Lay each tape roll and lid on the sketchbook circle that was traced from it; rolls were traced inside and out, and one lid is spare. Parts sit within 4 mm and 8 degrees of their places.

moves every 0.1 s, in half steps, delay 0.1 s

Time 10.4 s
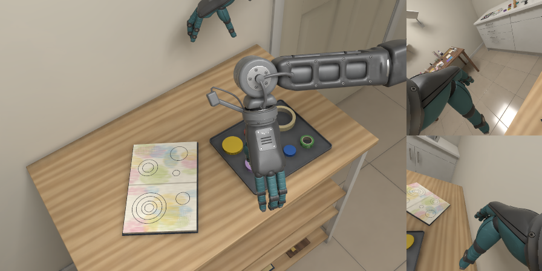C552 R490689488500600496400500498096t515488623i521606624m504606625r487607622e566650567 L512684361499600502480498598096t515512623i521394624m504394625r487393622e598634399

hold
Lm500502500
Li498500500m500519499r500511501
Li496500500m500544485r500542494
Li495500500m502556462r502564467
Lm502543456r503553448
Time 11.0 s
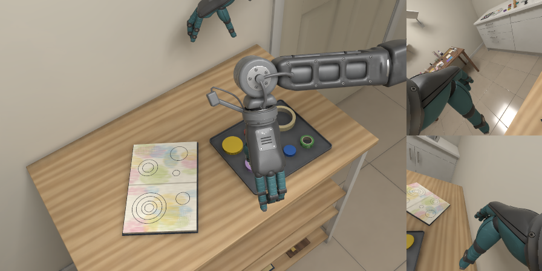C552 R490689488500600496400500498096t515488623i521606624m504606625r487607622e566650567 L512684361499600502480498598081t515512623i518394624m504437611r488435615e598634399

Li498500500m502519467r503526454
Lm501505486r501503475
Lm500501493r500500491
Lm500500495r500499496
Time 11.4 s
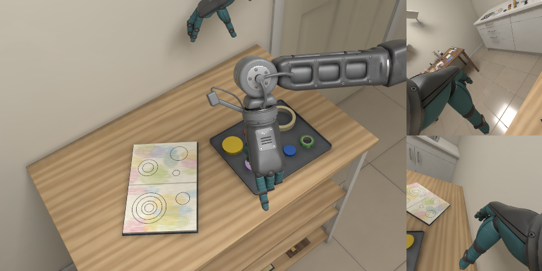C552 R490689488500600496400500498096t515488623i521606624m504606625r487607622e566650567 L512684361499600502480498598072t515512623i516395624m506456579r490460569e598634399

Lr500500498 B504500500
B514500500
B528500500
B542500500
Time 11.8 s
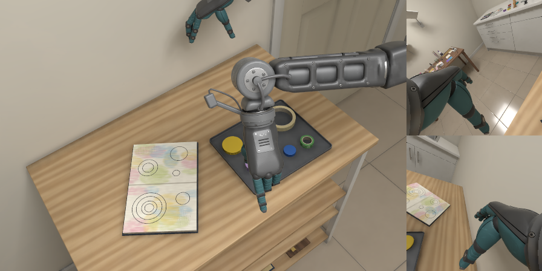C552 R487690485500600496400500498096t515488623i521606624m504606625r487607622e562650564 L508685359499600502480498598072t515512623i516395624m506456574r490460566e594634396

B554500500
B562500500
B566499500
B566499500
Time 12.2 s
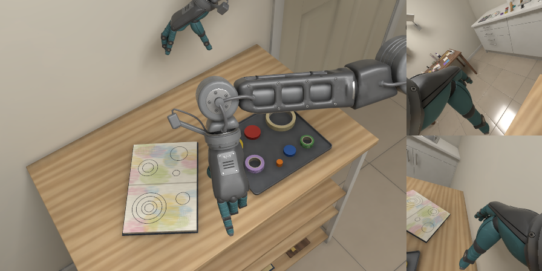C552 R469689473500600496400500498096t515488623i521606624m504606625r487607622e549650554 L491684347499600502480498598072t515512623i516395624m506456574r490460566e580634386

B563500500
B557500500
B547500500
B534500500
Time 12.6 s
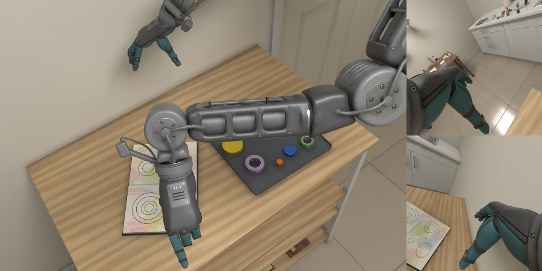C552 R449689459500600496400500498096t515488623i521606624m504606625r487607622e527650540 L470684333499600502480498598072t515512623i516395624m506456574r490460566e558634372

B519500500
hold
hold
hold
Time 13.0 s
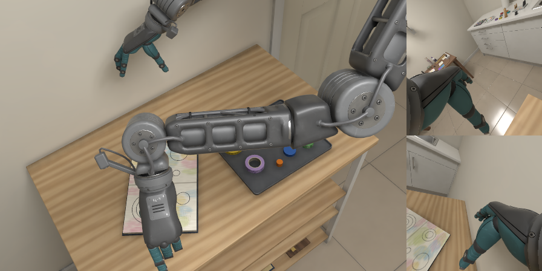C552 R443689455500600496400500498096t515488623i521606624m504606625r487607622e519650534 L464684329499600502480498598072t515512623i516395624m506456574r490460566e550634366

hold
hold
hold
R498498500 L511500513500502502500t500496501i499504501
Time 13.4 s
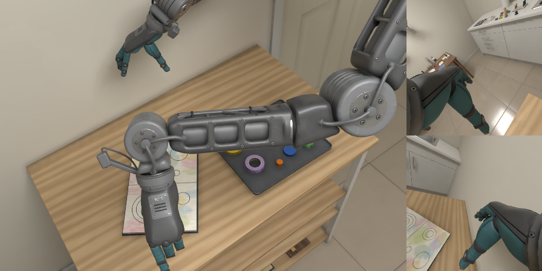C552 R443689456500600496400500498096t515488623i521606624m504606625r487607622e519650535 L464684329499600502480498598072t515512623i516395624m506456574r490460566e551634367

R495496497500500502500 L526502529501504504500t500488501i499511501
R491492494 L548506549500506508500t500489501i500511501
R488488491497500503500 L560506564500506510500t500487500i500513500
R483482487497500505500 L572506577499508512500t500488500i500513500
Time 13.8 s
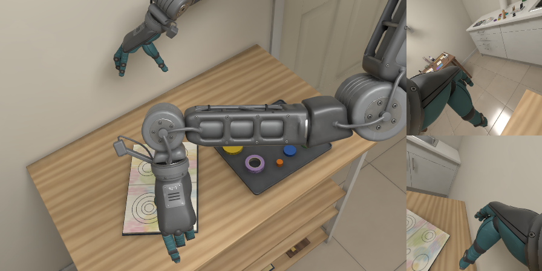C552 R441688454499600495400499498096t515488623i521606624m504606625r487607622e518650533 L472685338493600502484497599053t515500624i515407625m506456574r490460566e563640368

R479478486497500505500 L577506587501510515500t500496500i500505500e606530512
R476472482494500507500 L581508590501510515500t500484500i501516500m500500498r500500498e610522513
R474470481494500507500 L581508590501510515500t500494500i500505500m500501500r500500499e608516514
R470466480494500509500 L579508590501510515500t500483499i501516499m500500498r500500498e605510518
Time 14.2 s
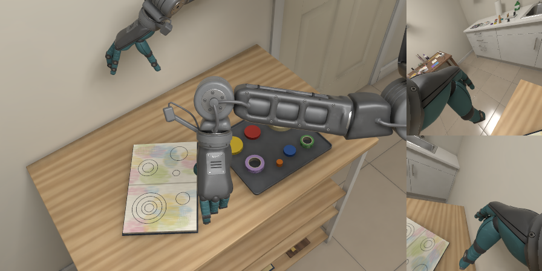C552 R437684452495600492400495498096t515488623i521606624m504606625r487607622e516651532 L486686353485599502490497599036t515489625i515420625m506456573r490460565e579644370

R468464478494500509500 L581508588501510515500t500503500i500495500m500500501r500500501e603502517
R468462478494500509500 L581508588501510515500m500500501e600492519
R468460478494500509500 L581510588501510515500i499491500e597486516
R466458477493500511500 L579510590501510515500e593480515
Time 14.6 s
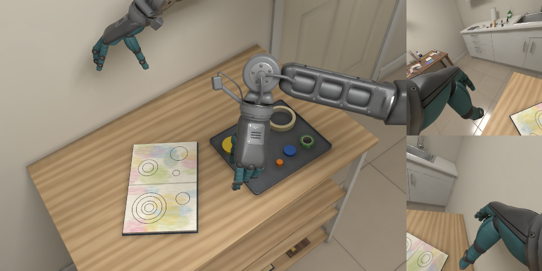C552 R431676447490599488401489498096t515488623i521606624m504606625r487607622e512652528 L502687371474597503497496600034t515487625i516419625m506457574r490460566e600645373

R466456477493500511500 L579510588501510515500e587474513
R466454477493500511500 L581508588501510515500e583468512
R468452478493500511500 L581510588501510515500e578466511
R470454478493500511500 L581510590501510515500e571464511
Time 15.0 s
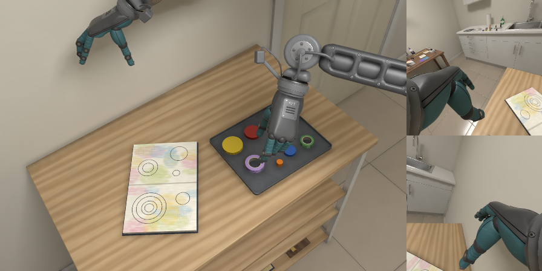C552 R424667442483597483402482499096t515488623i521606624m504606625r487607622e507652524 L518689389465593506505496600037t515489625i515417625m506457574r490460566e618640376

R472454481494500509500 L579510590501510515500e565464512
R474454481494500509500 L579510590501510515500e559464512
R476456482494500509500 L579512588501510515500e552466515
R477458484494500509500 L581512588501510515500e548468516
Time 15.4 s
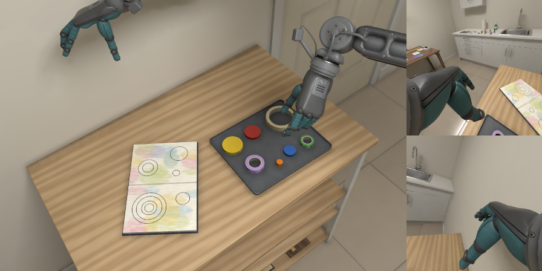C552 R418657438476595479403476500096t515488623i521606624m504606625r487607622e502652520 L534690407456589509512497599037t515489625i515417625m506457574r490460566e632632378

R479462486494500509500 L581512588501510515500e541472516
R481464487494500507500 L579512590501510515500e534476519
R484468488497500505500 L577514587501510515500e528482521
R488474491497500505500 L573512582501510515500
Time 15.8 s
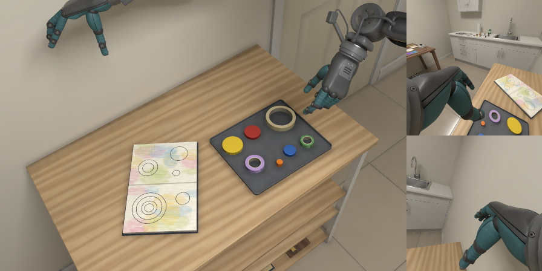C552 R413649435471592475405470501096t515488623i521606624m504606625r487607622e498651515 L552693427446583513520498598037t515489625i515417625m506457574r490460566e642626383

R491480494 L567512572501508513500
R493484496497500503500e485496501 L552508558500506510500
R495490497e482494508 L536508540501504506500
Re485496509 L518504521501504504500
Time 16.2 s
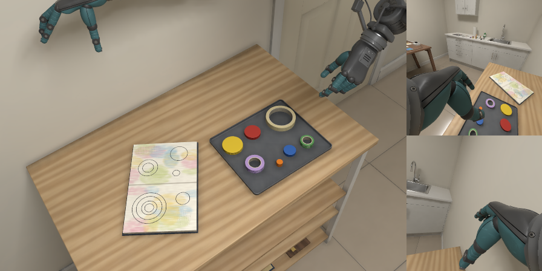C552 R412646434469591474405468501096t515488623i521606624m504606625r487607622e496651515 L563694439441579515525500597037t515489625i515417625m506457574r490460566e644625387

hold
L500500500500500500500
hold
L500500500
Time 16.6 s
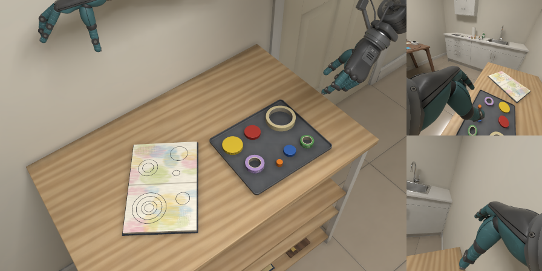C552 R411645434469591474405468501096t515488623i521606624m504606625r487607622e494651516 L564694441440579516525500597037t515489625i515417625m506457574r490460566e645625388

R500502500 L500502498
R500508500e500508500 L500510498e499510498
R500520500e500520500 L500520500e499522498
R500532500e498534500 L500532500e500534500
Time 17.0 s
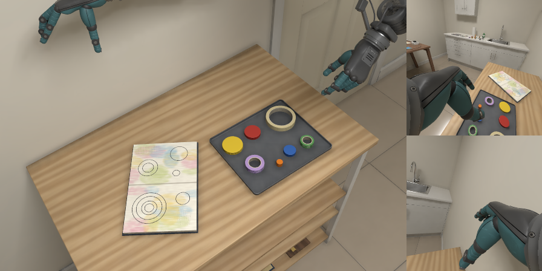C552 R411646434469591474405468501096t515488623i521606624m504606625r487607622e494651516 L564696440440579516525500597037t515489625i515417625m506457574r490460566e645625388

R500540500e500542500 L500540500e500542500
R500548500e502546500 L500550500e500546502
R500556500e505546503 L500556500e497548503
R500554500e503544503 L500552500e498546501
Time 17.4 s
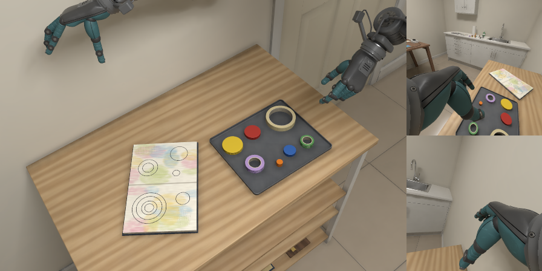C552 R411657434469591474405468501096t515488623i521606624m504606625r487607622e495661516 L564706441440579516525500597037t515489625i515417625m506457574r490460566e644635388

R500548500e502544500 L500546500e498544500
R500542500e500544500 L500544500e500544500
R500544500e500544500 L500546500e500544500
R500542500e500544500 L500542500e500544500
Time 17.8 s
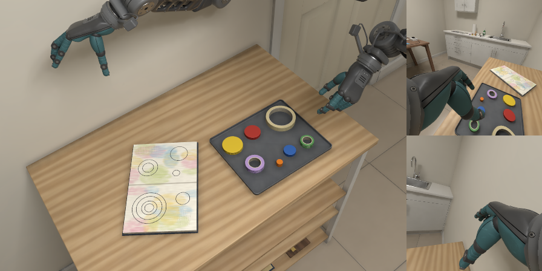C552 R411665434469591474405468501096t515488623i521606624m504606625r487607622e495668516 L564715441440579516525500597037t515489625i515417625m506457574r490460566e644642388

R500544500e500544500 L500542500e500544500
R500542500e500544500 L500542500e500544498
R500544500e500544500 L500544500e500544500
R500542500e500544500 L500542500e500542500
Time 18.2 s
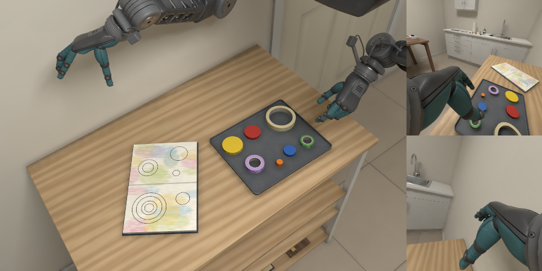C552 R411675434469591474405468501096t515488623i521606624m504606625r487607622e495679516 L564725441440579516525500597037t515489625i515417625m506457574r490460566e644653388

R500544500e500544500 L500544500e500542500
R500542500e498544500 L500540500e500542500
R500544500e500544500 L500544500e500544500
R500544500e500544500 L500544500e500544500
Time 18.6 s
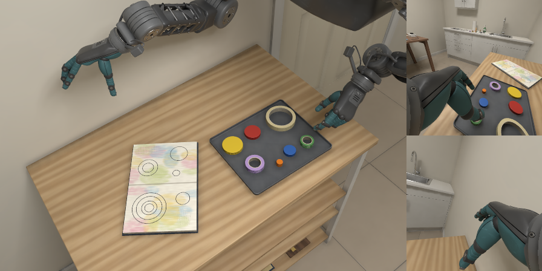C552 R411684434469591474405468501096t515488623i521606624m504606625r487607622e495688516 L564733441440579516525500597037t515489625i515417625m506457574r490460566e644662388

R500542500e500544500 L500544500e500544500
R500542500e498544500 L500540500e500542500
R500542500e500544500 L500542500e500542500
R500544500e500544500 L500544500e500544500
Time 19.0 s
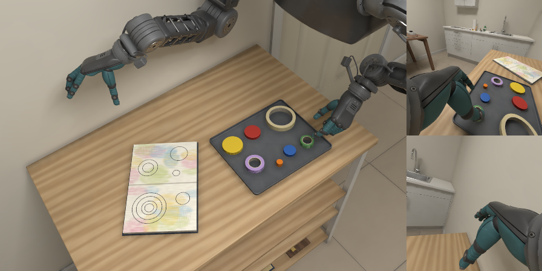C552 R411692434469591474405468501096t515488623i521606624m504606625r487607622e495695516 L564741441440579516525500597037t515489625i515417625m506457574r490460566e644669388

R500542500e498544500 L500542500e500544500
R500534500e497544497 L500534500e502542499
R500524500e495536497 L500524500e503532497
R500514500e497520497 L500514500e502518499
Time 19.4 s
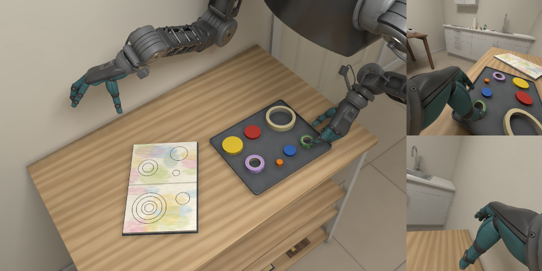C552 R411699434469591474405468501096t515488623i521606624m504606625r487607622e494704516 L564749441440579516525500597037t515489625i515417625m506457574r490460566e644678388

hold
hold
L492510500
L482516500
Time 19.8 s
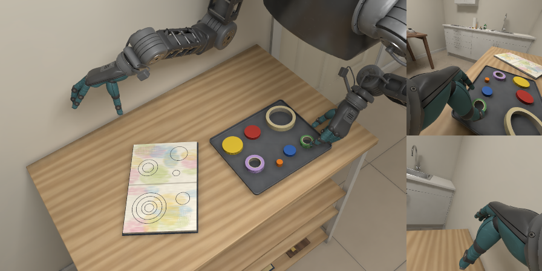C552 R411700434469591474405468501096t515488623i521606624m504606625r487607622e494706516 L564750441440579516525500597037t515489625i515417625m506457574r490460566e645680388

L479524501
L485530502
R500500500 L491534502
L496534501
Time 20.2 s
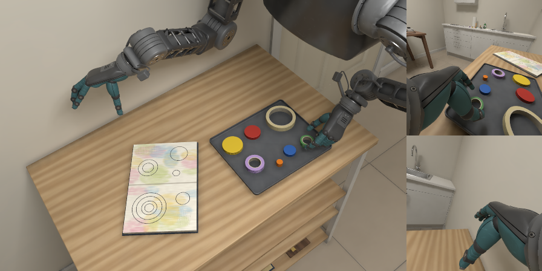C552 R411701434469591474405468501096t515488623i521606624m504606625r487607622e494706516 L560755441440579516525500597037t515489625i515417625m506457574r490460566e643683390

L496528499
L498522500
hold
hold
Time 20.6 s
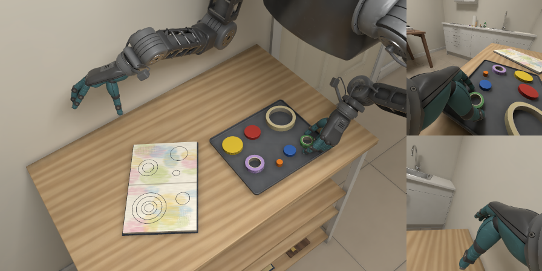C552 R411700434469591474405468501096t515488623i521606624m504606625r487607622e494706516 L560760441440579516525500597037t516489625i515417625m506457574r490460566e641685391

hold
L500500500t499493500i500506501
L500498500t499487500i500512501
Li500512500
Lt499497499i500503499
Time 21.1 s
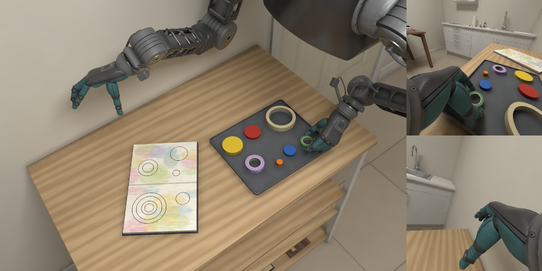C552 R411700434469591474405468501096t515488623i521606624m504606625r487607622e494706516 L560760441440579516525500597026t516481625i515425626m506457574r490460566e641685391

Lt500493498i501507498m500500498r500500498
Lt500494499m500500497r500500497
Lt500493499m500500497
L500496500t500493499i500507499m500500497r500500497
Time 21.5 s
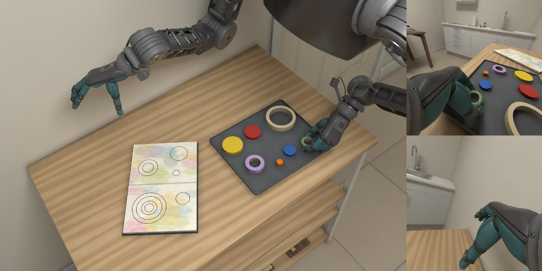C552 R411700434469591474405468501096t515488623i521606624m504606625r487607622e494706516 L560760441440579516525500597022t515479624i516427625m506457572r490460564e641685391

L500486500m500500497r500500497
L499472498t501493499m500500497
L482456491500498500500i501507499m500500497r500500497
L457444481500494500500
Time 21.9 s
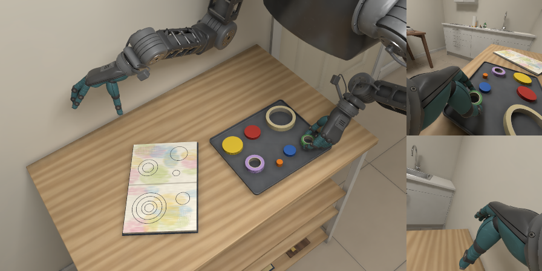C552 R411700434469591474405468501096t515488623i521606624m504606625r487607622e494706516 L560756441440579516525500597021t515478624i515428625m506457568r490460561e642684391

L427450470500492502500m500500497r500499497
L409464461500490502500e474528504
L396476456500490502500e461538509
L394482453500490500500m500499498r500499499e455542514
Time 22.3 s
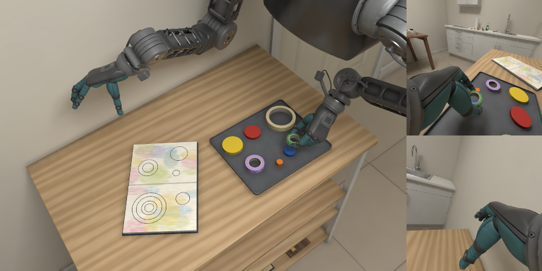C552 R411701434469591474405468501096t515488623i521606624m504606625r487607622e494706516 L544747434439578512520500598021t515478624i515428625m506457565r490459557e640686391

L394488453500490500500e452542519
L396494454500490502500e446544520
L396496454500490502500e439544520
L396498454500490500500e434542519
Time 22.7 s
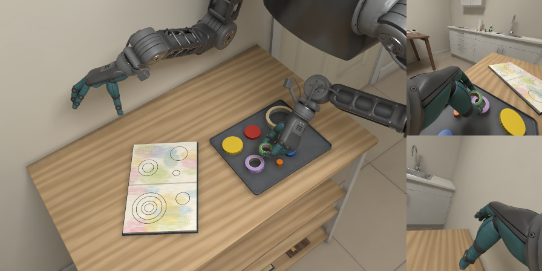C552 R411700434469591474405468501096t515488623i521606624m504606625r487607622e494706516 L523745425438578508513500599022t515478624i515428625m506456564r490458557e630694394

L394498453500490500500e427540519
L394500453500490502500e423538518
L396502454500490502500t501492499r500499499e420534517
L396504454500490500500t501491499i500508499e414530514
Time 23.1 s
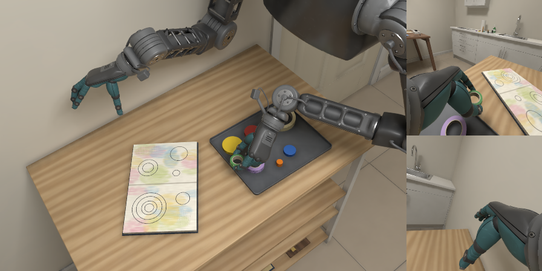C552 R411701434469591474405468501096t515488623i521606624m504606625r487607622e494706516 L501745415437578503506500600022t515478624i515428625m506456564r490458557e616702398

L396504454500490500500t501490498i501510498m500499499e410524513
L394506453500490502500t501490498e408520512
L396508454500492502500t501489498i501512498e407514510
L396510456500492500500e403510509
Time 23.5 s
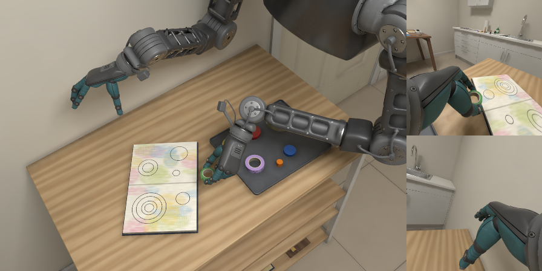C552 R411700434469591474405468501096t515488623i521606624m504606625r487607622e494706516 L480746406437577499499500600021t516477624i515428625m506455563r490457556e598708401

L396510456500490500500e402502507
L398512454500490500500e400496506
L405512458500490502500e406490504
L416514463500492502500
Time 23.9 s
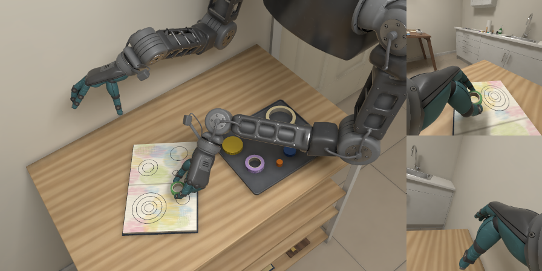C552 R411700434469591474405468501096t515488623i521606624m504606625r487607622e494706516 L456749396437577494491501600021t516477624i514428625m506455563r490457556e573708403

L437512472500494500500
L455508481500496500500e451486490
L478504490e473492485
hold
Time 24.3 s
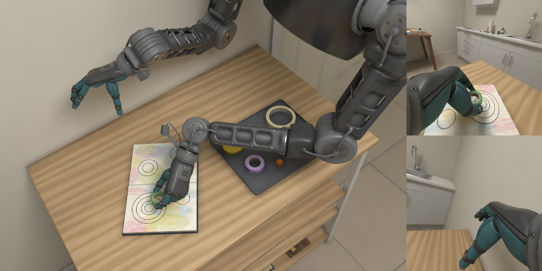C552 R411700434469591474405468501096t515488623i521606624m504606625r487607622e494706516 L447751391437577492488501599021t516477624i514428625m506455563r490457556e563706403

hold
hold
hold
hold
L483506496e480492489
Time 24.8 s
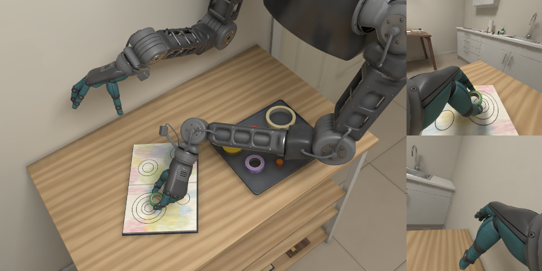C552 R411700434469591474405468501096t515488623i521606624m504606625r487607622e494706516 L446751391437577492488501599021t516477624i514428625m506455563r490457556e562706401

L469512492502500500500e462484478
L464514489e457480473
L473518491e465482475
L484522496t500489498i502511498e474488481
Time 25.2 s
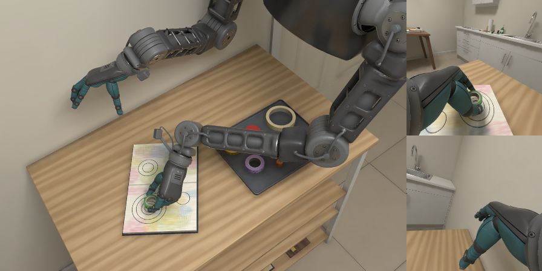C552 R411700434469591474405468501096t515488623i521606624m504606625r487607622e494706516 L441753390436577492488500599021t516477624i514428625m506455563r490457556e556703398

L492522498e483492487
L496518499e488494491
L498514500e492492492
Le495496495
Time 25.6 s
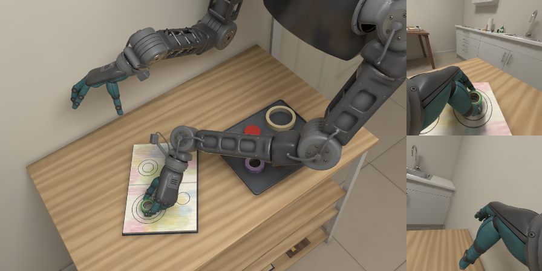C552 R411700434469591474405468501096t515488623i521606624m504606625r487607622e494706516 L439757389436577492488500599021t515477624i515428625m506455563r490457556e551701395

hold
L500500500
hold
hold
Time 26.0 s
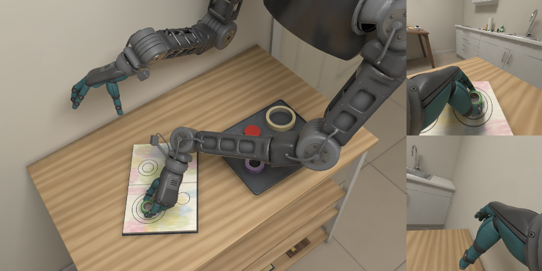C552 R411700434469591474405468501096t515488623i521606624m504606625r487607622e494706516 L439758389436577492488500599021t515477624i515428625m506455563r490457556e551700395

L500500502
L501500504
L501502504
L501502504
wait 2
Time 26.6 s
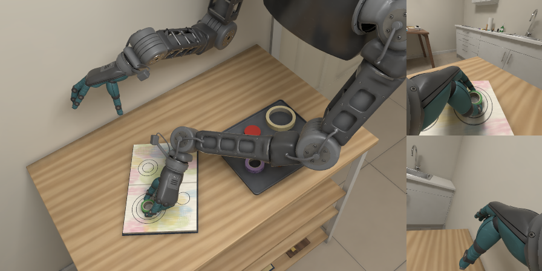C552 R411700434469591474405468501096t515488623i521606624m504606625r487607622e494706516 L439758390436577492488500599021t515477624i515428625m506455563r490457556e551701395

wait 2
Lt500492499i501508499
Lt500497500i500503500
Lt500501500i500499500
Lt500503500i500497500
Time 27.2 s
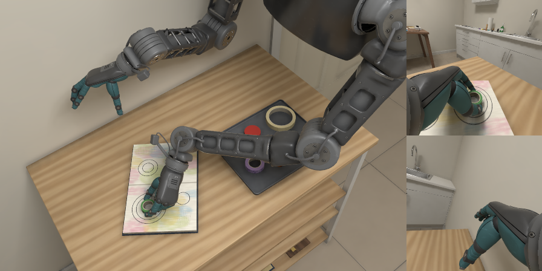C552 R411700434469591474405468501096t515488623i521606624m504606625r487607622e494706516 L439758390436577492488500599022t515478624i515427626m506455563r490457556e551701395

Lt500505500i500496500
Lt500512500i500490500m500501505r500502504
Lt499513500m500502507r500501505
Lt499512499m500502507r500501505
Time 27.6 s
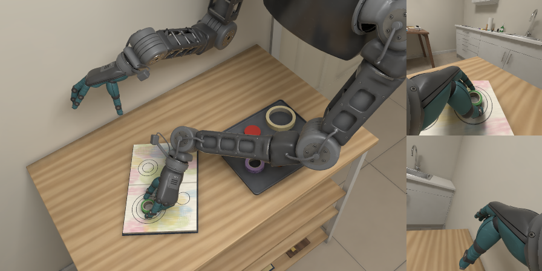C552 R411700434469591474405468501096t515488623i521606624m504606625r487607622e494706516 L439758390436577492488500599033t515485625i515420626m506455565r490458558e551701395

Lt499508499i500499500m500501507r500501506
hold
L500498500t500498501r500501504
L500484500t500494501i500502500
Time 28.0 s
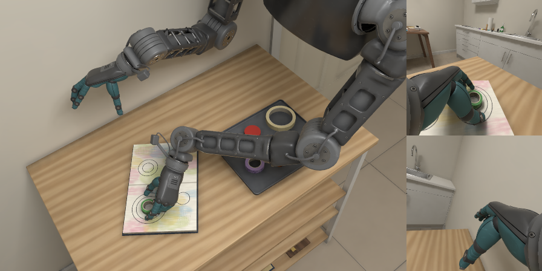C552 R411700434469591474405468501096t515488623i521606624m504606625r487607622e494706516 L439758390436577492488500599043t515495624i515417626m506457573r490459564e551701395

L504468501t501489500i501507499m500500499r500500499
L521456507500502500500t501486499i501511499m500500497r500500497
L546454515500506500500t501500500i500501500m500500501r500500501
L574464526500510500500t500504500i500494500e576520469
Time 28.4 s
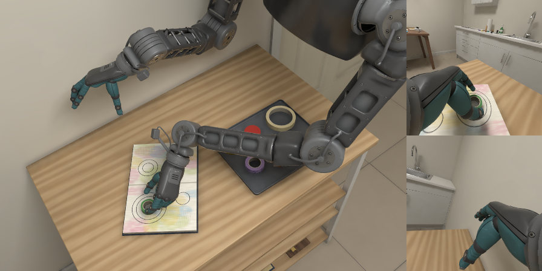C552 R411700434469591474405468501096t515488623i521606624m504606625r487607622e494706516 L443750392436577494490500599027t515482624i516425625m506457572r490459563e557702393

L592476535500512500500e588520468
L602488538500512500500i500496500e593516474
L603492540500512500500e592510477
L603496540499512498500e590504479
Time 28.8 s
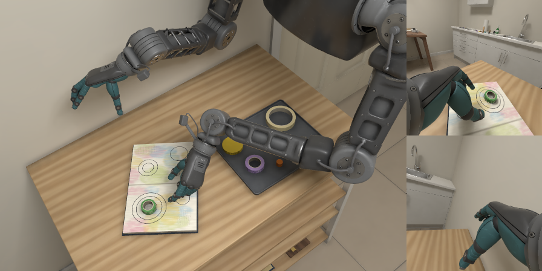C552 R411700434469591474405468501096t515488623i521606624m504606625r487607622e494706516 L463746399436577499498500600037t515489624i515417625m506457574r490459566e575706387

L603498540499512498500e587500480
L603500540500512498500e587494480
L602500538500512500500e585488480
L602502538500512500500e581484479
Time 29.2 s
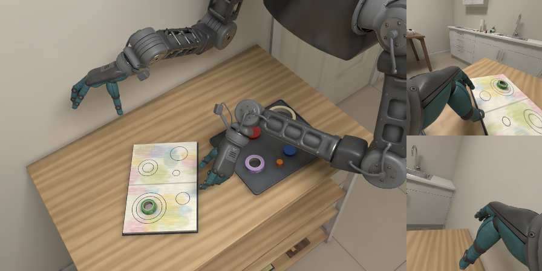C552 R411700434469591474405468501096t515488623i521606624m504606625r487607622e494706516 L484746407437578504507500600037t515489624i515417625m506457574r490459566e593705383

L601504539500512500500e577482480
L603506540500512500500e575478481
L603508540500512500500e572474483
L601508539500512498500e568470484
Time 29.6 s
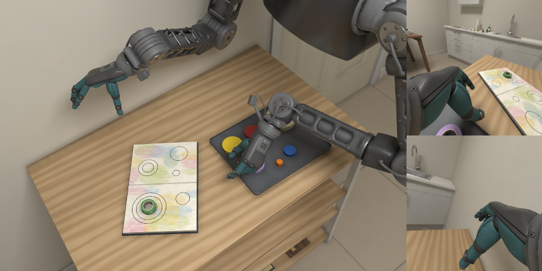C552 R411700434469591474405468501096t515488623i521606624m504606625r487607622e494706516 L503747414437578509514500599037t515489624i515417625m506457574r490459566e605702379

L601510539500512498500e564468485
L601510539500512498500e560466484
L604512538498512500500e555466485
L602512538500512500500e550466488
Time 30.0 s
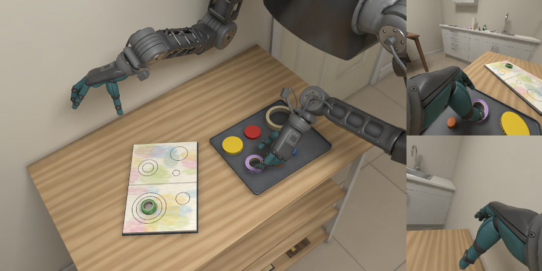C552 R411700434469591474405468501096t515488623i521606624m504606625r487607622e494706516 L524748422439578514523500597037t515489624i515417625m506457574r490459566e618695376

L600516539500512500500e546468491
L592516537500512498500e539472493
L581514532500510498500e530478495
L562512524500508500500
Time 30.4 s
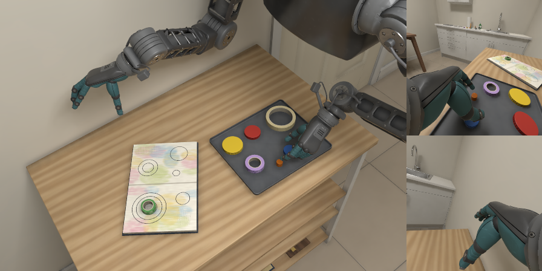C552 R411701434469591474405468501096t515488623i521606624m504606625r487607622e494706516 L543751430441579519531500595037t515489624i515417625m506457574r490459566e627689374

L543510517500506500500
L523506508
hold
hold
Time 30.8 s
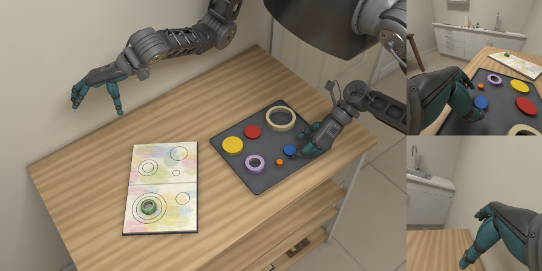C552 R411700434469591474405468501096t515488623i521606624m504606625r487607622e494706516 L551753433442579521534500594037t515489624i515417625m506457574r490459566e631686373

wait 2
L489504503t500496500i500503500
L478510507t500491500i500508500m500500498r500500498
L475516508t500496500i500503500m500499500r500501500
L482520506498500500500t500501500i500499500
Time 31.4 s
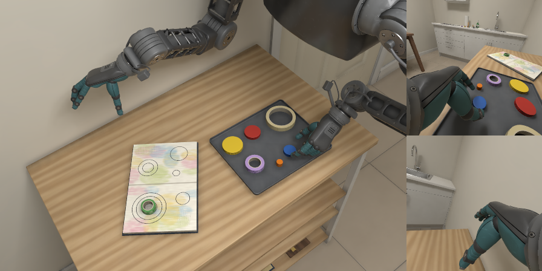C552 R411701434469591474405468501096t515488623i521606624m504606625r487607622e494706516 L549753433442579521534500594032t515486624i515420625m506457574r490459566e630687375

L491522504t500504500m500500501r500500501
L495522503
L496518501
L498514500
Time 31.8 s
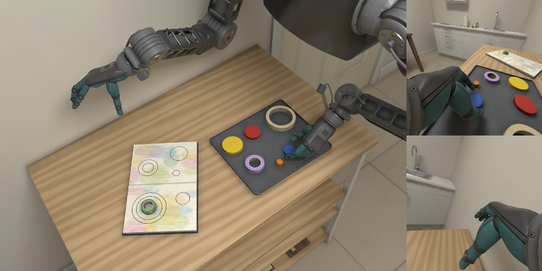C552 R411700434469591474405468501096t515488623i521606624m504606625r487607622e494706516 L546758435442579520534501594034t515486624i515420625m506456574r490460566e628690377

hold
hold
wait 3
L502500500
hold
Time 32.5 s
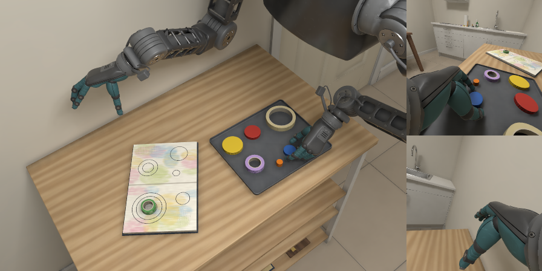C552 R411700434469591474405468501096t515488623i521606624m504606625r487607622e494706516 L546759434442579520534500594034t515487624i515419625m506457574r490460566e627691377

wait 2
Lt500493500i500506500
Lt500487500i500512500
Li500512500
Lt500497500i500503500
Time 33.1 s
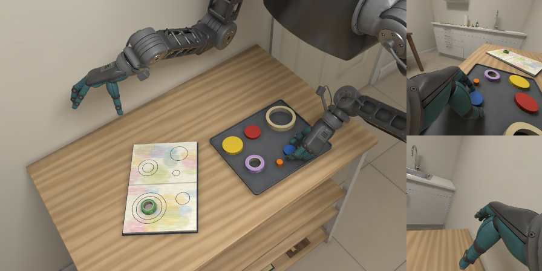C552 R411700434469591474405468501096t515488623i521606624m504606625r487607622e494706516 L547759434442579520534500594026t515481624i515425625m506457574r490460566e628690377

Lt500495499i500506499m500500498r500500498
Lt500490498i501510498m500500497r500500497
L500498500t501490498m500500497
L500486500t501488498i501512498m500500497r500500497
L499468498m500500497r500500497
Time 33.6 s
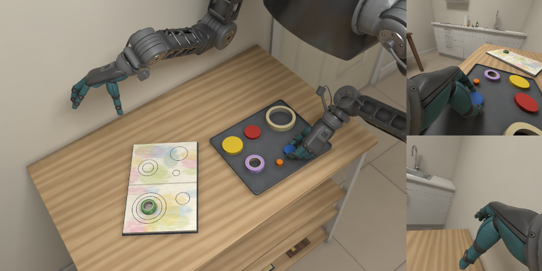C552 R411700434469591474405468501096t515488623i521606624m504606625r487607622e494706516 L547759434442579520534501594019t515477624i515429625m506457571r490460564e628690377

L483450492500496500500m500500497
L465444483500490500500m500500497r500500497e493500494
L437450472501486502500e478512497
L415464460501484502500i502512497m500500497r500499497
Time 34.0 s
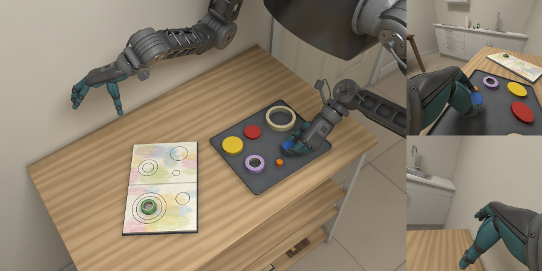C552 R412700434469591474405468501096t515488623i521606624m504606625r487607622e494706516 L542749432441579518530500595019t515477624i515429626m506457567r490460560e627690376

L402478453500484502500
L400486453500484502500m500500497r500499498
L401492451500484502500e446534511
L401496451500484500500t501488497m500499498r500499499e440532510
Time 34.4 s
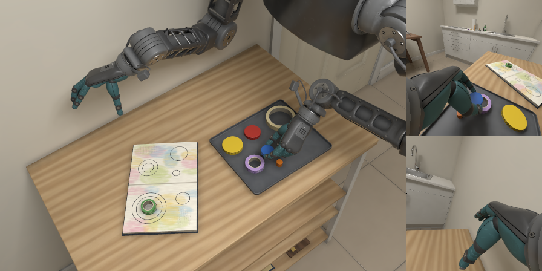C552 R411701434469591474405468501096t515488623i521606624m504606625r487607622e494706516 L525745424439578512520500598019t515477624i515429625m506457565r490459557e621695378

L401500451500484500500e437532513
L400504453501484502500e436530517
L402508453500484502500e432528518
L403510451500484502500e427524519
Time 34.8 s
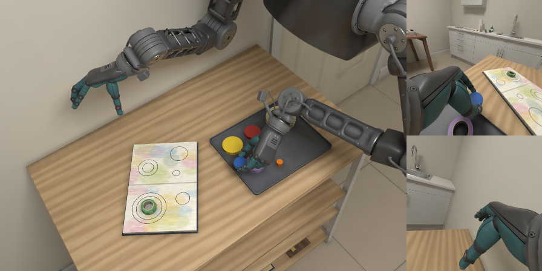C552 R411701434469591474405468501096t515488623i521606624m504606625r487607622e494706516 L502746413437577505508500600020t515477624i515429625m506456563r490458556e604703382

L402512453500484500500e425520521
L402514453502484500500e423516520
L410514457500486502500e427512519
L423516462500488502500e434508517
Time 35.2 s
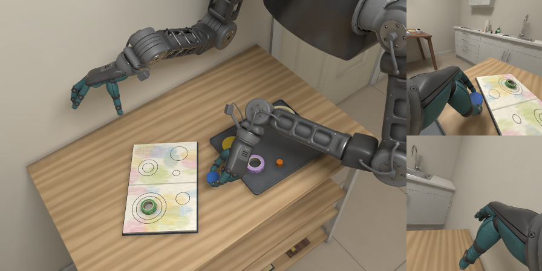C552 R411700434469591474405468501096t515488623i521606624m504606625r487607622e494706516 L485748404437577499498500600020t515477624i515429625m506456563r490458556e593706385

L443514472500490500500
L460512480
L480506489500496500500
L493502496
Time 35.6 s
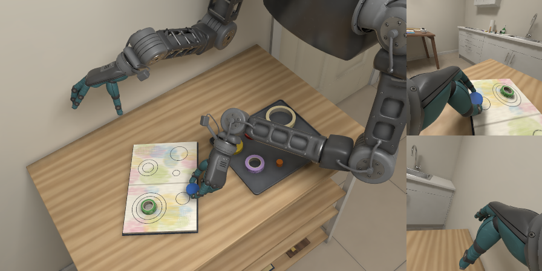C552 R411700434469591474405468501096t515488623i521606624m504606625r487607622e494706516 L472751398436577494491500600020t515477624i515429625m506456563r490458556e582707388

hold
hold
hold
L486504499
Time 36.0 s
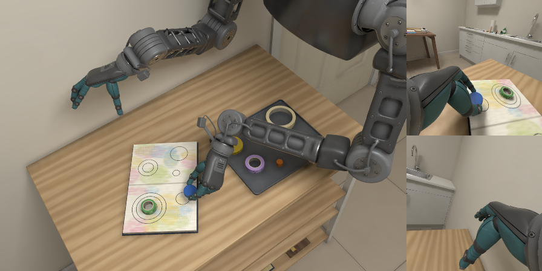C552 R411700434469591474405468501096t515488623i521606624m504606625r487607622e494706516 L471751397436577494490500599020t515477624i515429625m506456563r490458556e581707389

L474510498500502500500
L470514497
L478518497
L488520499
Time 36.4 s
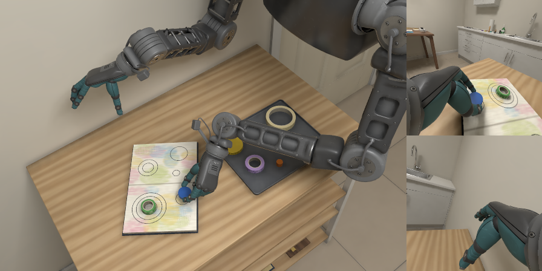C552 R411700434469591474405468501096t515488623i521606624m504606625r487607622e494706516 L466753397436577494491500600020t515477624i515429625m506456563r490458556e578707390

L492522500
L496518501
L498512500
hold
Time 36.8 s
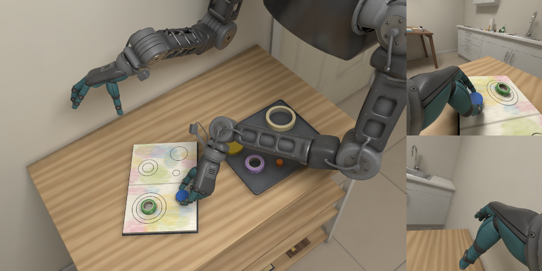C552 R411700434469591474405468501096t515488623i521606624m504606625r487607622e494706516 L465757397436577494491500600020t515477624i515429625m506456563r490458556e575707391

L500502500
L500502500
hold
hold
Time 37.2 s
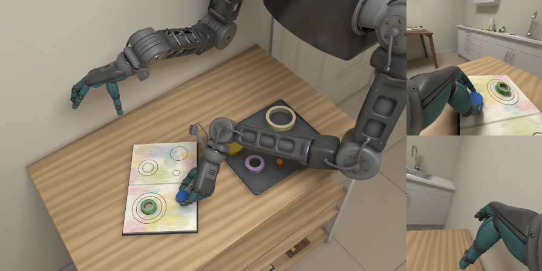C552 R411700434469591474405468501096t515488623i521606624m504606625r487607622e494706516 L465758397436577494491500600020t515477624i516429625m506456563r490458556e575707391

Lt501494499i501505499
Lt500499500i500500501
Lt500502500i500498500
Lt500504500i500496500
L500500500t500510500i500491499m500501503r500501502
Lt500509500m500500506r500501505
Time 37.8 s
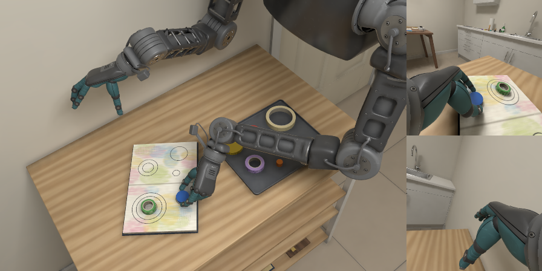C552 R411700434469591474405468501096t515488623i521606624m504606625r487607622e494706516 L465758397436577494491500600024t515480624i516426626m506456563r490458556e575707391

Lt500506500i500495500m500501508r500502506
Lm500500506r500501506
L500492500m500500505r500501505
L500478500m500500503e500498490
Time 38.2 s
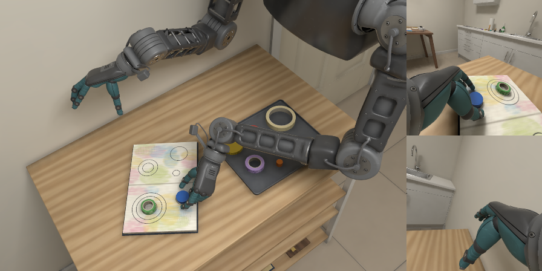C552 R411700434469591474405468501096t515488623i521606624m504606625r487607622e494706516 L465757397436577494491500600035t515487624i516419625m506456572r490460564e575707391

L510462502500502500500e510498484
L525450506500506500500i499500500m500500501e528498480
L554452515500508500500m500500501e553498478
L578466525500512500500e572496475
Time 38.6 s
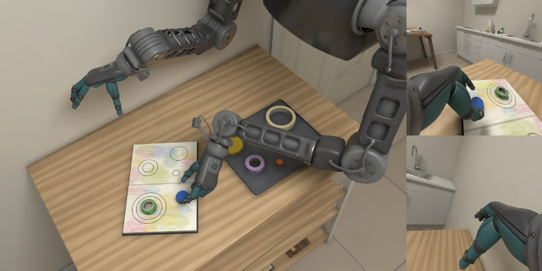C552 R411700434469591474405468501096t515488623i521606624m504606625r487607622e494706516 L470748398436577496494500600035t515487624i515419625m506457574r490460566e581706387

L596480530500514500500e583492473
L601490531500514498500e587486474
L603494532500512498500e585480474
L601500533498514500500e580476475
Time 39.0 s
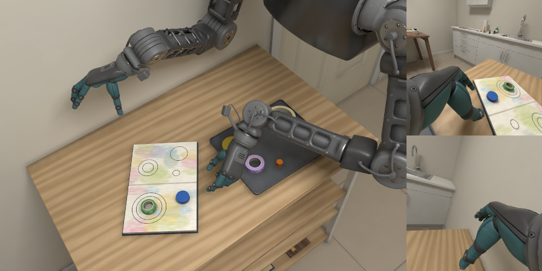C552 R411700434469591474405468501096t515488623i521606624m504606625r487607622e494706516 L487746404437577502502500600035t515487624i515419625m506457574r490460566e594705383

L601504533498514500500e579472474
L601506533500514498500e574468475
L601508533500514498500e570464476
L599510533500514500500e565462477
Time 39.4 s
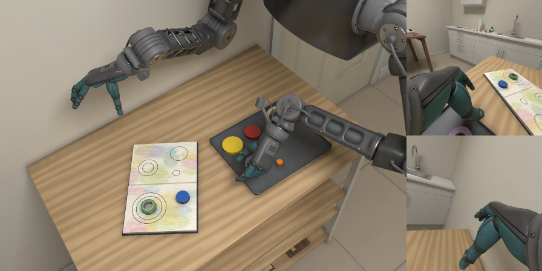C552 R411700434469591474405468501096t515488623i521606624m504606625r487607622e494706516 L508746411438578508512500599035t515487624i515419625m506457574r490460566e610699378

L601514531500512500500e561462478
L601516531500512498500e557460479
L594518529500514498500e547462483
L584518527500512500500e539466485
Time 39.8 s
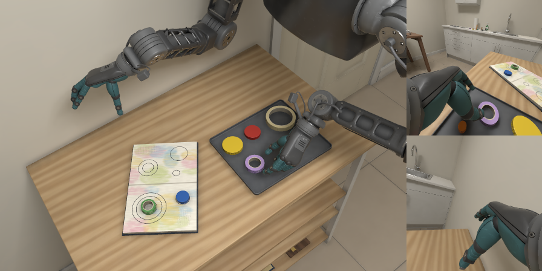C552 R411700434469591474405468501096t515488623i521606624m504606625r487607622e494706516 L529749417439578513521500598035t515487624i515419625m506457574r490460566e622691373

L568518523500510500500
L551514519500508500500
L531508510
hold
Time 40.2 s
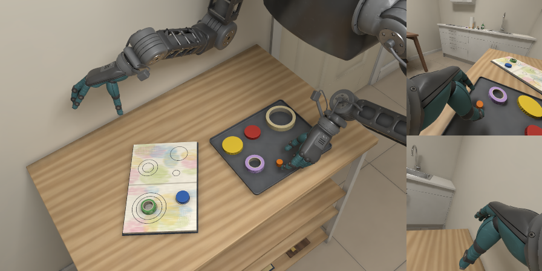C552 R411700434469591474405468501096t515488623i521606624m504606625r487607622e494706516 L542752422440578517528500596035t515487624i515419625m506457574r490460566e629685371

L502502500
hold
hold
L487504503499500498500t500495500i500505500
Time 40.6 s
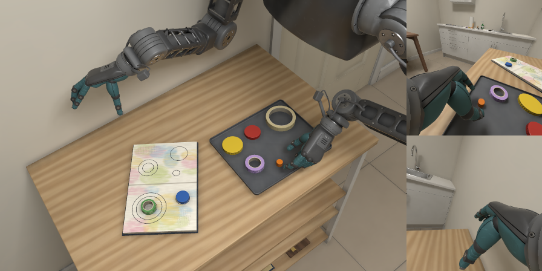C552 R411700434469591474405468501096t515488623i521606624m504606625r487607622e494706516 L542752422440578517528500596035t515487624i515419625m506457574r490460566e630685371

L476510504
L474516506t500495500i501505500
L482520506t500496500i501506500
L491522504t500496500i500505500
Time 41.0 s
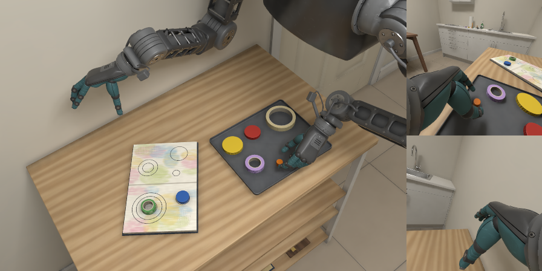C552 R411700434469591474405468501096t515488623i521606624m504606625r487607622e494706516 L538754423441579517528500596027t515483624i515424626m506457574r490460566e628688373

L493522502
L496518501500500498500t500499500
L498512500t500495499i501507499m500500499r500500499
L500506500t500499500i500503500m500499500r500500501
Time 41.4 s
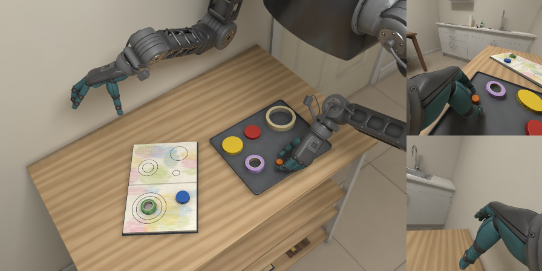C552 R411700434469591474405468501096t515488623i521606624m504606625r487607622e494706516 L537758423441579517528500596022t515480624i515428626m506457574r490460566e626690374

Lt500494499i501506499m500500499r500500499
Lt499500500i499497500m500500501r500500501
L500500500
Lt500502501
Lt500490501i500510501
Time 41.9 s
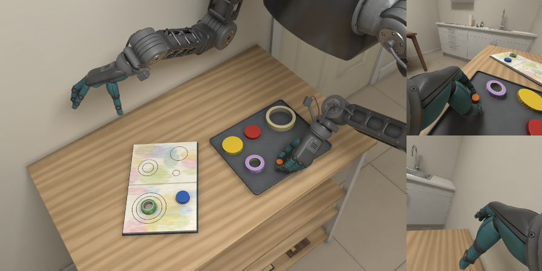C552 R411700434469591474405468501096t515488623i521606624m504606625r487607622e494706516 L537759423442579517528500596018t515476624i515431625m506457574r490460566e626690375

hold
Lt500491500i501509500
Lt500492498i501507498m500500499r500500499
Lt501489497i502510497m500500497r500500497
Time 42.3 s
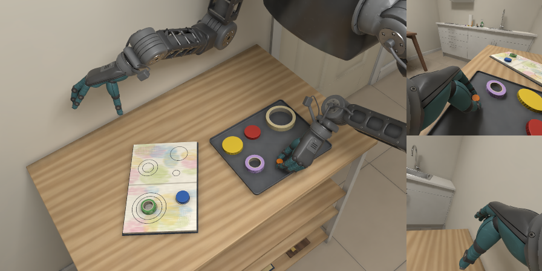C552 R411700434469591474405468501096t515488623i521606624m504606625r487607622e494706516 L537759423442579517528500596007t515469625i515438626m506457574r490460566e626690375

Lt501487496i502512496
L500492500m500500497r500500497
L500478500t502487496i502513496m500500497r500500497
L492460498m500500497r500500497
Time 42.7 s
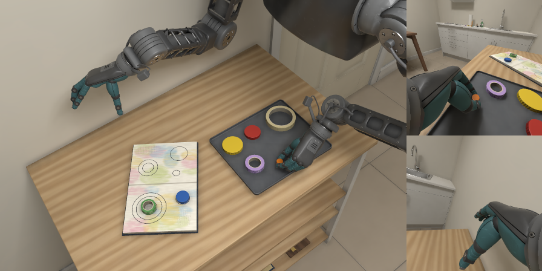C552 R411700434469591474405468501096t515488623i521606624m504606625r487607622e494706516 L537759423442579517528500596005t515467624i516439626m506456572r490460563e626690375

L476444498500498502500m500500497r500500497e495500495
L450442496500494502500e479514503
L419454494500492502500m500500497r500499497
L399470493501492502500
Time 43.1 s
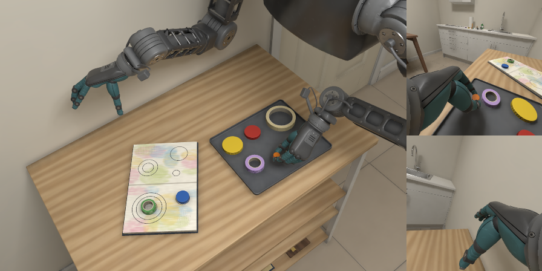C552 R412700434469591474405468501096t515488623i521606624m504606625r487607622e494706516 L533749423441579516526500597005t515467624i516438626m507456568r490460560e625690374

L390482494501492502500
L390492494500492502500m500500497r500499498e427548536
L390498494500490502500e421544536
L389502491500490502500e417538535
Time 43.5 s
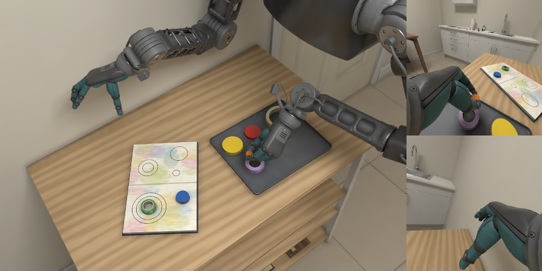C552 R411701434469591474405468501096t515488623i521606624m504606625r487607622e494706516 L511745422439578513521500598005t515467624i516438626m507456566r490459557e613699381

L391504492501492502500m500499498r499498499e417530537
L391510492500492502500e415526537
L392514494500492502500e415520537
L398516495500492502500e415514535
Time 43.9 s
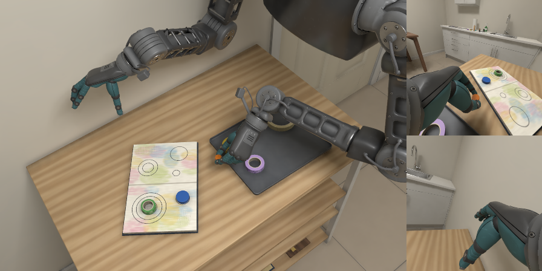C552 R411700434469591474405468501096t515488623i521606624m504606625r487607622e494706516 L489746420437577509514500599005t515467624i516438626m507455563r489457555e596706388

L407516493501494502500
L425516494502494500500
L446514495
L467510498500498500500
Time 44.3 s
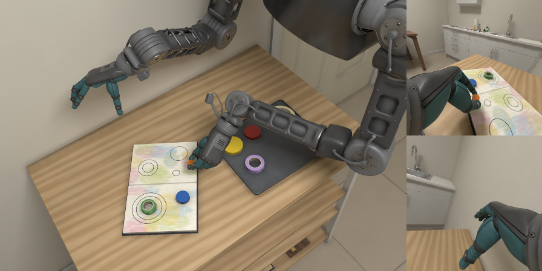C552 R411700434469591474405468501096t515488623i521606624m504606625r487607622e494706516 L470749419436577506509500600005t515467624i516438626m507455562r489456555e581708395

hold
hold
hold
hold
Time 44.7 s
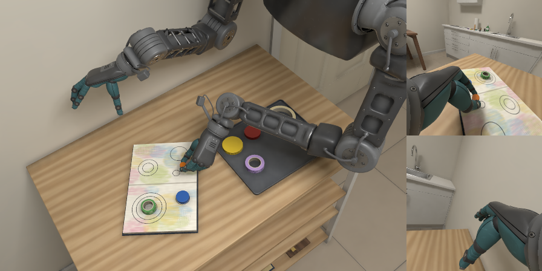C552 R411700434469591474405468501096t515488623i521606624m504606625r487607622e494706516 L465750418436577505508500600005t515467624i516438626m507455562r489456555e577708397

L485506501
L473510502
L468516503
L477520502500498500500
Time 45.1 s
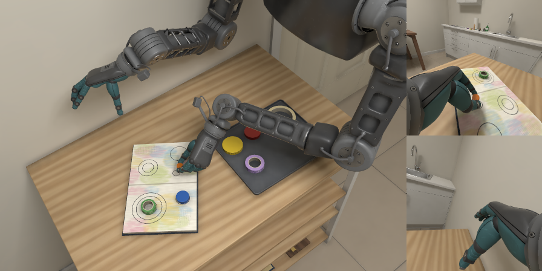C552 R411700434469591474405468501096t515488623i521606624m504606625r487607622e494706516 L462752419436577505508500600005t515467624i516438626m507455562r489456555e575708398

L487524501
L492522500
L496520499t503488497
L498514500
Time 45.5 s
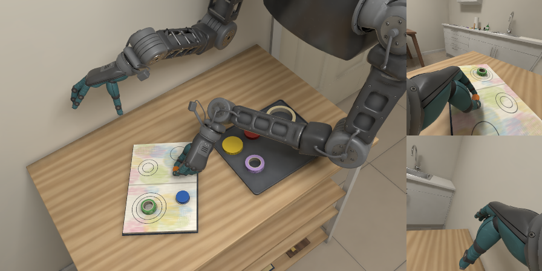C552 R411700434469591474405468501096t515488623i521606624m504606625r487607622e494706516 L459756419436577505507500600005t515467624i516438626m507455562r489456555e572708400

hold
hold
hold
Lt500494498i500506498
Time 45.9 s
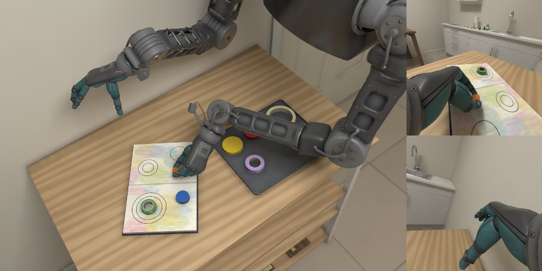C552 R411700434469591474405468501096t515488623i521606624m504606625r487607622e494706516 L459758419436577505507500600006t517467625i516438626m507455562r489456555e571707400

Lt499500500i500501500
Lt500502500i500498500
Lt500504500i500496500
Lt500510499i500490499m500500502r500501502
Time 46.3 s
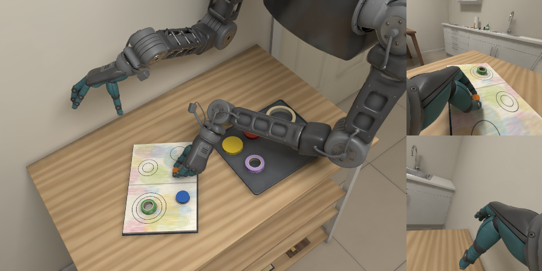C552 R411700434469591474405468501096t515488623i521606624m504606625r487607622e494706516 L459758419436577505507500600008t516469625i516437626m507455562r489456555e571708400

Lt500522499i500479499m500501507r501503506
Lt499526500i499475500m500502508r501503507
Lm500502508r501502507
Lt499510500m500500505r500501505
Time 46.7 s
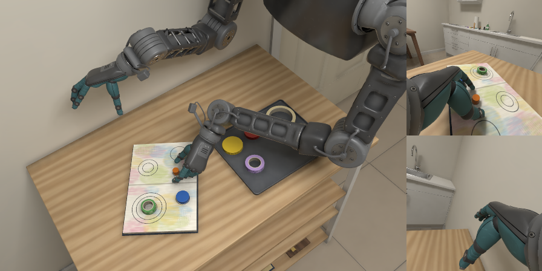C552 R411700434469591474405468501096t515488623i521606624m504606625r487607622e494706516 L459758419436577505507500600041t516492625i515414626m507457569r490459561e571708400

Lm500499504
L500492500r500500502e498498491
L500476500
L512460501
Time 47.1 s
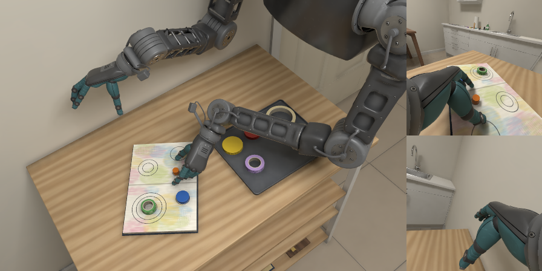C552 R411700434469591474405468501096t515488623i521606624m504606625r487607622e494706516 L459757419436577505507500600050t515498625i515409626m507456574r490460566e571707400

L533448502500502500500
L565452504500506500500
L592466504500506500500e579502464
L608484506500506500500e590496460
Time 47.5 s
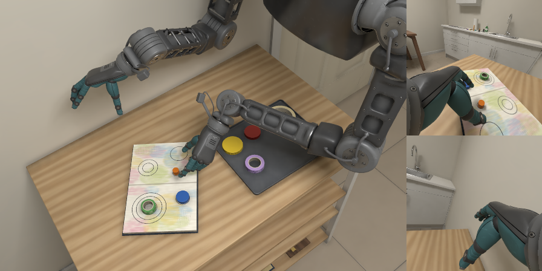C552 R411700434469591474405468501096t515488623i521606624m504606625r487607622e494706516 L468747419436577507510500599050t515498625i515409626m507456574r490460566e577708397

L614494507500506500500e594490461
L614502507500508500500e595484464
L614508507500508500500e591478465
L612512507500506500500e587472466
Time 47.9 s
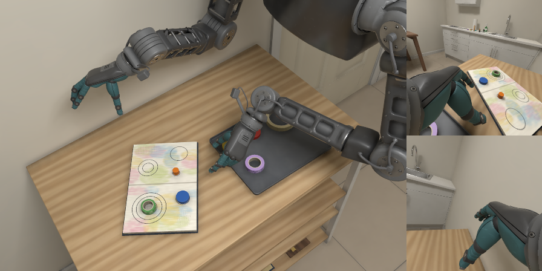C552 R411701434469591474405468501096t515488623i521606624m504606625r487607622e494706516 L494746421437577510516500599050t515498625i515409626m507456574r490460566e601705387

L612516507500506500500e582468467
L607520508500506500500e574466467
L598522506500506500500e563466470
L579520505500504500500e549470477
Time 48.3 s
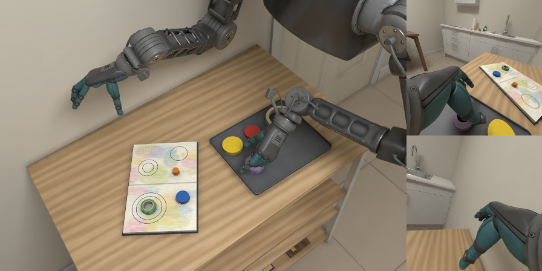C552 R411701434469591474405468501096t515488623i521606624m504606625r487607622e494706516 L513749422437577513519500598050t515498625i515409626m507456574r490460566e613700382

L557518504500504500500
L534512502
hold
hold
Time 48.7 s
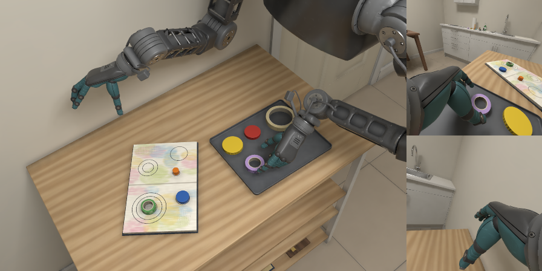C552 R411700434469591474405468501096t515488623i521606624m504606625r487607622e494706516 L524752423437576514521500598050t515498625i515409626m507456574r490460566e621695378

hold
hold
L489506503
L478512505
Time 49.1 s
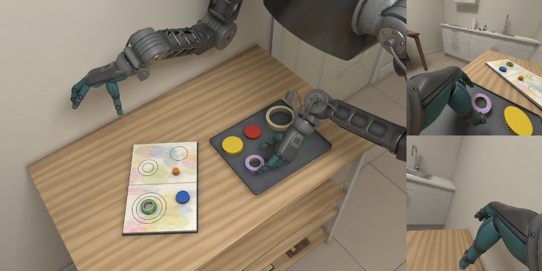C552 R411700434469591474405468501096t515488623i521606624m504606625r487607622e494706516 L524752423437577514521500598050t515498625i515409626m507456574r490460566e621695378

L474516506
L481520503
L489522501
L494522501
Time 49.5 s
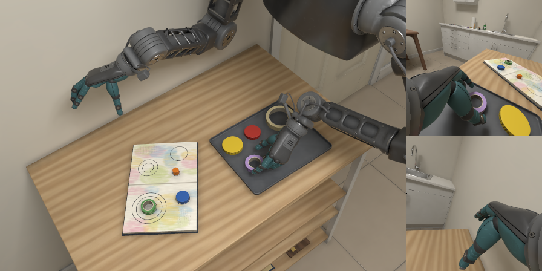C552 R411700434469591474405468501096t515488623i521606624m504606625r487607622e494706516 L519756424437577514521500598050t515498625i515409626m507456574r490460566e618697380

L496518501
L498514501
L500508500
hold
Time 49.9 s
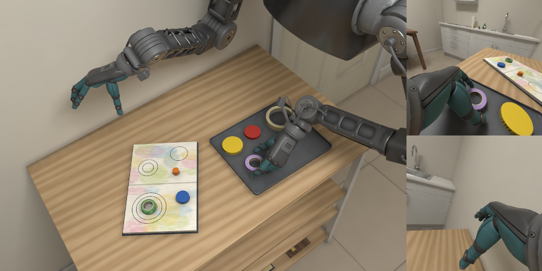C552 R411700434469591474405468501096t515488623i521606624m504606625r487607622e494706516 L519759424437576514521500598050t515498625i515409626m507456574r490460566e616698382

hold
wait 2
Lt500489500i500510500
hold
Lt500489500i500509500
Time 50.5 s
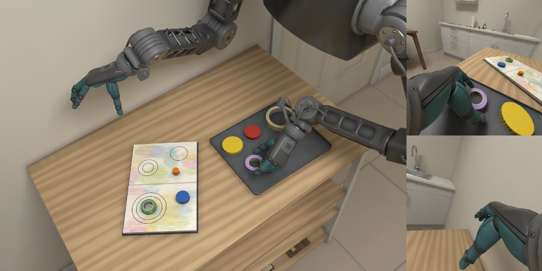C552 R411700434469591474405468501096t515488623i521606624m504606625r487607622e494706516 L519759424437577514521500598043t515493625i515414626m507456574r490460566e616698382

Lt500499500i500500499
Lt500495500i500505500m500500499r500500499
Lt500491499i501509499m500500497r500500497
L500492500t501489499i501511499
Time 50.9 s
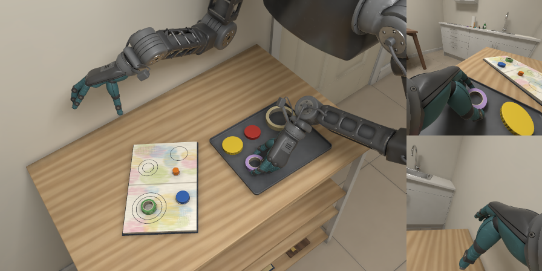C552 R411700434469591474405468501096t515488623i521606624m504606625r487607622e494706516 L519759424437577514521500598036t515488625i515418626m507456574r490460565e616698382

L500476500t501488499i501512499m500500497r500500497
L490458500t501487499i501512499m500500497r500500497e497498495
L471442501500498500500m500500497e486506499
L442442500500496502500m500500497r500500497e468518513
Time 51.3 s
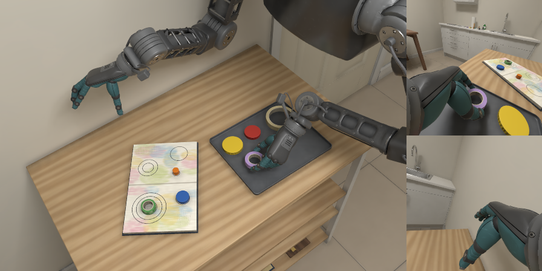C552 R412701434469591474405468501096t515488623i521606624m504606625r487607622e494706516 L517752424437577514521500598033t515486625i515420625m507456569r490460561e616698381

L413454501500496502500e446528526
L395470501500496502500m500500497r500499497e428534534
L386482501500496502500e417534537
L387492499500494502500e413528536
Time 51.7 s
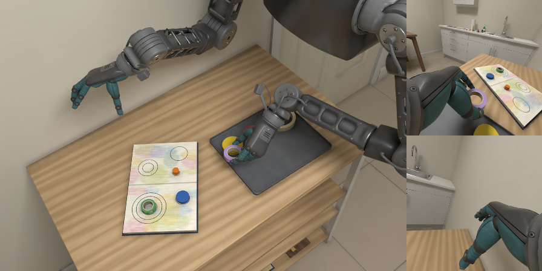C552 R411700434469591474405468501096t515488623i521606624m504606625r487607622e494706516 L500745424436576512518500598033t515486625i515420625m507456566r490459558e607703385

L387498499m500500497r500499498
L386502501502496500500
L386506501502496500500
L386510501501496502500m500499499r499499499e405504534
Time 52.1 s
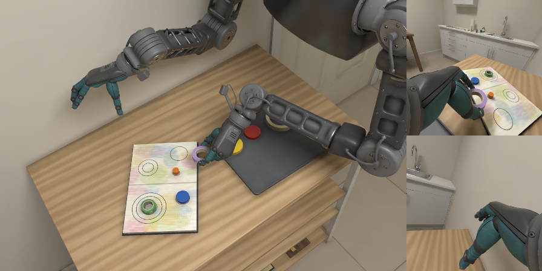C552 R411700434469591474405468501096t515488623i521606624m504606625r487607622e494706516 L477745424435576510515500599033t515486625i515420625m507456563r490458556e589708393

L389514499500496502500e402496531
L393516498500496502500e406490530
L403518501e411484527
L421518501500498500500e419480511
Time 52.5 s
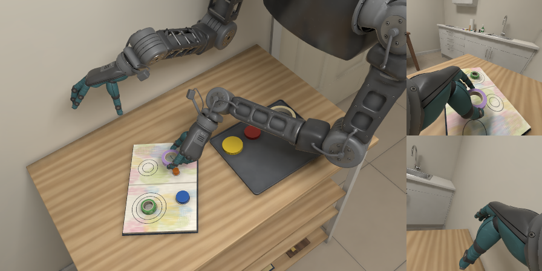C552 R411700434469591474405468501096t515488623i521606624m504606625r487607622e494706516 L454748424434575508512500599033t515486625i515420625m507455563r489457555e570707400

L442514500500498500500e431478495
L466510498e453484490
L486504499e479492493
hold
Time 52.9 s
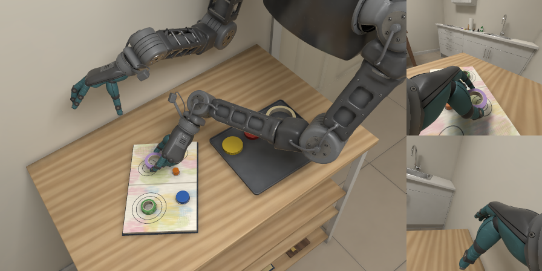C552 R411700434469591474405468501096t515488623i521606624m504606625r487607622e494706516 L443751424434575507511501599033t515486625i515420625m507455563r489457555e556703401

hold
hold
L485504502e480492497
L472510503501498502500e462484495
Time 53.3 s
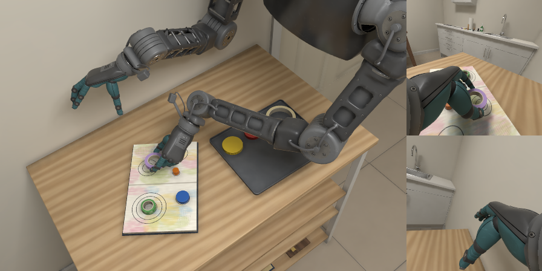C552 R412701434469591474405468501096t515488623i521606624m504606625r487607622e494706516 L443751424434575507511500599033t515486625i515420625m507455563r489457555e554703401

L468514503e459482498
L479518503e471486501
L489522503e479488501
L491522502e482490500
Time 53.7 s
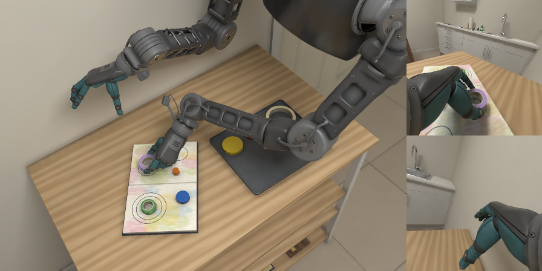C552 R411700434469591474405468501096t515488623i521606624m504606625r487607622e494706516 L438754425433574507510500600033t515486625i515420625m507455563r489457555e549700401

L494518501e486492497
L498514500e489494495
hold
hold
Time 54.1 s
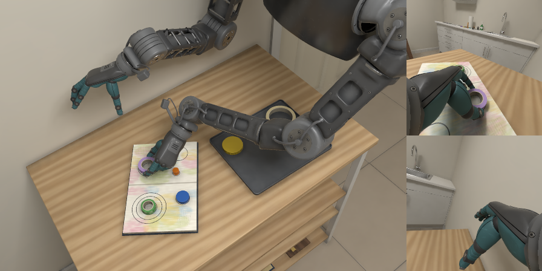C552 R411700434469591474405468501096t515488623i521606624m504606625r487607622e494706516 L437758425433574507510500600033t515486625i515420625m507455563r489457555e545698400

hold
Lt500494499i500506499
Lt501500500i500501500
Lt500502500i500498500
Lt500504500i500496500
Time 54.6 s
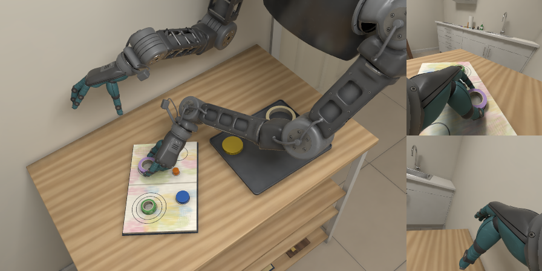C552 R411700434469591474405468501096t515488623i521606624m504606625r487607622e494706516 L437758425433574507510500599034t515487625i515420625m507455563r489457555e545698400

Lt499510500i500490500m500501503r500501503
Lt499511500i500490500m500501507r501502506
Lt500507500i500494500m500502507r501502508
Lm500501507
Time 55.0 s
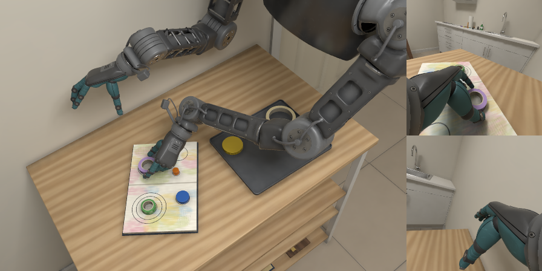C552 R411700434469591474405468501096t515488623i521606624m504606625r487607622e494706516 L437758425433574507510500599047t515495625i515410625m507456566r490458558e545698400

L500492500m500500505r500501505
L500476500r500500503e496494483
L514460503500502500500e508498469
L535450509500506500500m500500501
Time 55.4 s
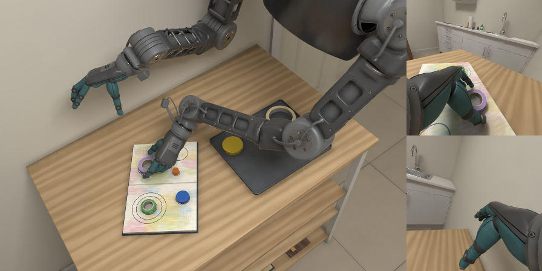C552 R411700434469591474405468501096t515488623i521606624m504606625r487607622e494706516 L437756425433574507510500599050t515498625i515409625m507457573r490460565e545698399

L567456519500512498500
L592470529499514498500
L605484532498514500500e570518458
L609492535500514500500e568514459
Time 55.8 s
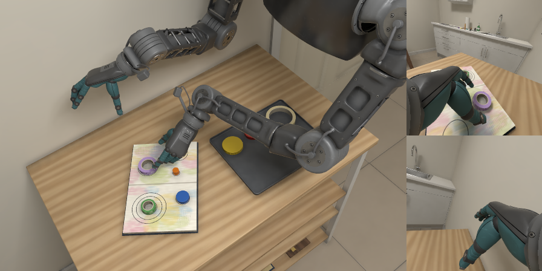C552 R411700434469591474405468501096t515488623i521606624m504606625r487607622e494706516 L449747428434575511517500599050t515498625i515409625m507457574r490460566e554701391

L611496534500516500500e569510461
L611500534500516498500e570510468
L611504534499516498500e566506473
L609506533499514498500e562502476
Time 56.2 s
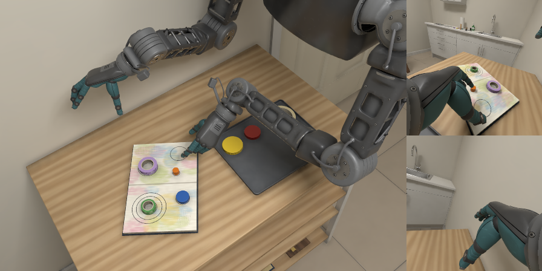C552 R411701434469591474405468501096t515488623i521606624m504606625r487607622e494706516 L475746436437575519528500596050t515498625i515409625m507457574r490460566e571704381

L609508533500514498500e561500478
L609510533500514498500e561498480
L609512533500516500500e558496483
L607514535498516500500e555494485
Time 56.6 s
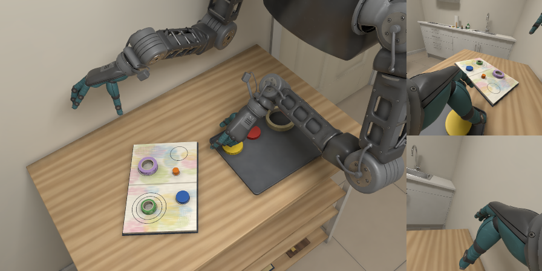C552 R411701434469591474405468501096t515488623i521606624m504606625r487607622e494706516 L494747442440576524537500593050t515498625i515409625m507457574r490460566e580703378

L603518534500514498500e550494488
L596518530500512498500e543494492
L579518524500510500500e534494494
L558514516498508500500
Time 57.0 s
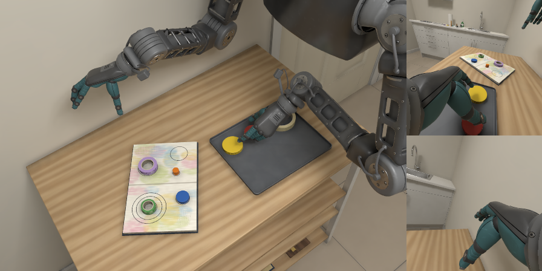C552 R411700434469591474405468501096t515488623i521606624m504606625r487607622e494706516 L518751449443576530547500588050t515498625i515409625m507457574r490460566e592702375

L534510511500506500500
hold
L502502500
hold
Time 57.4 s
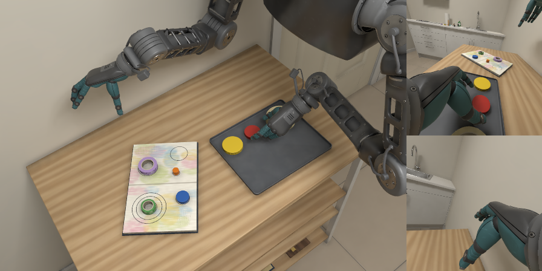C552 R411701434469591474405468501096t515488623i521606624m504606625r487607622e494706516 L524752451444576532550500587050t515498625i515409625m507457574r490460566e595701375

hold
L490504506t500497500i500503500
L481510512i500504500
L476518515i500503500
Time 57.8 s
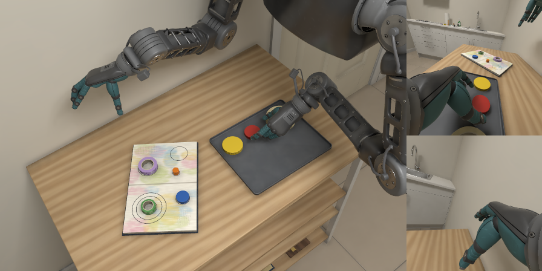C552 R411701434469591474405468501096t515488623i521606624m504606625r487607622e494706516 L524753452444576532550500587049t515497625i515410625m507457574r490460566e594702375

L483520512500500498500t500498500i501503500
L490524506t500493500i501508500m500500498r500500498
L495524503t500499500i500502500m499500500r499500500
L498520501i500497500r500500501
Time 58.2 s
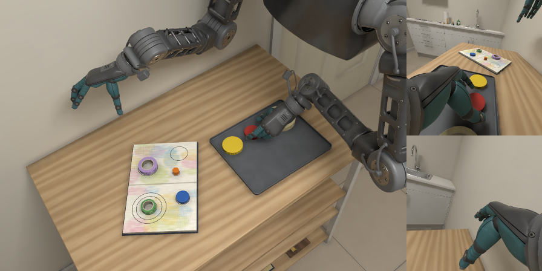C552 R411700434469591474405468501096t515488623i521606624m504606625r487607622e494706516 L520757454445577532550499587043t515494625i515415625m507457574r490460566e592703379

L500514502r500500501
L500508500i500497500m500500501
hold
hold
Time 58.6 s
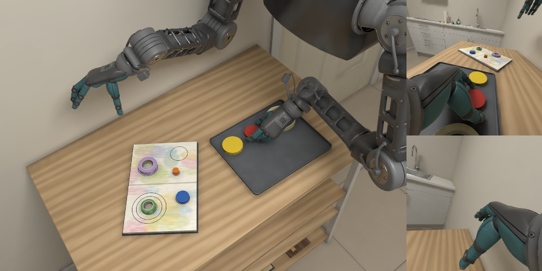C552 R411700434469591474405468501096t515488623i521606624m504606625r487607622e494706516 L519760454445577532550499587044t515494625i515412625m506457574r490460566e592704380

hold
Lt500490500i500512500
hold
Lt500490500i500511500
Lt500503500i500501500
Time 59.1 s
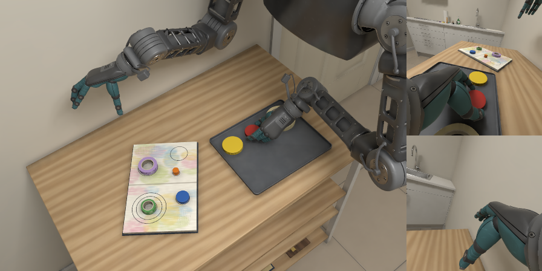C552 R411700434469591474405468501096t515488623i521606624m504606625r487607622e494706516 L519760454445577532550499587033t515487625i515422626m506457574r490460566e592704379

Lt500499499i500504499m500500499
Lt500494499i501508499m500500497r500500497
Lt500488499i501511499
Li501509499m500500497r500500497
L500492500t501487499i501512499m500500497r500500497e494500499
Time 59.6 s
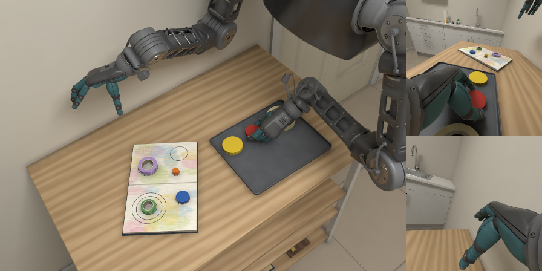C552 R411700434469591474405468501096t515488623i521606624m504606625r487607622e494706516 L519760454445577532550499587032t515487624i515424625m506457572r490459564e592704379

L500478500i501512498m500500497e495500495
L494462499500496500500m500500497r500500497e497500497
L484446496500490502500m501500497r500500497e497502503
L462442488500484502500e486506513
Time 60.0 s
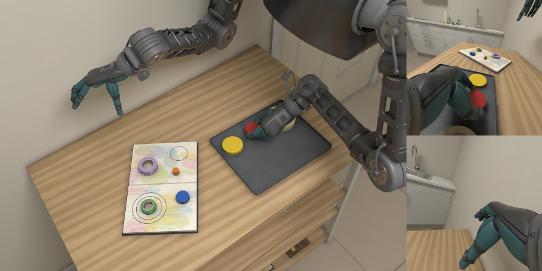C552 R411701434469591474405468501096t515488623i521606624m504606625r487607622e494706516 L519756454445577532549499587031t515487625i515424625m506457568r490459561e591704379

L435450480500478502500t501487498m500500497r500499497e472510520
L414466473500476502500e460510527
L404480470500474502500e453510532
L403492468500474502500m500499498r500499499e450508535
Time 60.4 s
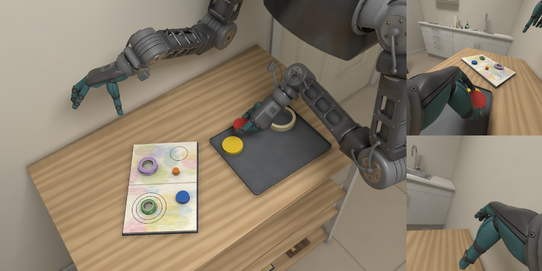C552 R411700434469591474405468501096t515488623i521606624m504606625r487607622e494706516 L505746449439576522535500594031t515486624i515424625m506457565r490459557e584706384

L400500469500474502500e448508537
L401508467500474500500e445504540
L403514468500474500500e442502541
L410516472500476502500e445498540
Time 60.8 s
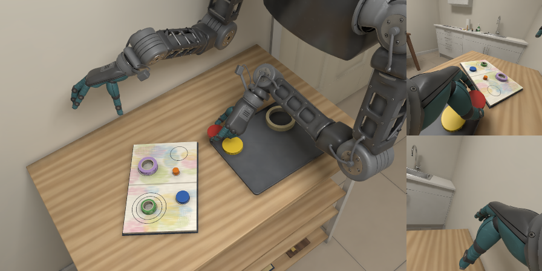C552 R411701434469591474405468501096t515488623i521606624m504606625r487607622e494706516 L487746443436576512519501598031t515486624i515424625m506456563r490458556e576707390

L420520474500480502500e448496537
L435518480501484502500e457496531
L452516484502486500500e467496525
L473510491500492500500
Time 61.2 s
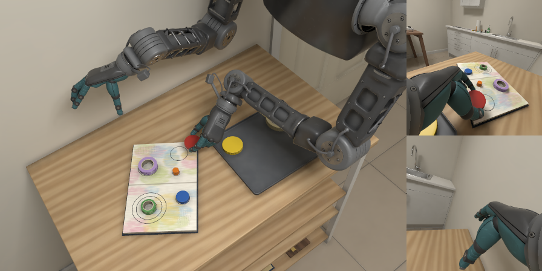C552 R411700434469591474405468501096t515488623i521606624m504606625r487607622e494706516 L471750438434575502504501600031t515486624i515424625m506456563r490458556e565706398

hold
L498502500
hold
hold
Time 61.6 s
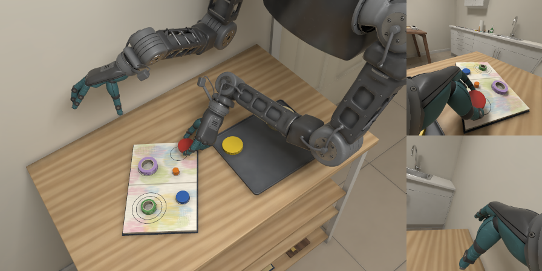C552 R411700434469591474405468501096t515488623i521606624m504606625r487607622e494706516 L467751437434575500501501600031t515486624i515424625m506456563r490458556e563706400

L486504499
L472510497
L467516498e475492508
L475518500502500500500e475490502
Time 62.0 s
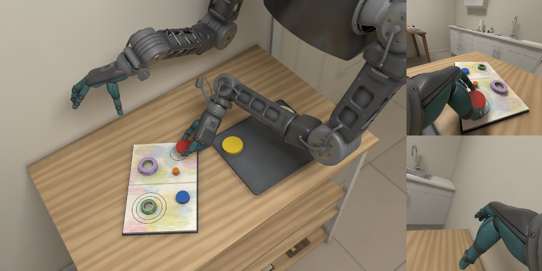C552 R412701434469591474405468501096t515488623i521606624m504606625r487607622e494706516 L464752436434575500501501600031t515486624i515424625m506456563r490458556e561705401

L486522499e478492497
L492522498e483494496
L496518501
L498512500
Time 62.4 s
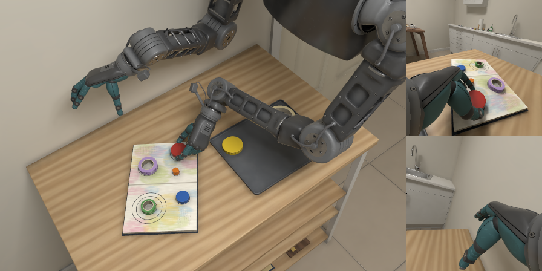C552 R411701434469591474405468501096t515488623i521606624m504606625r487607622e494706516 L461757436434575500501500600031t515486624i515424625m506456563r490458556e556703401

hold
hold
L500502500
hold
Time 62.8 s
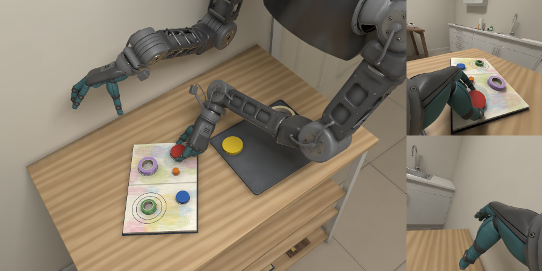C552 R411700434469591474405468501096t515488623i521606624m504606625r487607622e494706516 L461758436434575500501500600031t515486624i515424625m506456563r490458556e556703401

hold
Lt500494499i500506499
Lt499500500i500501500
Lt500502500i500498500
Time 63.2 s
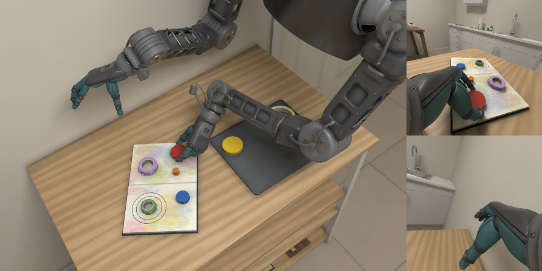C552 R411700434469591474405468501096t515488623i521606624m504606625r487607622e494706516 L460758436434575501501500600032t515487624i515424625m506456563r490458556e556703401

Lt500504500i500496500
Lt500509500i500489500m500501503r500501502
Lm500500506r500501505
Lt500504500i500493500m500500506r500502506
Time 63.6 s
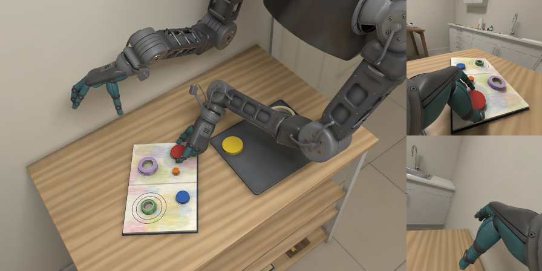C552 R411700434469591474405468501096t515488623i521606624m504606625r487607622e494706516 L460758436434575501501500600042t515493624i515416626m506456565r490458557e556703401

Lm500500506r500501506
L500490500m500500505r500501505
L500474500t500499500m500500504
L514456503r500500502
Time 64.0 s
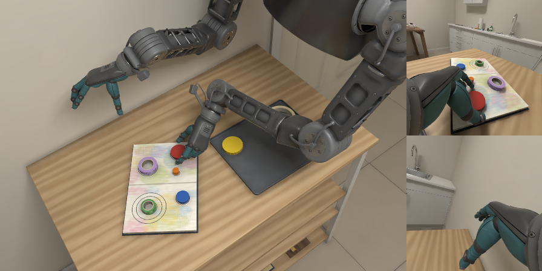C552 R411700434469591474405468501096t515488623i521606624m504606625r487607622e494706516 L461756436434575501501500600046t515495624i515412625m506456573r490460565e556703401

L534446511500504498500
L565448522499506496500m500500501e531508475
L589462530499506496500e555514487
L604478538499506496500e586522511
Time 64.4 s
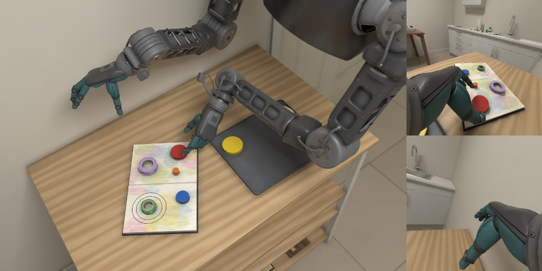C552 R411700434469591474405468501096t515488623i521606624m504606625r487607622e494706516 L469747439435576502504500600045t515494624i515412625m506456574r490460566e560704397

L612488540499508496500e603524523
L614494540499508496500e607518526
L610498538499508496500e598508520
L610502539499506496500e597502524
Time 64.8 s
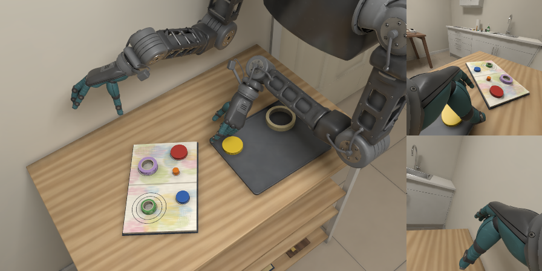C552 R411700434469591474405468501096t515488623i521606624m504606625r487607622e494706516 L495744448438579506510500600045t515494624i515412625m506456574r490460566e584709401

L610504539499506496500e602496527
L610506539499508496500e599490524
L610508538499508496500e587484513
L608512537499508496500e587478515
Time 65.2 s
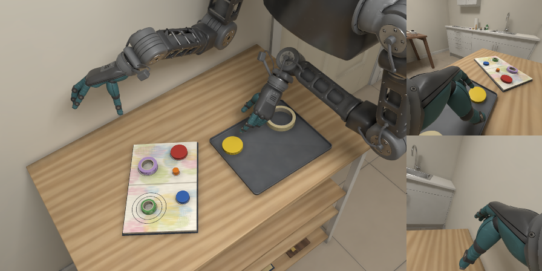C552 R412700434469591474405468501096t515488623i521606624m504606625r487607622e494706516 L517745456441581509515500599045t515494624i515412625m506456574r490460566e603707405

L610516539499506496500
L606518539499506496500
L597518534499506496500
L578516527499506496500
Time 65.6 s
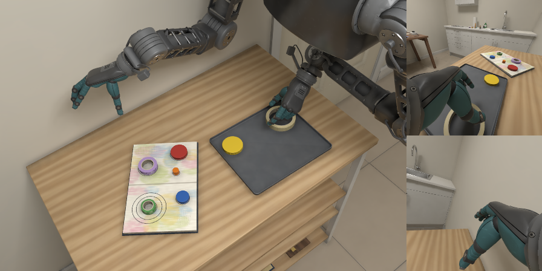C552 R411701434469591474405468501096t515488623i521606624m504606625r487607622e494706516 L539748463444582511519500598045t515494624i515412625m506456574r490460566e617703406

L559514521500504498500
L536510513
L515504506500502500500
hold
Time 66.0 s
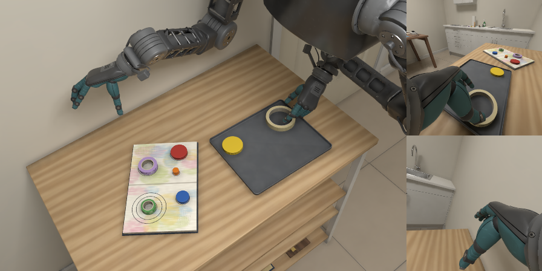C552 R411701434469591474405468501096t515488623i521606624m504606625r487607622e494706516 L547750466445583512521500598045t515494624i515412625m506456574r490460566e621701407

L498500500
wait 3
Lt500512500i500488500
Lt500518499i500483499
Li500485498
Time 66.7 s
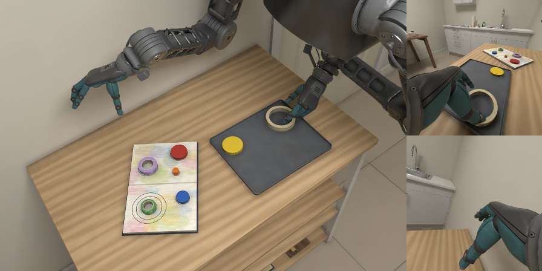C552 R411700434469591474405468501096t515488623i521606624m504606625r487607622e494706516 L547750466445583512522500598049t515496624i515409626m506456574r490460566e621701406

hold
hold
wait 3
L498500500
L494502501
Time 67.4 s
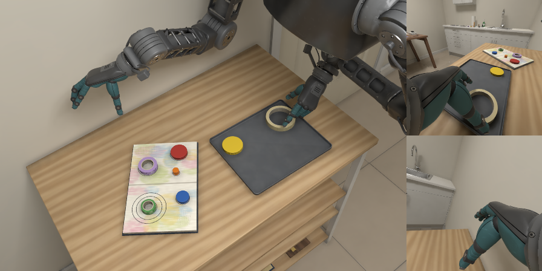C552 R411700434469591474405468501096t515488623i521606624m504606625r487607622e494706516 L547750466445583512522500598072t515512623i515395624m506456574r490460566e621701406

L491504502
L489508503
L491510502500498498500
L491512502
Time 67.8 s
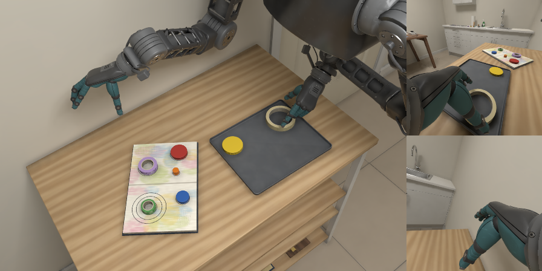C552 R411700434469591474405468501096t515488623i521606624m504606625r487607622e494706516 L545751467445583512522500598072t515512623i515394624m506456574r490460566e620701408

L494514501e487506501
L494518501
L494520501
L496522501
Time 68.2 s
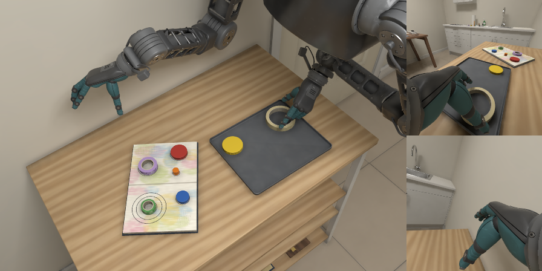C552 R411700434469591474405468501096t515488623i521606624m504606625r487607622e494706516 L544755467446583512521500598072t515512623i515394624m506456574r490460566e617702408

L498520501
L500516500
L500510500
hold
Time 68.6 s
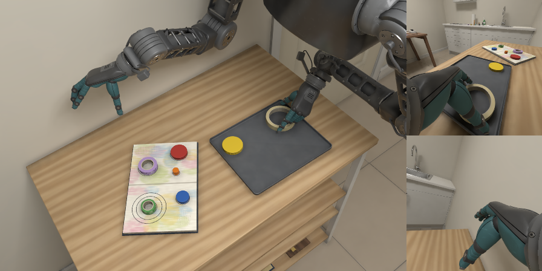C552 R411700434469591474405468501096t515488623i521606624m504606625r487607622e494706516 L543758467446583512521500598072t515512623i515394624m506456574r490460566e617703409

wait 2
Lt500496501i500505501
hold
Lt500491501i500505501
Lt500495501i500505501
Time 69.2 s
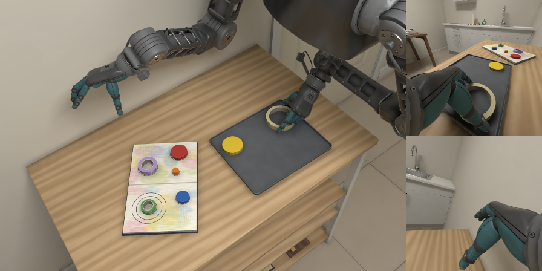C552 R411700434469591474405468501096t515488623i521606624m504606625r487607622e494706516 L543759467446583512521500598066t515509624i515399625m506456574r490460566e617703409

Lt500492502i500509502m500500498r500500498
Lt500491502i500512503m500500497r500500497
hold
Lt500489502i500510502m500500497r500500497
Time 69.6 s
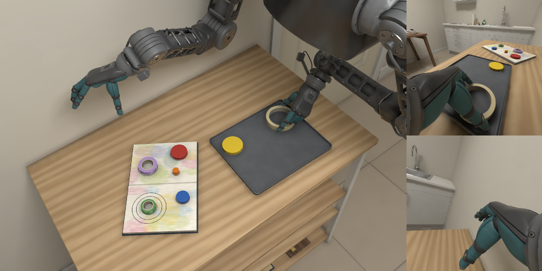C552 R411700434469591474405468501096t515488623i521606624m504606625r487607622e494706516 L543758467446583512521500598063t515507624i515401626m506456572r490460563e617703409

Lm500500497r500500497
Lm500500497
Lm500500497r500500497
L500498500
L500484500m500500497r500499497
L498468500
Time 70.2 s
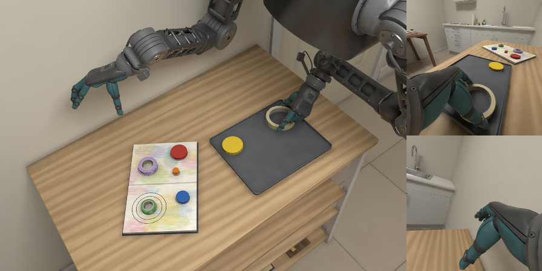C552 R411700434469591474405468501096t515488623i521606624m504606625r487607622e494706516 L543758467446583512521500598061t515505625i515403626m506456567r490460559e617703409

L483450487500498500500m500500497r500499498
L462444472500496500500
L436450451500492500500e480508481
L418464439500492500500t500492501m500499498r500498499e468512478
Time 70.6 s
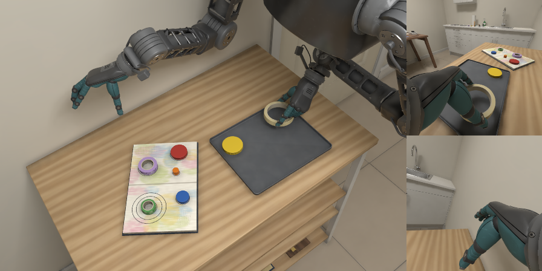C552 R411701434469591474405468501096t515488623i521606624m504606625r487607622e494706516 L539748463446583511519500598060t515505625i515403626m506456564r490459556e616703406

L410476430500490502500e462514478
L408482430500490502500e461514482
L408488430500492502500e457514483
L408492430500492500500e454512485
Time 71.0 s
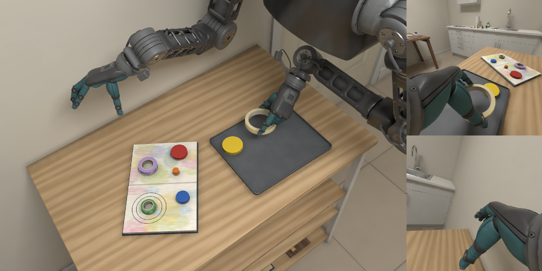C552 R411701434469591474405468501096t515488623i521606624m504606625r487607622e494706516 L521744450445583507513500599061t515504625i515403626m506455562r490457556e608706403

L408494430500492500500e451510488
L408496430500490500500e449510489
L408498430500490500500e445510489
L408500430500492500500e443508490
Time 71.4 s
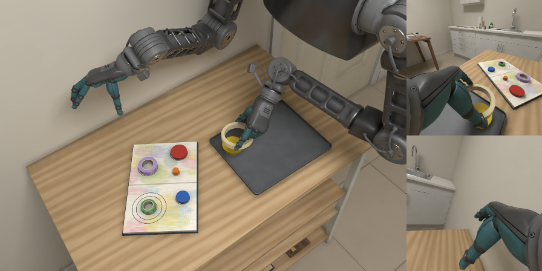C552 R411700434469591474405468501096t515488623i521606624m504606625r487607622e494706516 L504743437445583505508500600061t515504625i515403626m506455562r490457556e601707401

L408502430500492502500e443506490
L410504430500492502500e440502491
L410504430500492500500e436500492
L408506430500492500500e432498491
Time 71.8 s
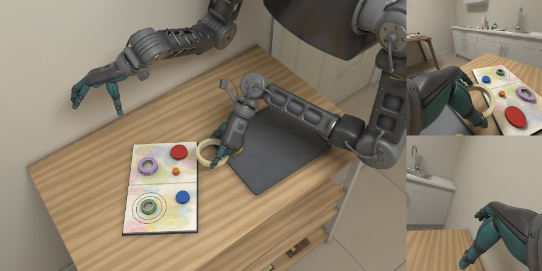C552 R411700434469591474405468501096t515488623i521606624m504606625r487607622e494706516 L485744423444583501502500600061t515504625i515403626m506455562r490457556e589709399

L408508430500490500500e430496493
L408508430500490500500e429492495
L410510430500492500500e427488494
L410512430500492500500e428486492
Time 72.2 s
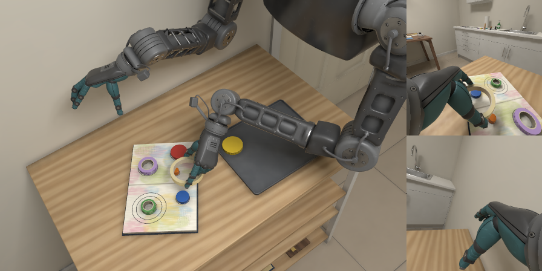C552 R411700434469591474405468501096t515488623i521606624m504606625r487607622e494706516 L466745409444583498495500600061t515504625i515403626m506455562r490457556e575708398

L417512436500492500500e429484495
L425512444500492502500e435482496
L445510457
L463508468500496500500
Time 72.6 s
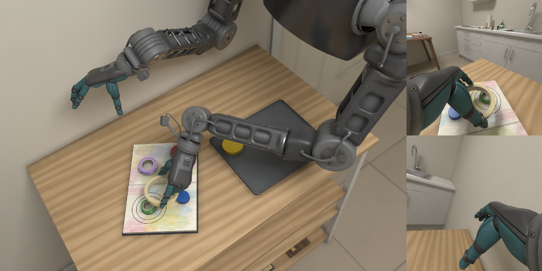C552 R411700434469591474405468501096t515488623i521606624m504606625r487607622e494706516 L447748394444583494489500599061t515504625i515403626m506455562r490457556e558704397

L481504485
hold
L500500500
hold
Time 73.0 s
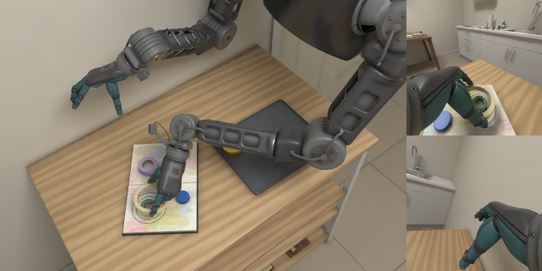C552 R411700434469591474405468501096t515488623i521606624m504606625r487607622e494706516 L444749392445583494488500599061t515504625i515403626m506455562r490457556e555703397

hold
L493506496e491494494
L487512493e482490489
L485518492498500500500e481488487
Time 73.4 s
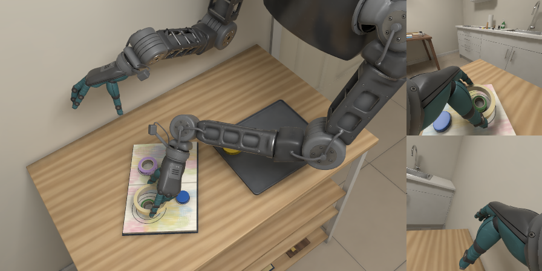C552 R411700434469591474405468501096t515488623i521606624m504606625r487607622e494706516 L443750391445583493488500599061t515504625i515403626m506455562r490457556e555702396

L489522495e482490489
L492526498e486492490
L497526497e490494491
L499520498e492494492
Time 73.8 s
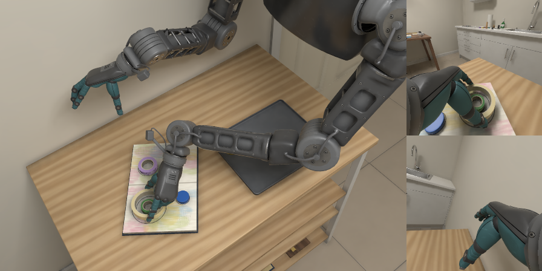C552 R411701434469591474405468501096t515488623i521606624m504606625r487607622e494706516 L441754390445583493488501599061t515504625i515403626m506455562r490457556e551700394

L500516500e492494492
hold
hold
hold
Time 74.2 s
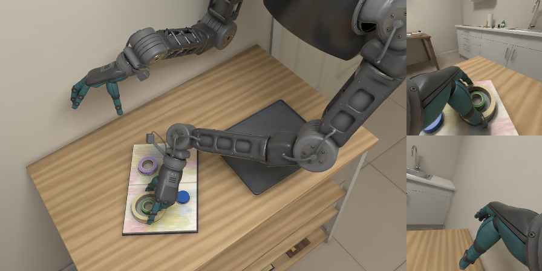C552 R411700434469591474405468501096t515488623i521606624m504606625r487607622e494706516 L441757390445583493488501599061t515504625i515403626m506455562r490457556e549699393

Lt500494501i500506501
Lt500498500i500502500
Lt500501500i500499500
Lt500503500i500498500
Lt500504500i500497500
Lt500506498i500494498m500501505r500502504
Lt500504499m500502507r500503506
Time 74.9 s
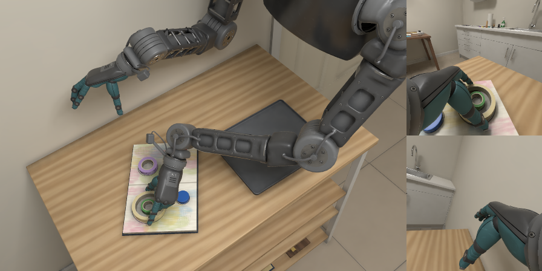C552 R411700434469591474405468501096t515488623i521606624m504606625r487607622e494706516 L441757390445583493488500599066t515509624i515400625m506455562r490457556e549699393

Lm500501508r500502507
Lm500500506r500501506
Lm500500505r500500505
hold
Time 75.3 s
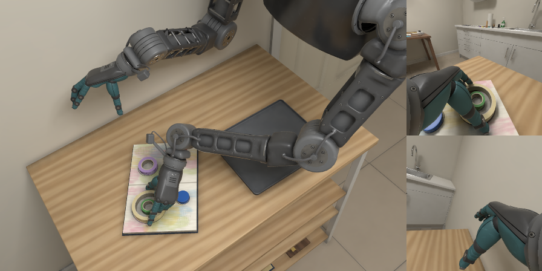C552 R411700434469591474405468501096t515488623i521606624m504606625r487607622e494706516 L441757390445583493488500599070t515512623i515398625m506457571r490459563e549699393

L500488500m500500502
L500470500
L506448499
L515434499
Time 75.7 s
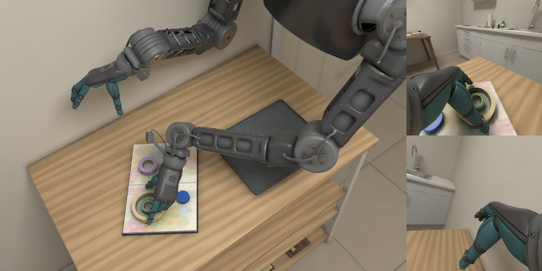C552 R411700434469591474405468501096t515488623i521606624m504606625r487607622e494706516 L441754390445583493488500599070t515512623i515398625m506457574r490459566e550699392

L536426505e533508473
L558424508
L578432511
L590442512
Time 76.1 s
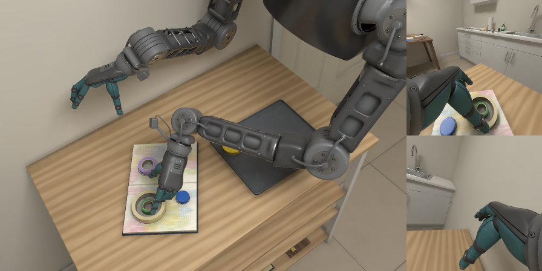C552 R411700434469591474405468501096t515488623i521606624m504606625r487607622e494706516 L449738391445583493488500599070t515512623i515398625m506457574r490459566e560702386

L596454513e572512475
L596460513e570508476
L590466512e565506479
L580472511e559504486
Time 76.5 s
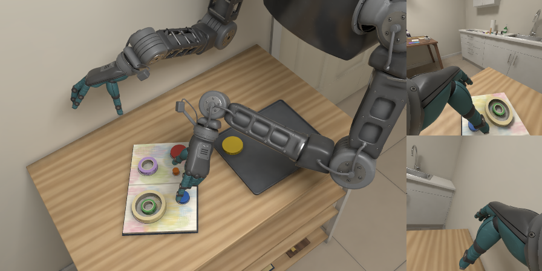C552 R411700434469591473405468501096t515488623i521606624m504606625r487607622e494706516 L468728393444583493488500599070t515512623i515398625m506457574r490459566e574704382

L562482509e546502489
L544488507e533500492
L524494504
hold
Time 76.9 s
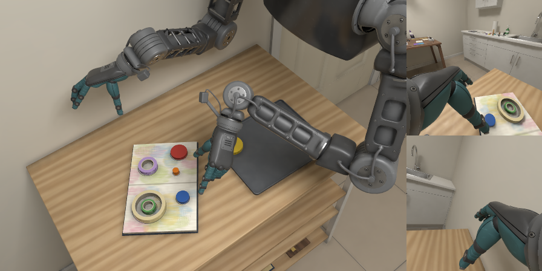C552 R411701434469591474405468501096t515488623i521606624m504606625r487607622e494706516 L480725395445583493488500599070t515512623i515398625m506457574r490459566e581704380

L500500500
hold
hold
hold
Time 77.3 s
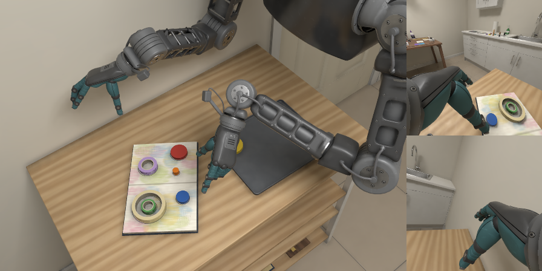C552 R411700434469591474405468501096t515488623i521606624m504606625r487607622e494706516 L481724395445583493488500599070t515512623i515398625m506457574r490459566e581704380

L500500500
hold
hold
hold
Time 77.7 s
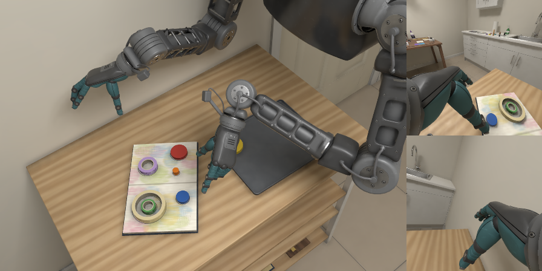C552 R411700434469591474405468501096t515488623i521606624m504606625r487607622e494706516 L481724395445583493488500599070t515512623i515398625m506457574r490459566e581704380

done
